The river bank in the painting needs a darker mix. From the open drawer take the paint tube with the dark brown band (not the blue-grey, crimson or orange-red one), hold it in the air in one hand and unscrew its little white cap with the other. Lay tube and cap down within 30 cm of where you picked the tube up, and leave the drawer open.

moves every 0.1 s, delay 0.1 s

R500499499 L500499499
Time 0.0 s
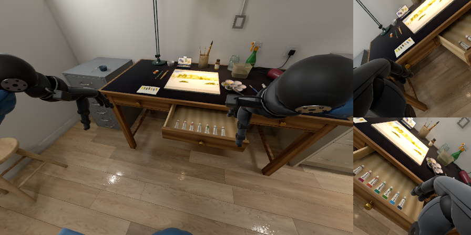C543 R546567312500600500521500598096t517487622i529606624m506607625r482607621e617529268 L429572331500600500479500402096t517513622i529394623m506393625r482393621e368566270

Rm500498500
Rm500481499r501490501
Rm500456486r504458495
Ri500499500m500445464r505437468
Rm500460458r503450449
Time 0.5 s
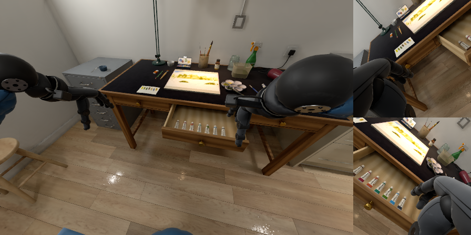C543 R546567312500600500521500598085t517487622i529606624m506572617r485576620e617529268 L429572331500600500479500402096t517513622i529394623m506393625r482393621e368566270

Rm500483470r501478455
hold
Rm500499494r500500492
Rm500500495
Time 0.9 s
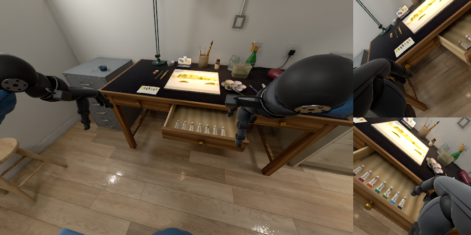C543 R546567312500600500521500598071t517487622i529605624m506544578r487540568e617529268 L429572331500600500479500402096t517513622i529394623m506393625r482393621e368566270

L500498498
Lr501511502
Lr504542495
Lr505563468
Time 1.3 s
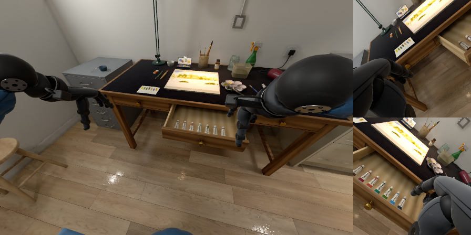C543 R546567312500600500521500598071t517487622i529605624m506544575r487540567e617529268 L429572331500600500479500402096t517513622i529394623m506393625r483401622e368565270

Lr503550450
Lr501522457
hold
Lr500501493
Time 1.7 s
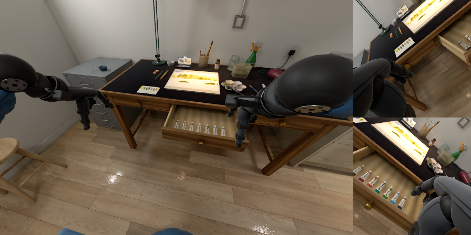C543 R546567312500600500521500598071t517487622i529605624m506544575r487540567e617529268 L429572331500600500479500402096t517513622i529394623m506393625r487460573e368565270

Ri500499501 Lr500500495
R497499502498504507500t500506502i499489502 L501498500501503499500t500494502i499506501m500506500
R492500507495511518500t500511502i498484502 L502498501501507498500t500489502i499511501m500512500r500499498
R488502512491516526500t500512501i499487500 L503498502501510497500t500488501i499511500m500512500
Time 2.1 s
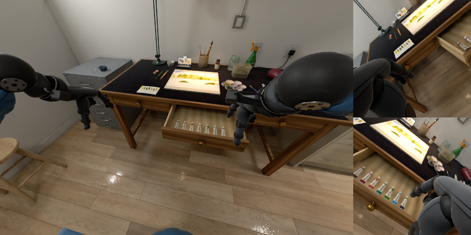C543 R544567313492600498525504597064t517490623i528598625m506544575r487540567e617530268 L429572331501600501476501403096t517510623i529398625m506397625r487460567e368566270

R486504516488519529500t500512500i499491499 L504497502501513495500t500488500i499512500m500512500
R486505519486520531500t500510500i499490500 L504497502501515495500t500490500i499512500m500512500
R485506520484521532500t500512500i499488500 L503497503501515495500t500488500i499513500m500512500
R486507520483522533500t500512500i499488500 L503496503501514495500t500487500i499512500m500512500
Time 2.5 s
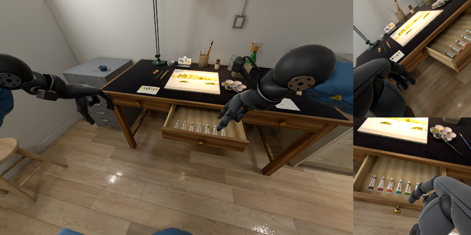C543 R535569322442581487543544579038t517507624i527580625m506544575r487540567e617542268 L431571333509600501455505411060t517493624i527417625m506415625r487460567e370571269

R485507520483522533500t500510500i499488500 L504497503502514495500t500489500i499512500m500512500
R485507520481522533500t500509500i500495500 L504496503503515495500t500490500i499511500m500512500
R484507521480522533500t500507500i500495500 L504497503502515495500t500491500i500505500m500505500
R484507522480523533500t500504500i500499500 L504497503502514494500t500497500i500503500m500505500
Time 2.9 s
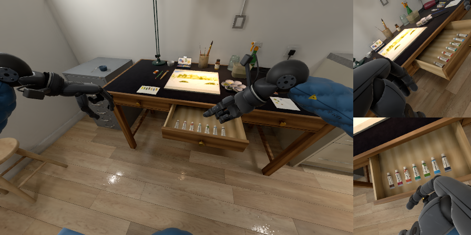C543 R528571330411545493536579551023t517518624i526571625m506544575r487540567e617551268 L432570335516599501439511422035t517481624i526429625m506428625r487460567e371573269

R483507521479523533500t500505499i499489498m500499499r500500499 L504497502503514494500t500497500
R483507521478522533500t500502500i500499500m500499500r500501500 L503497502504515495500t500497499i500502499m500502499
R483507522477522533500t500504499i500497499 L503497503504515495500t501489498i500506499m500505499r500500498
R483507522476522532500t500502500i501504501m500500501r500500501e485529499 L504497503504514495500t500497500i500501500m500501500r500500501
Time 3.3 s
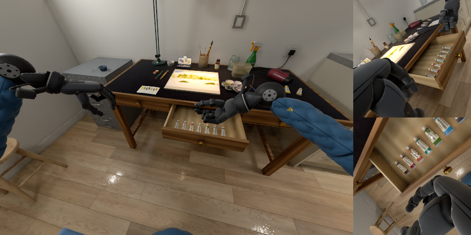C543 R519573343403493524495600508015t517523623i525565624m506543574r487541566e611569267 L434569337525597501422521441025t517474623i525433624m506432624r487460566e375577272

R482506522476523531500 L504497503504514495500t500494499i500502500m500503499r500500499
R482506522475523529500 L504497503504514495500t499504501i500497501m500498501r500500501
R483506521474523528500 L504497503504514495500
R484506519475522526500 L504497502505513495500
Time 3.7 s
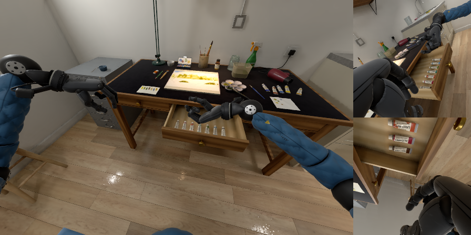C543 R513575353423471557455588483014t517525623i525568625m506544575r487540567e606577267 L436569338532595501414529457023t517472623i525433625m506433624r487460566e377579275

R486506516477519522500 L503497502505511496500m500499500
R488504515479518518500e485503508 L503497502504510496500
R489503513480516515500e485502509 L503497502504510497500
R490503510480515513500e482506507 L503498501504509497500
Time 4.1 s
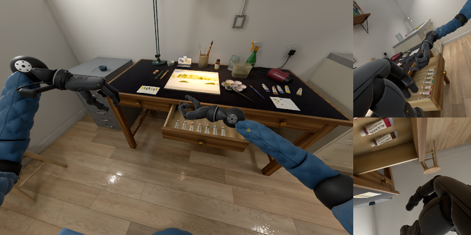C543 R508578362453476585424561475014t517525623i525568625m506544575r487540567e599581269 L437568340538592501411537475027t517475624i525431625m506432625r487460567e381580279

R491504509480514512500 L503498501504508497500
R490505510476516514500 L503497501504510497500
R490507513471520516500 L504497502505512496500
R491508513467522516500 L504497503507513495500
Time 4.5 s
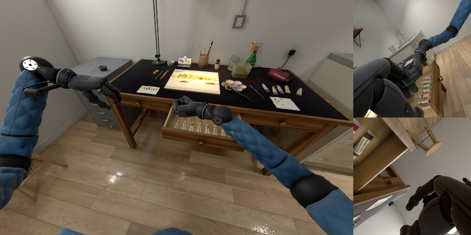C543 R504582368477501597409535478014t517525623i525568625m506544575r487540567e588587272 L439567341543590501410543491027t517475624i525431625m506431625r487460567e384581282

R491509511466522516500e460498512 L504497503507513495500
R492509508466521515500e477480519 L505497503507513495500
R494509506467520514500e489468523 L505497503507512495500e506494511
R497510504468519514500e492465522 L505497503508512495500e501490509
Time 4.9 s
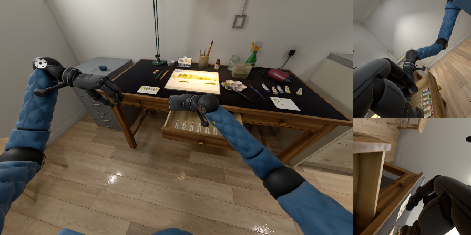C543 R501588373502547588400507499014t517525623i525568625m506544575r487540567e572586277 L441567343550586501414550514027t517475624i525431625m506431625r487460567e390581288

R497510502469518513500e489469518 L504496502508512495500e501489509
R499510499471516512500e490472515 L504497502508512495500e503489510
R499510497474515512500e493473512 L503498503507511496500e503489509
R501510497478513510500e496476509 L503497502506508497500
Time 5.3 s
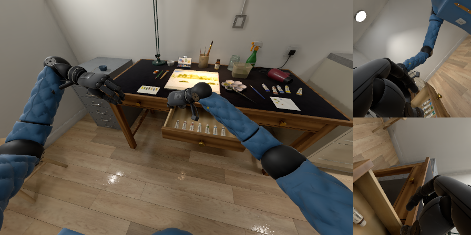C543 R500595373509582556403494525014t517525623i525568625m506544575r487540567e569573284 L442566344557582501423553535027t517475624i525431625m506431625r487460567e390577291

R501511495481511509500e496482507 L503497500504506498500e502493506
R501507495487508506500e497489504 L502498499502504499500
R501501497
hold
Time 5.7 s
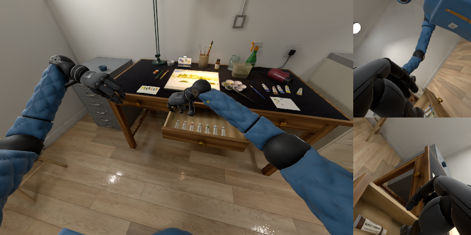C543 R500600371506594534409492541014t517525623i525568625m506544575r487540567e568565287 L443565345559581501427553544027t517475624i525431625m506431625r487460567e390573293

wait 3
R501498498 L501498498
R501497497 L501497497
hold
hold
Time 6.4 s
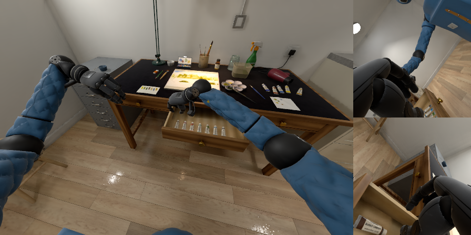C543 R500600370506594534409492541014t517525623i525568625m506544575r487540567e568565287 L443565345559581501427553544027t517475624i525431625m506431625r487460567e390573293

R502501500 L501499499
R503512504e495498501
R503525509500499501500e491496502
R503535510e488498502
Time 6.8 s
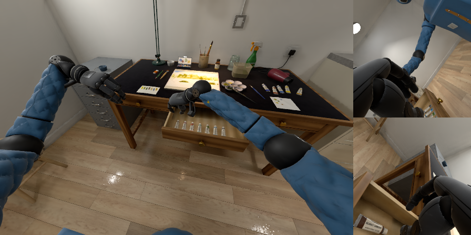C543 R501602371506594533409492541014t517525623i525568625m506544575r487540567e568565288 L443565345559581501427553544027t517475624i525431625m506431625r487460567e390573293

R502539506e486501501
R502536502e486503500
R501529499e486504499
R501521498e488506498
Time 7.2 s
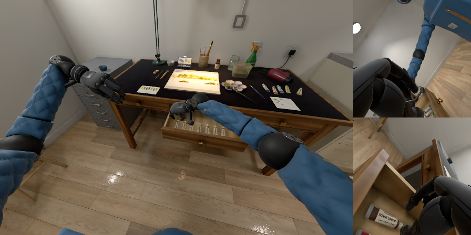C543 R501619375506594534409491540014t517525623i525568625m506544575r487540567e564565288 L443565345559581501427553544027t517475624i525431625m506431625r487460567e390573293

R501514498e489507498
R501507498e492505499
Re495503500
R501498497
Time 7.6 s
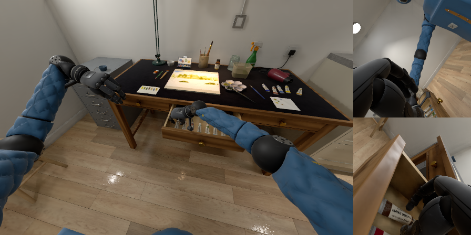C543 R501626375505594534409491540014t517525623i525568625m506544575r487540567e561567287 L443566345559581501427553544027t517475624i525431625m506431625r487460567e390574293

hold
hold
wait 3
R501497497
hold
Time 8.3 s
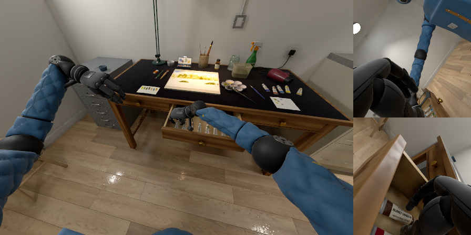C543 R501626375505594534409491540014t517525623i525568625m506544575r487540567e561567287 L443565345559581501427553544027t517475624i525431625m506431625r487460567e390573293

hold
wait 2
R500500497
R500502497500499499500
R500503497
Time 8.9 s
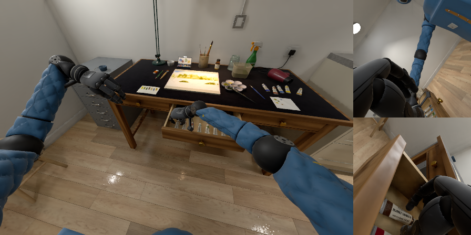C543 R501626375505594534409491540014t517525623i525568625m506544575r487540567e561567287 L443565345559581501427553544027t517475624i525431625m506431625r487460567e390573293

R501502497
R501503497
R501498498
hold
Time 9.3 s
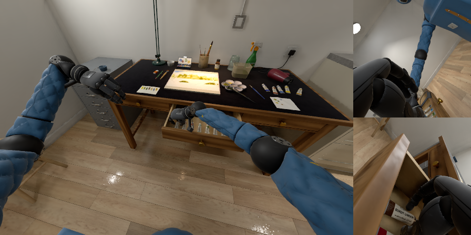C543 R501628375506594534408492539015t516524623i525568625m506544575r487540567e560567287 L443565345559581501427553544027t517475624i525431625m506431625r487460567e390574293

hold
hold
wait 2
R501499497i500498500
R501500497t500505501i499494500
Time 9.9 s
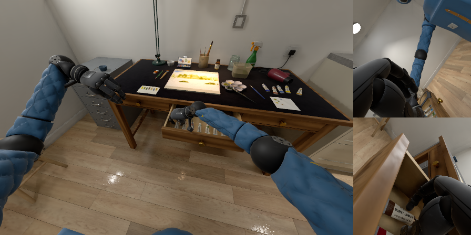C543 R501627375506594534408492539014t517525623i525567625m506544575r487540567e560567287 L443565345559581501427553544027t517475624i525431625m506431625r487460567e390573293

R501502497t500505500
Rt500505500i499494500
Rt501507500i499493500
Rt501501500i500495500
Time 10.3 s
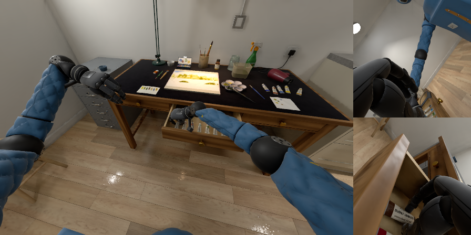C543 R501627375506594534408491539008t516528624i525562626m506544575r487540567e560567287 L443565345559581501427553544027t517475624i525431625m506431625r487460567e390574293

Rt501510497i499489496m500500499r500500498
Rt503521492i499480490m500500497r500500497
Rt504529488i498472485r500500497
R503499497t505527490m500500497r500500497
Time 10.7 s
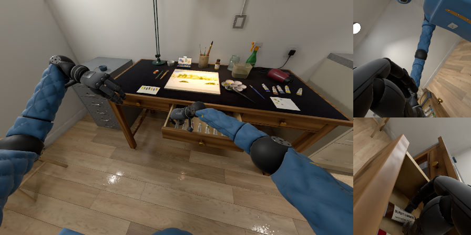C543 R501627375505594534408491539004t514532623i525560625m506544573r487540564e560567287 L443565345559581501427553544027t517475624i525431625m506431625r487460567e390573293

R503486497m500500497r500500497
R502469497501500499500m500500497r500500497
R503453495504497499500t508524491i498475488m500500497r500500497
R506448492507493499500t508517495i499482493m500500497r500500497 L503498498
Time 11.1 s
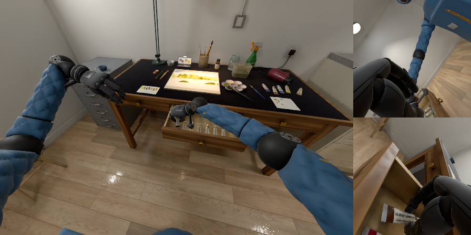C543 R501619374506593535408492538003t512532623i525559625m506544569r487540561e564564288 L443565345559581501427553544027t517475624i525431625m506431625r487460567e390573293

R512453488512489498500t508513497i499486495m500500497 L517497497502503500500
R515461484516486496500t508516495i499483493m500500497r500501498 L533497497504506500500
R517469482517485496500t506519494i498479491m500500497r500501498 L546496497506508500500
R518475481517484496500t505523492i498477490m500501498 L553495496508509500500
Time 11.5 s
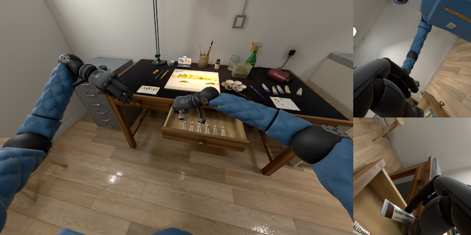C543 R506600370502584554403490520005t516530623i525560625m506544566r487541558e581557287 L453565344559581500430551550027t517475624i525431625m506431625r487460567e394574295

R520480480517484496500t505525491i498474488m500501498r500501499 L556495496508510500500
R521484478517484496500t506528489i498472486 L557495496508510500500
R522488477517484497500r500501499 L557495496508510500500
R523491477518484497500e534502479 L556495495508510500500e539491518
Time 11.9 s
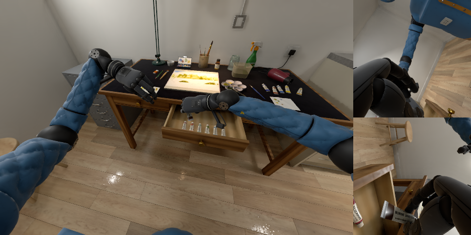C543 R514592362492568573400494494004t514531623i525560625m506545563r487542557e598556281 L477563343559581501439544566027t517475624i525431625m506431625r487460567e408575304

R524493477518484496500r500501500 L556496495508511500500e540489516
R525494477517484496500 L556496496509512499500
R525496477517484496500 L555497496510513499500
R525496477518484496500 L552499496511514500500
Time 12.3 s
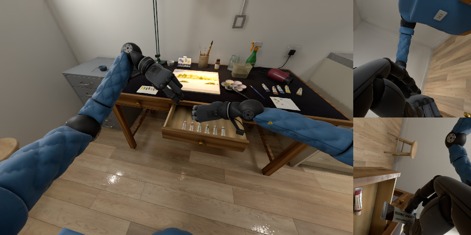C543 R525589353476547585405505470004t514531623i525560625m506545563r486543556e613557270 L502562342559580500452535581027t517475624i525431625m506431625r487460567e426571311

R525496477518484496500 L545500496511514500500e540477508
R525497478517484496500 L537502496512515500500e530473507
R522497480516485496500 L526504498512515500500e521472506
R520498483514487497500t509527489 L517505499512515499500e516474504
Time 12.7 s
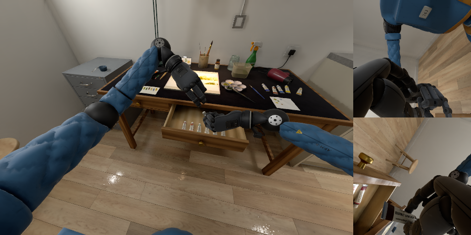C543 R535587343457526586415521452004t514531623i525560625m506545563r486543557e622566257 L521563341559581500473520594027t517475624i525431625m506431625r487460567e443561315

R515498487511489498500 L511506499512515499500e513477503
R510498490508492498500 L507508499511515500500e512479502
R505499495504496499500t508524491i498475488 L507510499510514500500e513482500
Rt507517495i498482493r500500499 L508511499509512500500e514486499
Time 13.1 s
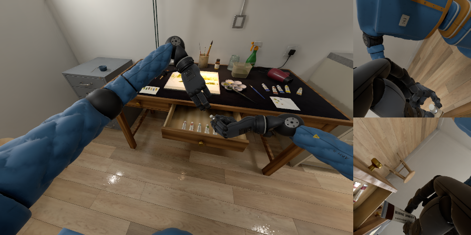C543 R541586338446515583423531444004t515531623i525560625m506545563r486543557e625571249 L526567341559581500495503600027t517475624i525431625m506431625r487460567e448551316

R499498499t507512497i499486495 L509513499507508500500e514494498
L510514499504504500500
L507509498
Rt503514496r500500501
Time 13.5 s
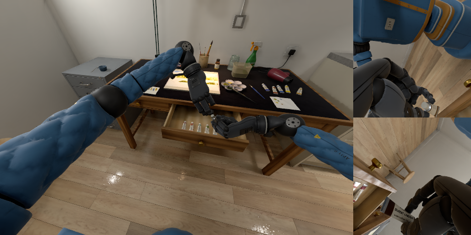C543 R541586338445515582423531444006t518529624i525560625m506545563r486543556e625571248 L530574341559581501506495600027t517475624i525431625m506431625r487460567e454548316

hold
hold
hold
hold
R498499501 L497498499
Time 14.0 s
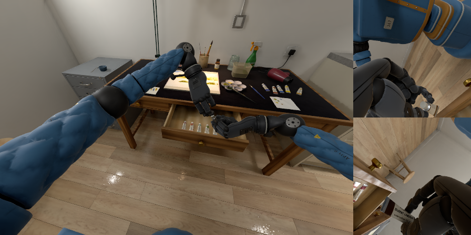C543 R541586338445515582423531444006t518530624i525560625m506545563r486543557e625571248 L531574341559581501506494600027t517475624i525431625m506431625r487460567e454548316

hold
R498499500
Rt502514496i499486495
hold
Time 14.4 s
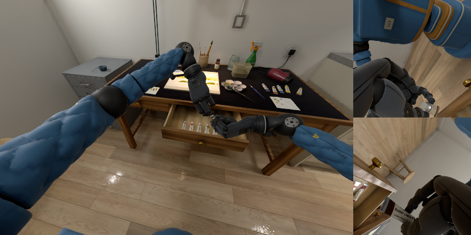C543 R540586339445515582423531444006t518530624i525560625m506545563r486543557e625571249 L530573341559581501506495600027t517475624i525431625m506431625r487460567e453548316

hold
L501503499499500500500
L504508499498501500500
L507512499498502500500
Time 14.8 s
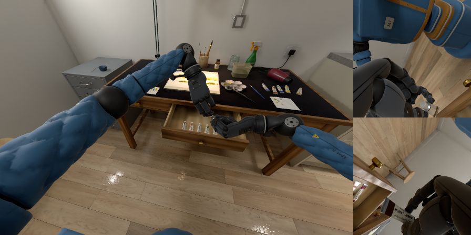C543 R540586339445515582423531444006t517530623i525560625m506545563r486543557e625571249 L531575342559581500506496600027t517475624i525431625m506431625r487460567e454548316

L509514499498502500500
L507512499
L505509499499501500500
L502504498
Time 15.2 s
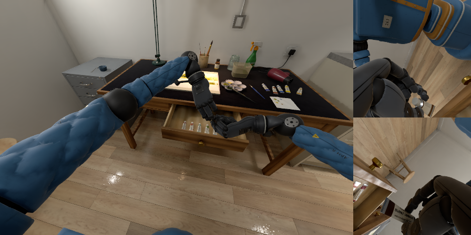C543 R540586339445515583423531444006t517530623i525560625m506545563r486543557e625571249 L534581342559581496508499600027t517475624i525431625m506431625r487460567e460549314

L500501498
hold
Rt502513496
Lt500498500i500502500m500501500
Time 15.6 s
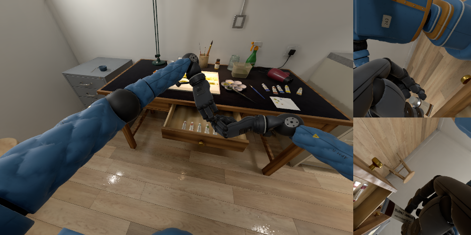C543 R540586339445515583423531444006t517530623i525560625m506545563r486543557e625571249 L535582342559581495509499600027t517475624i525431625m506432625r487460567e462549313

Lt500494500i499506500m500505500
L498498498
Lt500495500i499506500m500505500
Lt500495500i499506500m500505500
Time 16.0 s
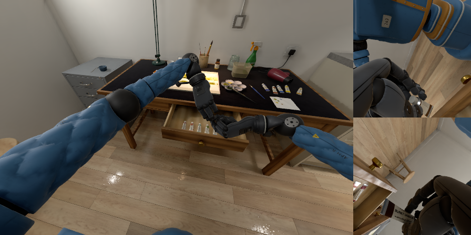C543 R540586339445515583423531444006t516530623i525560625m506545563r486543557e625571249 L535582342559581496509499600016t517469624i525438625m506437625r487460567e462549313

Lt500495500i499506500m500505500
Lt500495500i499507500m500505500
Lt500495500i500501499m500506500
Lt500497499i500504498m500502499
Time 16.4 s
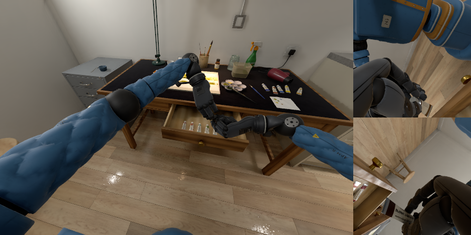C543 R541586339446515583423531444006t516530623i525560625m506545563r486543557e625571249 L535582342559581495509499600007t516465624i524442626m506442625r487460567e462549313

Lt502486495i499509497m500505497r500500498
Lt503479492i499513496m500509495r500500497
Lr500500497
Lr500500497
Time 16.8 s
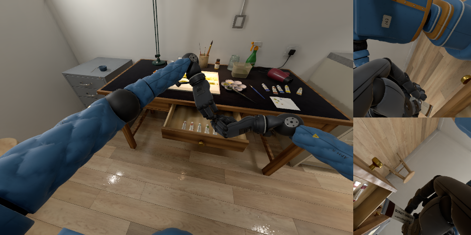C543 R540586339446515583423531444006t516529623i525560625m506545563r486543557e625571249 L535582342559581495509499600003t517463623i524444625m506442625r487460564e462549313

Lt502482493r500500497
Li499510496m500510495r500500497
hold
Lr500500497
hold
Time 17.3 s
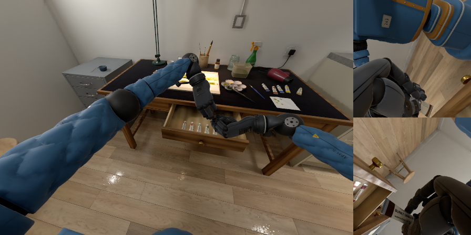C543 R540586339445515582423531444006t516529623i525560625m506545563r486543557e625571249 L535582342559581495509499600003t516462623i524445625m506442625r487460561e462549313

hold
R499499499501501500500 L499498498496493501500r500499498e498499501
R498499498502502499500 L499498498491486502500
R498499498502503499500 L498498498485479502500
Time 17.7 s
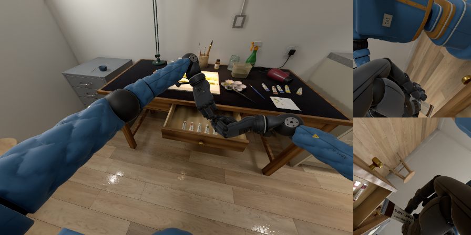C543 R541586339446514583423532445006t516529623i525560625m506545563r486543557e625571248 L535582342558581496502503600003t516462623i524445625m506442625r487459557e460550314

R498500498502504500500t502516496i499486495 L498499497481473501500r500498499
R497500499503504500500t501514496i499488495 L498499497477468501500t503481492
R497499498504504499500 L498498498475464501500e460529499
R498499498504505499500t503517495i499485494 L499497498474463501500t503482493
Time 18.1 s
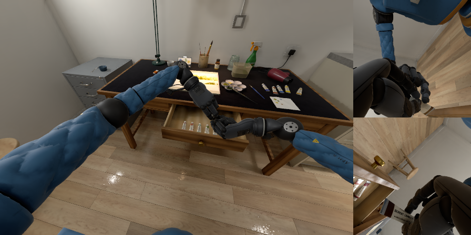C543 R540586339451512586420534450006t516529623i525560625m506545563r486543557e626571247 L535582341558582496466528590003t516462623i524445625m506442625r486457556e449559315

R498499498504505499500t503520494i499483493 L499497497473463501500t503481493
R498500498504505500500t503523493i498480492 L500498498473463501500t503478491i499512495m500512494e461519493
R498500498504505500500t503526491i498478490 L500498499474464501500t503476489i499513494m500513493
R498500498503504499500t504528490i498475488 L500497499477468501500t503474488e468497497
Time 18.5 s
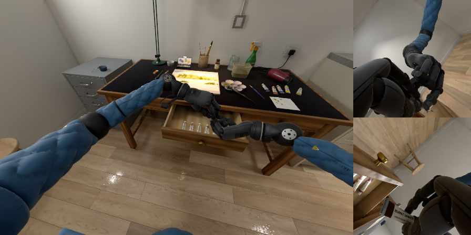C543 R540586339458506591416537459006t515529623i525559625m506545563r486543557e627570245 L535582341557582496424555534002t517463623i524445625m506442624r486457556e427570312

R498498498502504499500t505529489i498474487 L501496499481472501500e473480502
R498499498502503500500 L501497499483476501500e479469504
R498499498502502500500 L500497499487482500500
L500497499491487500500
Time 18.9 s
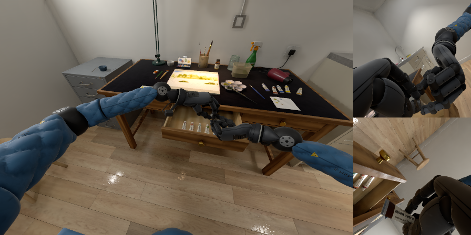C543 R540586339463503593415539465005t515530623i525559625m506545563r486543557e628569245 L535582340557582496418557490002t517463623i524446624m506443624r486457556e418562312

R499500499501501499500 L500498500493490500500
R499500499501502499500 L501498500494491500500e500477504
L500497499494491500500
R498498498501501500500 L499497499494491501500e501477503
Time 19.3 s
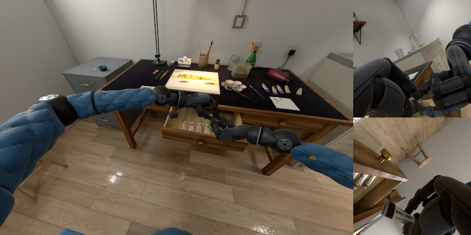C543 R540587339465501594414539468005t515530623i525559625m506545563r486543557e628568245 L536582341558581496422554470002t517463623i524446624m506443624r486457556e415552314

L500498498493491501500e501492501
R498499498501501499500 L501498498493490500500
R498500498502502499500 L501498498489484501500
R498500498502503499500 L500498499483477502500
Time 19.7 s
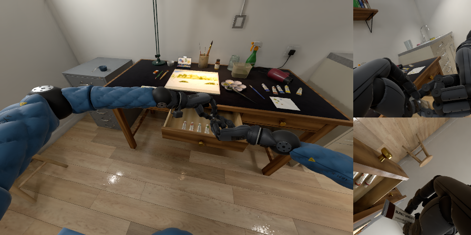C543 R540587339467500594413540470005t514530623i525559625m506545563r486543557e628568245 L536581340558581496427550454002t517463623i524446624m506443624r486457556e415549314

R497499498502503500500 L501497500480471501500
R496499498503504500500e495514498 L501497500477466501500i499510496e520519501
R496500497504505499500t507529489e493520496 L501497500475463502500
R497500497504505499500e492523494 L501497500474463502500
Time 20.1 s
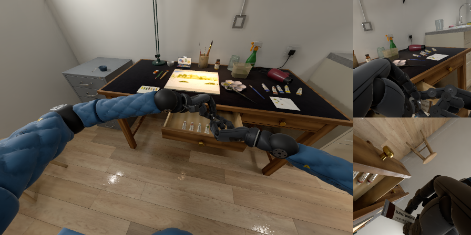C543 R540587339473496596412541477005t514530623i525559625m506545563r486543557e627574244 L536581341558581496459525412002t516463623i524446624m506443624r486457556e422562313

R498500498504505500500 L501498500474463502500
R497500498504505500500 L500498500473463503500
R498500498504505499500 L500498500473463503500
R498500498503505499500 L500498500473463503500e541489502
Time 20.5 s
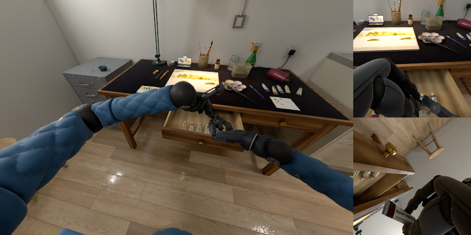C543 R539587339479491597411542485005t515530623i525559625m506545563r486543557e624581241 L536581341559581496506490401002t516462623i524446624m506442624r486457556e434562315

R498500498503505499500 L500499500473463503500e535475503
R498500499504505499500 L499498500474463503500e529463504
R498500499504505500500 L499498499475465503500e525463502
R498500498503504500500e485520493 L499498499480472503500m500515492e519470500
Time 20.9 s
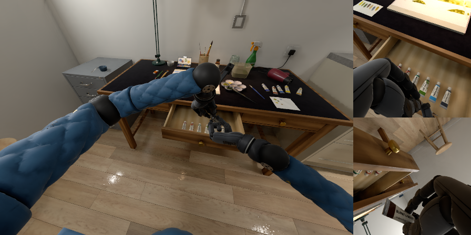C543 R539587339487486598410544494005t515530623i525559625m506545563r486543557e618590238 L536581342559581496556456430001t516461623i524446624m506441624r486457556e448553316

R499499498502503499500 L499498499486481502500e512478499
L498498499492491501500
hold
hold
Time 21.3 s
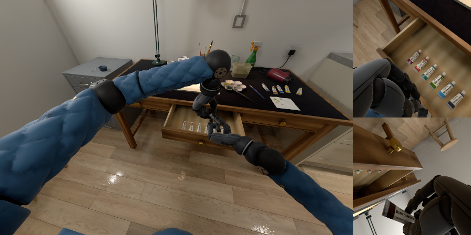C543 R539587339491483598410544499005t514530623i525559625m506545563r486543557e614596236 L536581342558581497574445462001t516461622i524446624m506441624r486457556e454544316

Rt508528489 Lt504478491m500514493
Rt508523492i498479490 Lt501490496i500505498m500507497
Rt508520494i499482492 Lt500501500i500499500m500499500
Rt507518495i499484494
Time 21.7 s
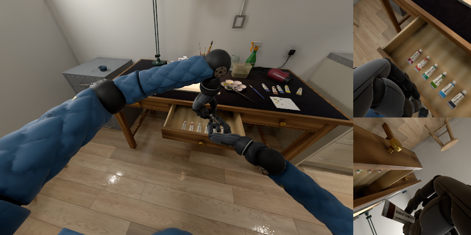C543 R539587339491483598410544499005t515530623i525559625m506545563r486543557e614596236 L536581342558581496574445462003t516462623i524445624m506441625r486457556e454544316

Rt505511497i499490496r500500499 Lt500501500i500499500m500498500
Rt504507499i499494498 Lt500501500i500499500m500498500
Rm500500501r500500501 Lt500503500i500497500m500497500
Rr500499502 Lt501510500i501488500m500491500r500502504
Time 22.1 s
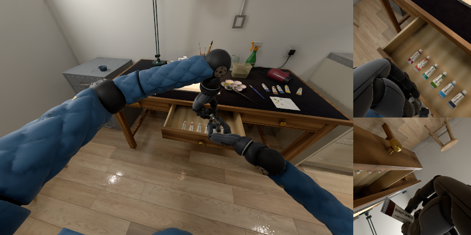C543 R539587338491483598410544499007t517530624i525561625m506545563r486543556e614596236 L536581342558581496574445462008t516465623i524443625m506438625r486457556e454544316

Rt502507498m500500502 Lt501511500m500493500r500503506
Lt501507501m500497500r500502507
Rt501507498r500500501 Lr500501506
Lr500500504
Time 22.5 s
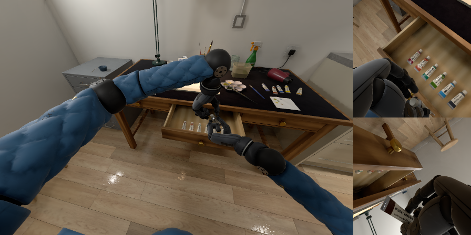C543 R539587338491483598410544499007t518529624i525561625m506545565r487542558e614596236 L536581342558581496574445462027t517475623i525432625m506431625r487460562e454544316

Ri499494498m500500501 Lr500500503
hold
hold
R499499499500499500500t500507498 L499499498504504499500
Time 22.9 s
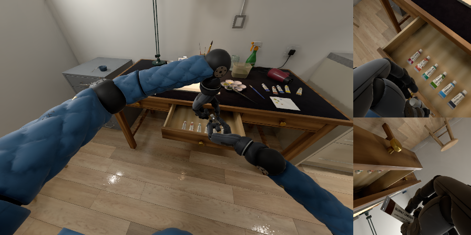C543 R539587338491483598410544499007t518529624i525561625m506545566r487542559e614596236 L536581342558581496574445462027t517475624i526431625m506432625r487460567e454544316

R499499499499498501500e500499501 L500499497508511499500
R500498499498497501500e502497502 L500499497513519499500
R500498499498497500500 L499498498518525499500
R500498500497496500500 L498498499522531498500
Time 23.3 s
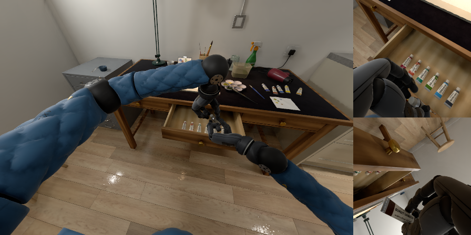C543 R539587338488485598410543495007t517529623i525561625m506545566r487542559e615596236 L536581341558581496563452439027t517475624i526431625m506432625r487460567e450544317

R499498500496495500500 L498498499525535498500e467502502
R500498499497495500500 L498499498526536498500
R500498499497495500500 L499499498526537497500
R500498499496495500500 L499500498526537497500e464507498
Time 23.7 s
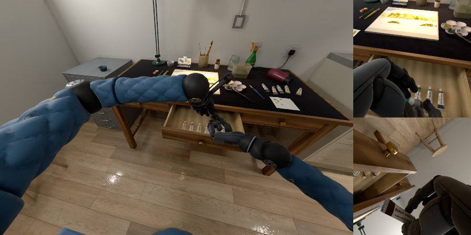C543 R539587339480490597411543486007t516529623i525561625m506545566r487542559e621587239 L536581341558581496512486402027t517475624i526431625m506432625r487460567e433546318

R500497499496495500500 L498499499526536497500
R500497499496494500500 L498498499526536498500
R500497499497494500500 L498499499526537498500e473501494
R501498499497495500500t501506499 L499499499526537497500
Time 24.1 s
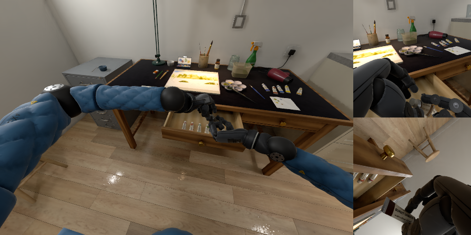C543 R539587338472496596412541476007t516529623i525561625m506545566r487542559e626577242 L536581340557582496458525413027t517475624i526431625m506432625r487460567e419547315

R501498499496495500500e506480508 L499499500526537497500
R500498499496495500500r500499501 L499500500524535498500
R500498500497496500500e501491506 L499498502522531497500
R500498499497496500500 L499496503522530497500e525450501
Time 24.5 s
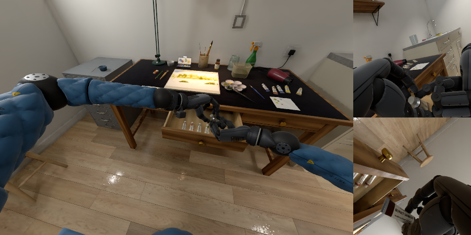C543 R540587339466500594414540469007t516529623i525561625m506545566r487542559e628571244 L536582340558582496426550454027t517475624i526431625m506432625r487460567e416540315

R500497499497496500500 L499496502524532497500e533461501
R499497499496495501500 L499498500525536498500e536479502
R499498499496495501500 L499498500526537499500
R500498499497495500500 L499499499526537499500
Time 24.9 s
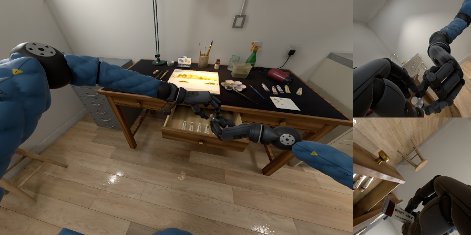C543 R540587338459506591416537460007t516529623i525561625m506545566r487541559e627571245 L535581341558581497422557524027t517475624i526431625m506432625r487460567e431523315

R500497499497495500500 L500498498526537498500e535513504
R500497500496495500500 L500498498526537498500e534519503
R500498500496495500500 L500499499526537498500e537522501
R501498500497495500500 L500499500526536498500
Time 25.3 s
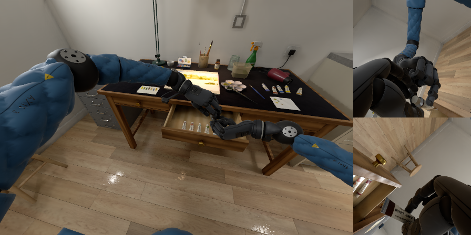C543 R540586339453510588419535453007t516529623i525561625m506545566r487541559e626572246 L535581342559581496449541576027t517475624i526431625m506432625r487460567e441527316

R501498499497495500500 L501499499526536499500
R500498499497495500500 L501498498524534499500
R499497500497496500500 L501497497519528498500
R499498500498498500500 L500498498513519498500
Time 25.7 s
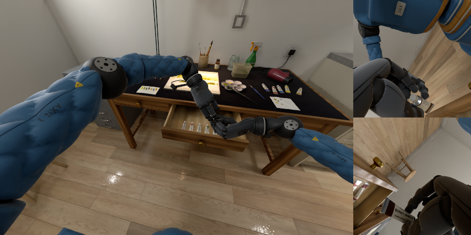C543 R540586339446514583423532445007t516529623i525561625m506545566r487541559e625572248 L535581342558581496496507600027t517475624i526431625m506432625r487460567e458530314

L500498498507509499500e513508498
Lt500495500i500504500m500505500
R499498499500500500500 L499499498500500500500t500494500i500505500m500506500
Lt500494500i500505500m500506500
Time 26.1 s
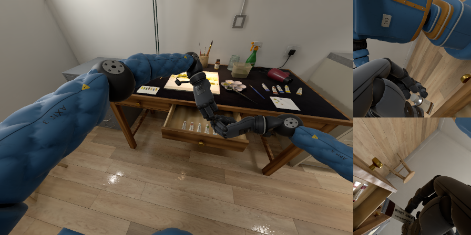C543 R540586339445515583423531444007t516529623i525561625m506545566r487541559e624572249 L535581342558581496509498600023t517473624i525433625m506434625r487460567e463531313

L499499497t500494500i499505500m500506500
Lt500494500i499505500m500506500
Lt500494500i500500499m500506500
R499499499 Lt500494500i500499500m500506500
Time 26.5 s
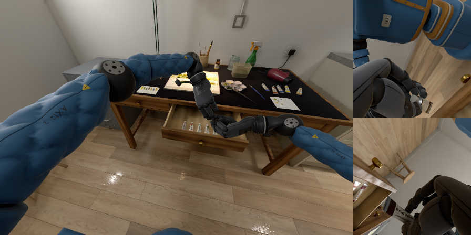C543 R540586339445515583423531444007t516529624i525561625m506545566r487541559e625572249 L535581342558581496509499600009t517465624i525438625m506442625r487460567e463531313

Lt500494500m500506500
Lt500496498i500503499m500502498
Lt501493497i500505499m500503497r500500498
Lt501489495i499507498m500505496r500500497
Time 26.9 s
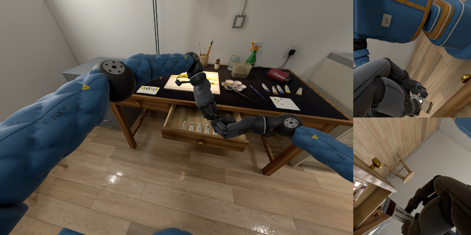C543 R540586339445514582423531444007t516529624i525561625m506545566r487541559e624572249 L535581342558581496509499600004t517462624i525437625m506445625r487460566e463531313

Lt501492497i500505499m500504498r500500497
Lt500494498m500502499r500500497
Lr500500497
Lr500500497
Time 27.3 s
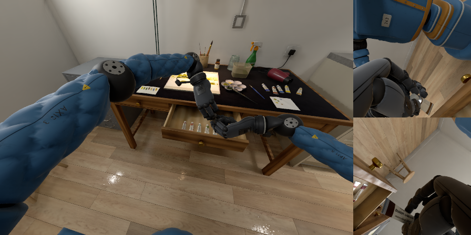C543 R540586339445514582423531444007t516529623i525561625m506545566r487541559e624572249 L535581342558581496509499600002t517460623i525437625m506447623r487460563e463531313

Lt501494498i500506498m500501500r500500497
hold
Lr500499497
hold
hold
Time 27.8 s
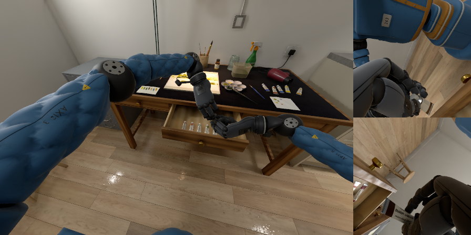C543 R540586339445515582423531444007t516529623i525561625m506545566r487541559e624572249 L535581342558581496509499600002t517461623i525437625m506447624r487459557e463531313

Lr500499499
hold
hold
L497498497
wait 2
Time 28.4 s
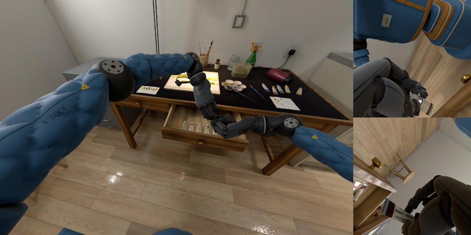C543 R540586339445515582423531444007t516529623i525561625m506545566r487541559e624572249 L535581342558581496509499600002t517461623i525437625m506447624r487458557e463531313

hold
R499499499501501500500 L498499499495494500500
R499499499501502500500 L498499499490487500500
R499499499502503500500 L497499499484480500500
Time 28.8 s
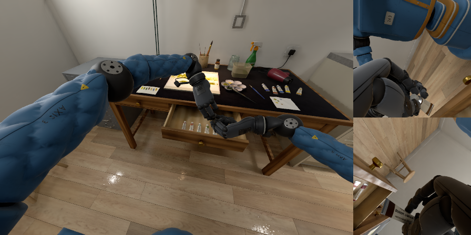C543 R540586339447514583423532445007t516529623i525561625m506545566r487541559e625572248 L535581342559581495500506600002t517461623i525437625m506447624r487458557e460532314

R498498498503503500500 L496499498479474500500
R498499498503504500500 L496500499475469500500t501492498i499507498r500499500
R498499499504505500500 L496499499473466499500t502491497i499508498e457508507
R498500499504505500500 L496499498472464499500t502490497e453505504
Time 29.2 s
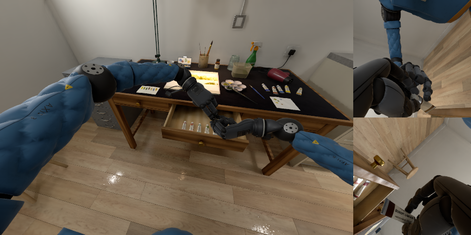C543 R540586338451510586420534450007t516529623i525561625m506545566r487541559e625572247 L535582342560579493463535586002t517460623i525437625m506447624r486457557e449534317

R498500498504505500500 L496499498471464500500m500502500e454504500
R499500498504505499500 L496499497471464499500i499509497
R499499499504505500500 L497499497472464499500m500502499
R498499499504505500500 L497499497472464499500
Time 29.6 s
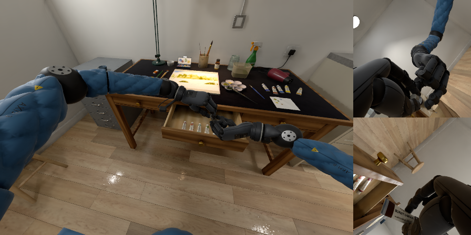C543 R540587339458504591416537460007t516529623i525561625m506545566r487541559e627572245 L534582341565576494427564526001t517460623i525437625m506447624r486457557e424537316

R499500498504505500500e502495500 L498499497471464500500
R499500498504505500500 L499498497472465500500
R499499499504504500500t502507498i499493498 L499499496473466500500
R498500499503504499500t502509498i499492498r500501499e500499502 L498499496473466500500
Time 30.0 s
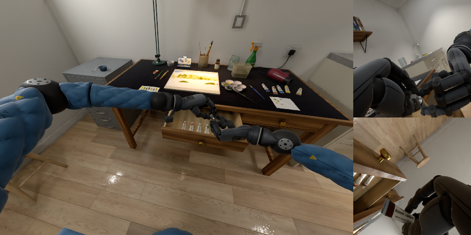C543 R540587339465499594413539468007t516529623i525561625m506545566r487541559e628570245 L534582341567574497431560459001t517460623i525437625m506447624r486457557e412547313

R498500499503505499500t502506499i499494499 L498498497473466500500
R498499498504505500500i499493498 L499497497473465500500e511536496
R498499497504504500500i499491497 L500497496473464500500
R497499498504504500500t503507498i499490496m500500499 L501497497473464500500
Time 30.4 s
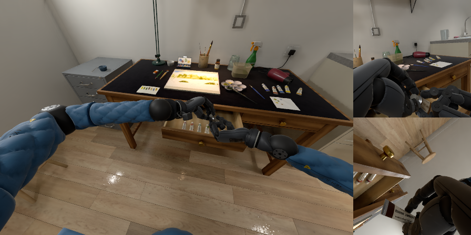C543 R540587338471494596412541476006t515530623i525561625m506545566r487542559e627573243 L534582340567574502467532411001t517460623i525437625m506447624r486457557e415563311

R498499498504505500500t503509498i499490497r500500499e491524493 L501497498472464500500e537506507
R498499499504505500500t503506498i500494498m500500498 L501497498472464500500i499509497m500501500
R499499499504505500500t503506499m500499500 L501497498472464501500
R498500498504505500500m500500501r500500501 L501497499472465501500e545495504
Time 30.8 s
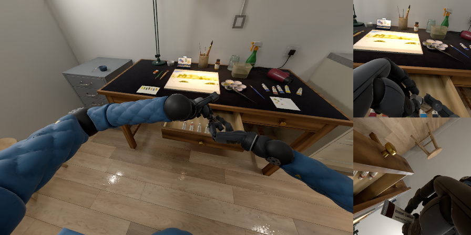C543 R539587338478488597410542485006t516530623i525561625m506545565r487542558e623583240 L534581339566575505520490403001t517460623i525438625m506447624r486457557e433565314

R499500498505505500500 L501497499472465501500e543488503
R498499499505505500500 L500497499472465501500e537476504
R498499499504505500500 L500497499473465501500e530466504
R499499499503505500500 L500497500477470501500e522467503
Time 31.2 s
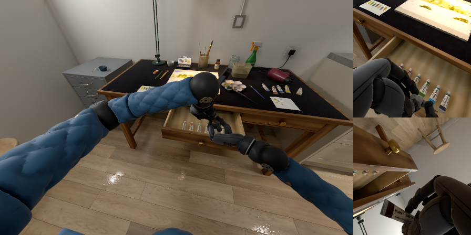C543 R539587338484483597410542493007t516530624i525561625m506545566r487542559e619591237 L535581339563578506560457432001t517460623i525438625m506447624r486457557e445560315

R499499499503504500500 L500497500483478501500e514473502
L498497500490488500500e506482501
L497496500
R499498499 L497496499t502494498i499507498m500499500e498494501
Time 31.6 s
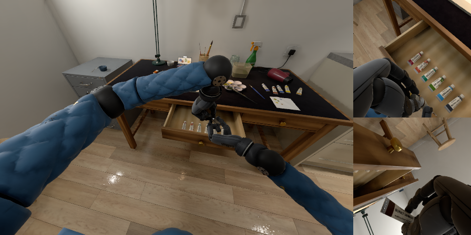C543 R539587338489480597409543499007t517529624i525561625m506545566r487542559e614597234 L535580340560579506575446462001t517460623i525438625m506448624r486457557e452548316

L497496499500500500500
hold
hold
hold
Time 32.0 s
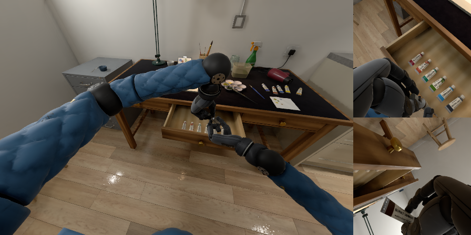C543 R539587338489480597409542498007t517529624i525561625m506545566r487542559e614597234 L534579340560579506575446462002t517461623i525438625m506447624r486457557e451546317

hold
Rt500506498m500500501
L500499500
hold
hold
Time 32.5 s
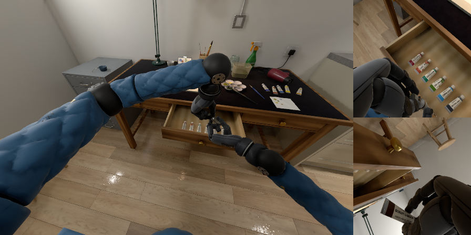C543 R539587338489480597409543498007t516529623i525561625m506545567r487542559e614596234 L534580340560579506575446462002t517461623i525437625m506447624r486457557e451546316

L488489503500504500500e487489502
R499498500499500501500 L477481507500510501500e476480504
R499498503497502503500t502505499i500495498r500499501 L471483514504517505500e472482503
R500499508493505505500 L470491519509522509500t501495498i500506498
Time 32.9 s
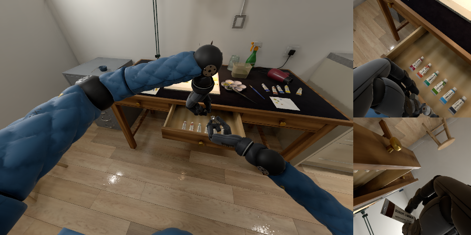C543 R540587339490482598409541499007t516529623i525561625m506545567r487542559e614597235 L527575343558582500571450450002t517461623i525438625m506447624r486457557e443540318

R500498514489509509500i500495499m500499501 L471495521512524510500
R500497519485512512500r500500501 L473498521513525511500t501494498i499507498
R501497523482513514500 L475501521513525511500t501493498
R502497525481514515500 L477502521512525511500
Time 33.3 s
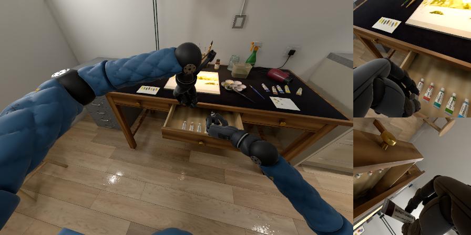C543 R541588348507503600403525506007t516529623i525561625m506544568r487541560e601605241 L514575353543590497552472419002t517461623i525437625m506447624r486457557e431538317

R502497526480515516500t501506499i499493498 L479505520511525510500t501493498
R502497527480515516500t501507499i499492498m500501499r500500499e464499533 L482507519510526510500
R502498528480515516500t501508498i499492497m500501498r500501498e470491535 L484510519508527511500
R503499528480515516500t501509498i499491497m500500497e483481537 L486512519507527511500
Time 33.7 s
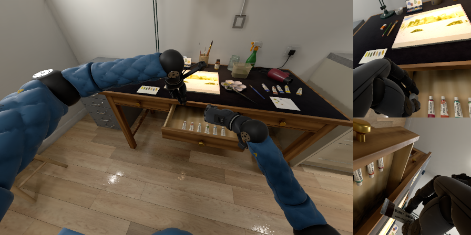C543 R542588358522533592403508521007t516529623i525561625m506544567r487542560e589606250 L507578361528596497524490403002t517460623i525437625m506447624r486457557e424538316

R503499528480515516500t502510498i499490497m500500497r500501498e496471538 L489515518506527510500
R504499529480515516500e502464538 L492518518506527510500
R505500530480515516500r500500498e502460536 L494522521505527511500
R505503530480515516500e500458533 L497528523505526510500
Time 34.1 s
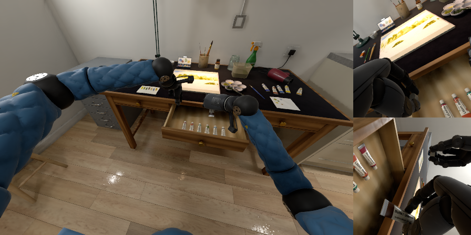C543 R544590371529565570410495542006t515530624i525560625m506545564r486543558e585594266 L502586369511599497483499401002t517460623i525437625m506447624r486457557e419540315

R505508529480515516500e497458530 L504534525504520507500
R505516528481514516500e491461526 L509540526502512505500
R505533523484513514500e482475519 L512544522501506502500
R504548517487510512500 L512546517
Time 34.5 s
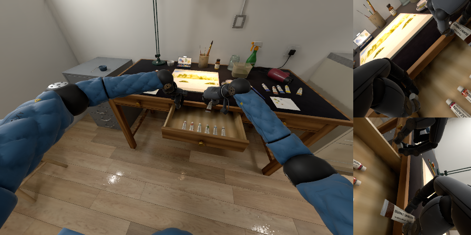C543 R546600384523590538425492566006t515530624i525560625m506545564r486543556e581574281 L504605382500600499458499409002t517460623i525437625m506447624r486457557e428549316

R502554509492506508500 L508545509
R501550503497503503500 L504542503501499500500
R500540499 L502532499
R503539498498500500500 L501524499t501495499
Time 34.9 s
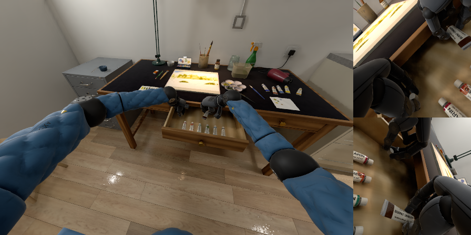C542 R546615388518593532430490570006t515530624i525560625m506543562r486542555e575575283 L506621386500600500458500409002t517460623i525437625m506447624r486457557e434557317

R504542497 L501517501t501496499i499506498
R500503502499500500500 L500502502
R501503502498500500500
Lr500501501
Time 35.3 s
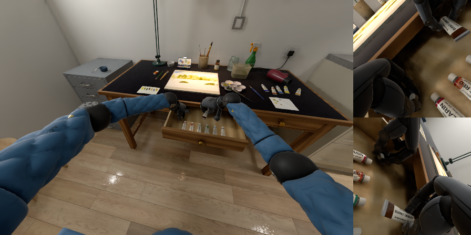C542 R545615388516592537429485569005t515530624i525560625m506542560r486542554e575577282 L506626386500600500458500409002t517461623i525437624m506447624r486457557e436561316

hold
hold
R499501497 L501501500
R498498492497499500500 L501504500499500500500
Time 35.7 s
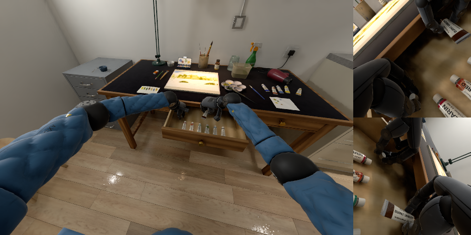C542 R545615388517592537429485569005t515530624i525560625m506543560r486542555e576578282 L506625386500600500458500409002t517461623i525437624m506447624r487458558e435560316

R495496487497497500500 L501504499
R494494484498497499500 L500501498
R494493484499497499500t502507498i499493497 L500500497
R494495487499497500500t502504499i500495498m500500501r500500502 L500501498
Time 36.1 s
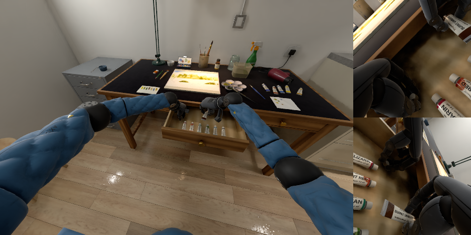C543 R543614383516592535427487567006t515530624i525560625m506544564r486543556e578580279 L506627385500600499458499409002t517461623i525437624m506447624r487458558e436561315

R495496491499497500500m500500503r500499503
R496497494r500499503 L500500498t501497499i500504499
R498498496m500500503r500499502 Lt500499500i500501500
Lt500501500i500499500
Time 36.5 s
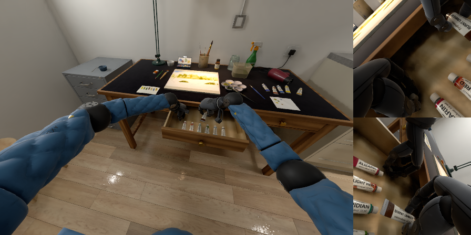C543 R542613380515593534425488565007t516529624i525560625m506544566r487542559e580581278 L506628385500600499458499409002t517461623i525437625m506447624r487458558e436561315

Lt500501500i500499500m500498500
Lt500502500i500499500m500497500
Lt500503500i500498500m500496500
Lt500507500i501495500m500491501r500500501
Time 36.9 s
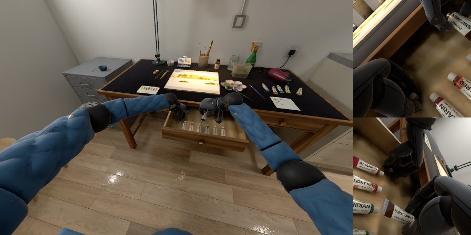C543 R542613380515593534425488565007t516529624i525560625m506544568r487541560e580581278 L506628385500600499458499409006t517463624i525435625m506446624r487458558e436562315

Lt500509500i501493499m500487501r500501505
Li501493499m500487500r500502506
Lm500490500r500501505
Lm500493500r500500504
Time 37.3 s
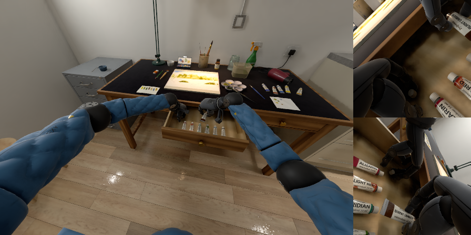C543 R542613380515593534425488565007t516529624i525560625m506544568r487541560e580581278 L506628385500600499458499409026t516471624i526426624m506433624r487460563e436562315

Li500502500m500500501r500500503
Li500504500m500504500
Li499506500m500505500
Li499506500
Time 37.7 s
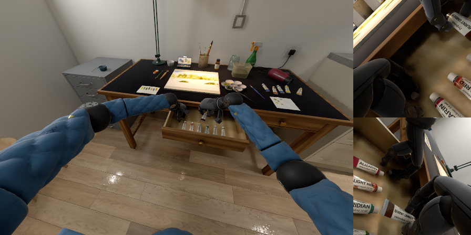C543 R542613380515593534424488565007t516529624i525560625m506544568r487541560e580581278 L506628385500600499458499409025t516472623i526429624m506432624r487460566e436562315

Li500505500
Lm500501500
hold
hold
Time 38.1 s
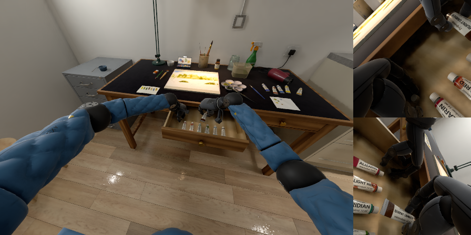C543 R542613380515593534424488565007t516529624i525560625m506544568r487541560e580581278 L506628385500600499458499409022t516472624i525434624m506434624r487460566e436562315

Rt500505499i500496499m500500501r500500501
L500498498
hold
hold
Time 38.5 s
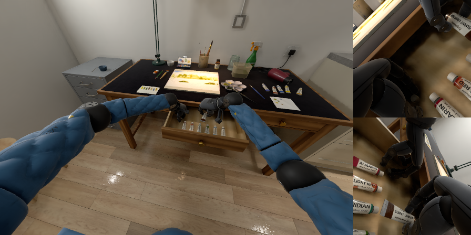C543 R542613380515593534424488565007t515529623i525561625m506544569r487541561e580581278 L506628385500600499458499409022t516472624i525434624m506434624r487460566e436562315

hold
R496497497500498500500 L499490498
R491496495500497500500 L499481496
R486495494499496500500 L499471492502500499500
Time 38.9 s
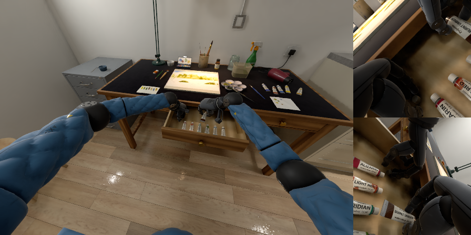C543 R540613379514593535423488563007t515529623i525561625m506544569r487541561e580581278 L506625385500600500458500409022t516472624i525434624m506434624r487460566e435561315

R483496493499495500500 L496466488503499499500e484484501
R478494491499494500500 L490462484504499499500e476481500
R474493490499493500500 L484462480505499499500
R470494490499492499500 L475468479505498499500
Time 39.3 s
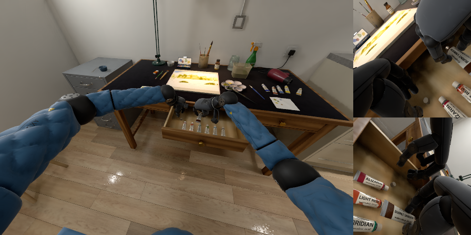C543 R532612377512593534418489557007t515529623i525561625m506544569r487541561e578581279 L503611380501600505459505409022t516472624i525434624m506434624r487460566e427554316

R469493491499492499500 L468472480504498499500t500504500i500496500m500496500
R467494494499492500500 L463476479504499499500t500509500i501491500m500491500
R467495497499493500500 L460478480504499499500t500514500i501486500m500486500
R466497499499494500500e480486510 L459480481504499499500t500517500i502484500m500484500e459491482
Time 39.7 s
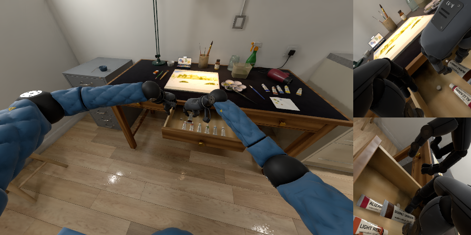C543 R518610374508594534412491547007t515529623i525561625m506544569r487541561e572580281 L489600371503599513462513409034t516478624i526428624m506428624r487460566e409550312

R466499501500495500500e482480512 L460481481504499499500t500518500i502483500m500483500
R470505502500496500500t502505499i500494498e480480510 L460482481503499499500t500518500i502483500m500483500
R474511501500496500500t502506499m500500499e478483507 L460482482503499499500t501516499i502483500m500482500
R485520500t502507499i499493498m500500498r500500499e484491504 L463484483503499500500t501515498i501486499m500484500
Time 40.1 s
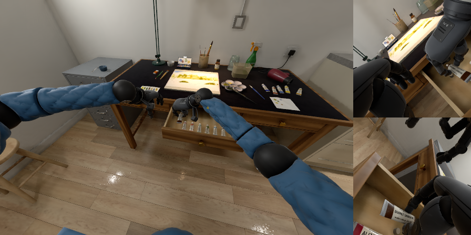C543 R504612375507594533409492540007t515529623i525560625m506544569r487541561e564573285 L472592364505598519464520409078t516501624i528405625m506406625r487460566e390546302

R496524499t502509498i499492498m500500497r500501498e492497502 L467486485503499500500
R502524498500500501500m500500497r500501497e495500500 L475489488502499500500i500497499
R501518498t502508498e493500500 L483491491502499500500
R500513498t502507498i500493497e492501500 L491494495
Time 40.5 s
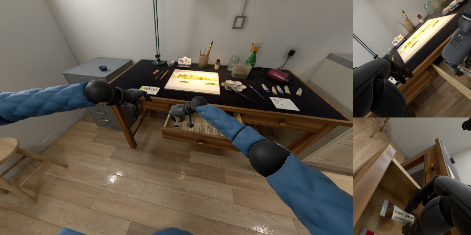C543 R501622375506594534408492539006t515530624i525561625m506544565r487542558e560570286 L459587358505597523465524409096t517512622i529394623m506393625r487460566e377544290

R501509498t502504499i500495498m500500501e493500500
R501506498m500500502r500499502e495499501
R501503498e495499501
R501502497t501505499m500500502e496499501
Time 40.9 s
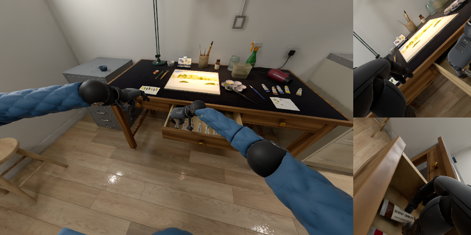C543 R501627375506594534408492539007t516529623i525561625m506544566r487542559e558570286 L457586358505597524466524409096t517513622i529394623m506393625r487460566e375543288

R501500497e496498501 L501498498
Re496498501
hold
hold
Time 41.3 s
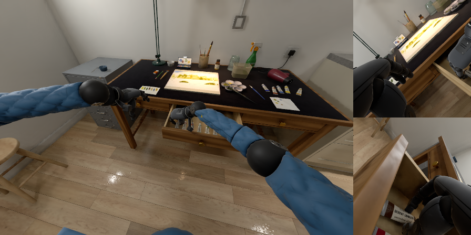C543 R501628376506594534408492539007t516529623i525561625m506544568r487541560e558570286 L457586357505597524466524409096t517513622i529394623m506393625r487460566e376543288

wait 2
R501498497 L501498499
R502497496
L502498499
hold
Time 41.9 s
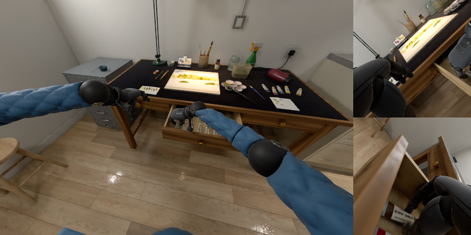C543 R501627375506594534408492539007t516529623i525561625m506544568r487541560e559570286 L457586357505597524466524409096t517513622i529394623m506393625r487460566e376543288

hold
hold
R501498497
hold
hold
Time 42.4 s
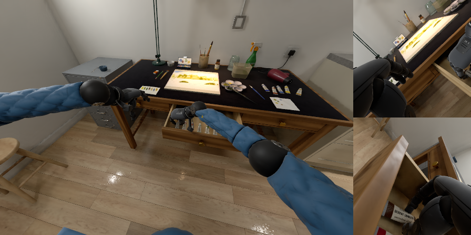C543 R501627375506594534408492539007t516529623i525561625m506544568r487541560e560570286 L457586357505597524466524409096t517513622i529394623m506393625r487460566e376543288

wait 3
R501499498t501504499i500497499r500500501
Rt500501500i500499500
Rt500499500i500501500r500500499
Rt500498500i500501500r500500499
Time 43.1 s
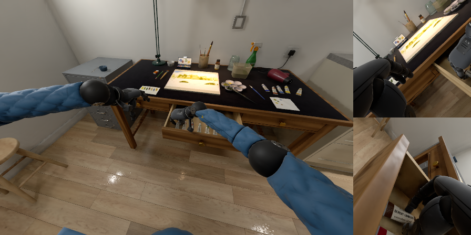C543 R502628375506594534408492539008t515528624i525562625m506544568r487541560e559570286 L457586357505597524466524409096t517513622i529394623m506393625r487460566e376543288

Rt500498500i500502500
Rt500498500i500502500
Rt500496500i500505500m500500501r500500501
Rt501498500m500499504r500499504
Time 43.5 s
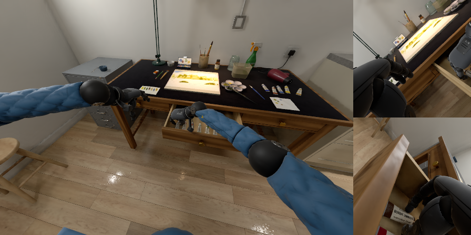C543 R502628375506594534408492539012t515525624i525565625m506544568r487541560e559570286 L457586357505597524466524409096t517513622i529394623m506393625r487460566e376543288

Rm500499505r500499505
Rm500500505r500499505
Ri500501500
Rr500500502
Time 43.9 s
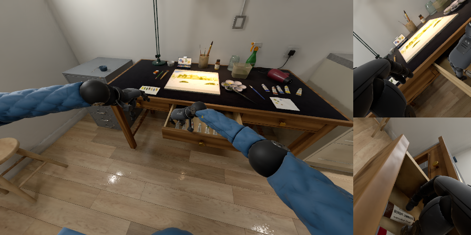C543 R502628375506594534408492539015t516524624i525567625m506544573r487540565e559570286 L457586357505597524466524409096t517513622i529394623m506393625r487460566e376543288

R500496498m500500501
R500485498e505489505
R500471497e513478508
R502460496501500500500e517473508 L500498499
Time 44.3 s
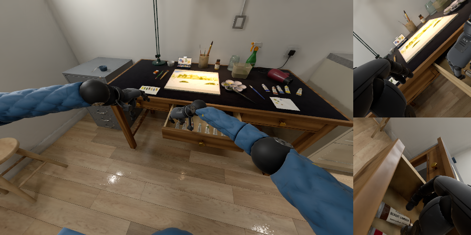C543 R501624375506594534408492539015t516524624i525568625m506544575r487540566e561568287 L457586357505597524466524409096t517513622i529394623m506393625r487460566e376543288

R501455493501500500500e518475505
R502454489503500499500e521480503
R504455485504500499500t500498500i500502500
R509460478504500499500t501493500i501508500
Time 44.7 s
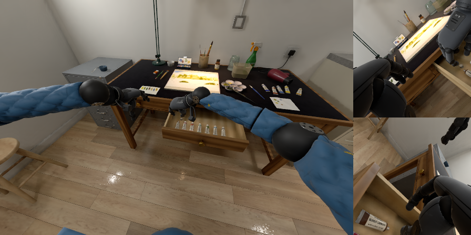C543 R502603371507592538408491539015t516524624i525569625m506544575r487540566e574555289 L457586357505597524466524409096t517513622i529394623m506393625r487460566e376543288

R516467471504500499500t500487500i501513500
R522475466503500499500t500484500i501516500
R525480464503500500500t500482500i502517500e539507485
R526484463502500500500t500482500i501517500e536523481
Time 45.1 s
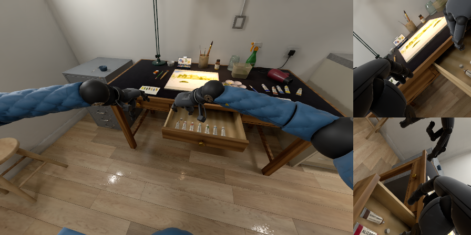C543 R509592360508590543408490538037t516510624i527584625m506544575r487540566e588550286 L457586358505597524466524409096t517513622i529394623m506393625r487460566e376543288

R527487463502500499500t501485500i501513500e531528480
R525489466502500499500t500486498i501512498e525527480
R522490470501500499500i501507498e519524481
R518492476501500499500e512520484
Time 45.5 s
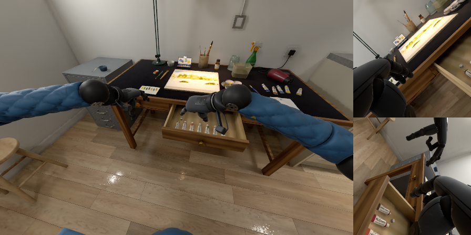C543 R521586343508588546408489538069t517488622i529603624m506544575r487540566e604562275 L457585358505597524466524409096t517513622i529394623m506393625r487460566e375543288

R513495483e507517488
R507498491i500501500e503510494
hold
hold
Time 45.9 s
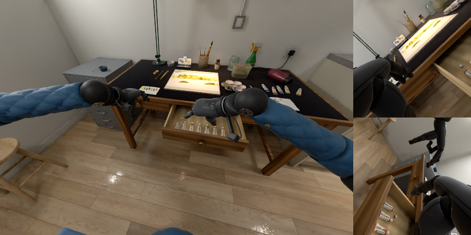C543 R524585339509588547408489538071t516487622i529606624m506544575r487540566e606567272 L457586358505597524466524409096t517513622i529394623m506393625r487460566e375543288

hold
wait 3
R500499500
hold
hold
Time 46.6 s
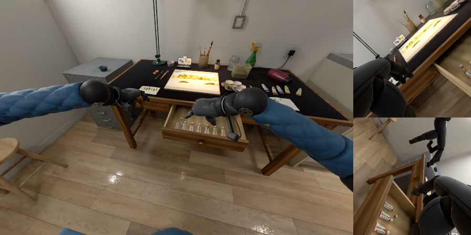C543 R524585340509588547408489538071t516487622i529606624m506544575r487540566e606567273 L457586358505597524466524409096t517513622i529394623m506393625r487460566e376543288

R500499499
hold
hold
hold
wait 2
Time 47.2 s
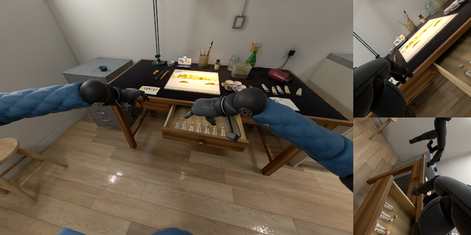C543 R524585340509588547408489538071t516487622i529606624m506544575r487540566e606567273 L457586358505597524466524409096t517513622i529394623m506393625r487460566e375543288

hold
hold
hold
hold
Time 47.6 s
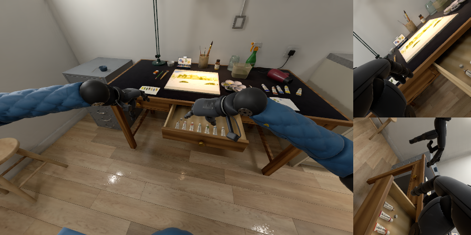C543 R524585340509588547408489538071t516487622i529606624m506544575r487540566e606567273 L457586358505597524466524409096t517513622i529394623m506393625r487460566e376543288

hold
hold
hold
hold
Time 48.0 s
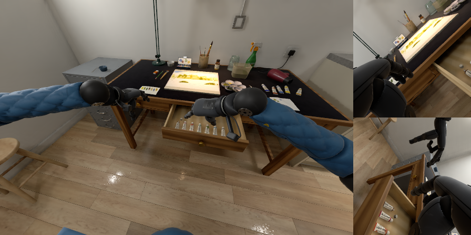C543 R524585340509588547408489538071t516487622i529606624m506544575r487540566e606567273 L457586358505597524466524409096t517513622i529394623m506393625r487460566e376543288

done
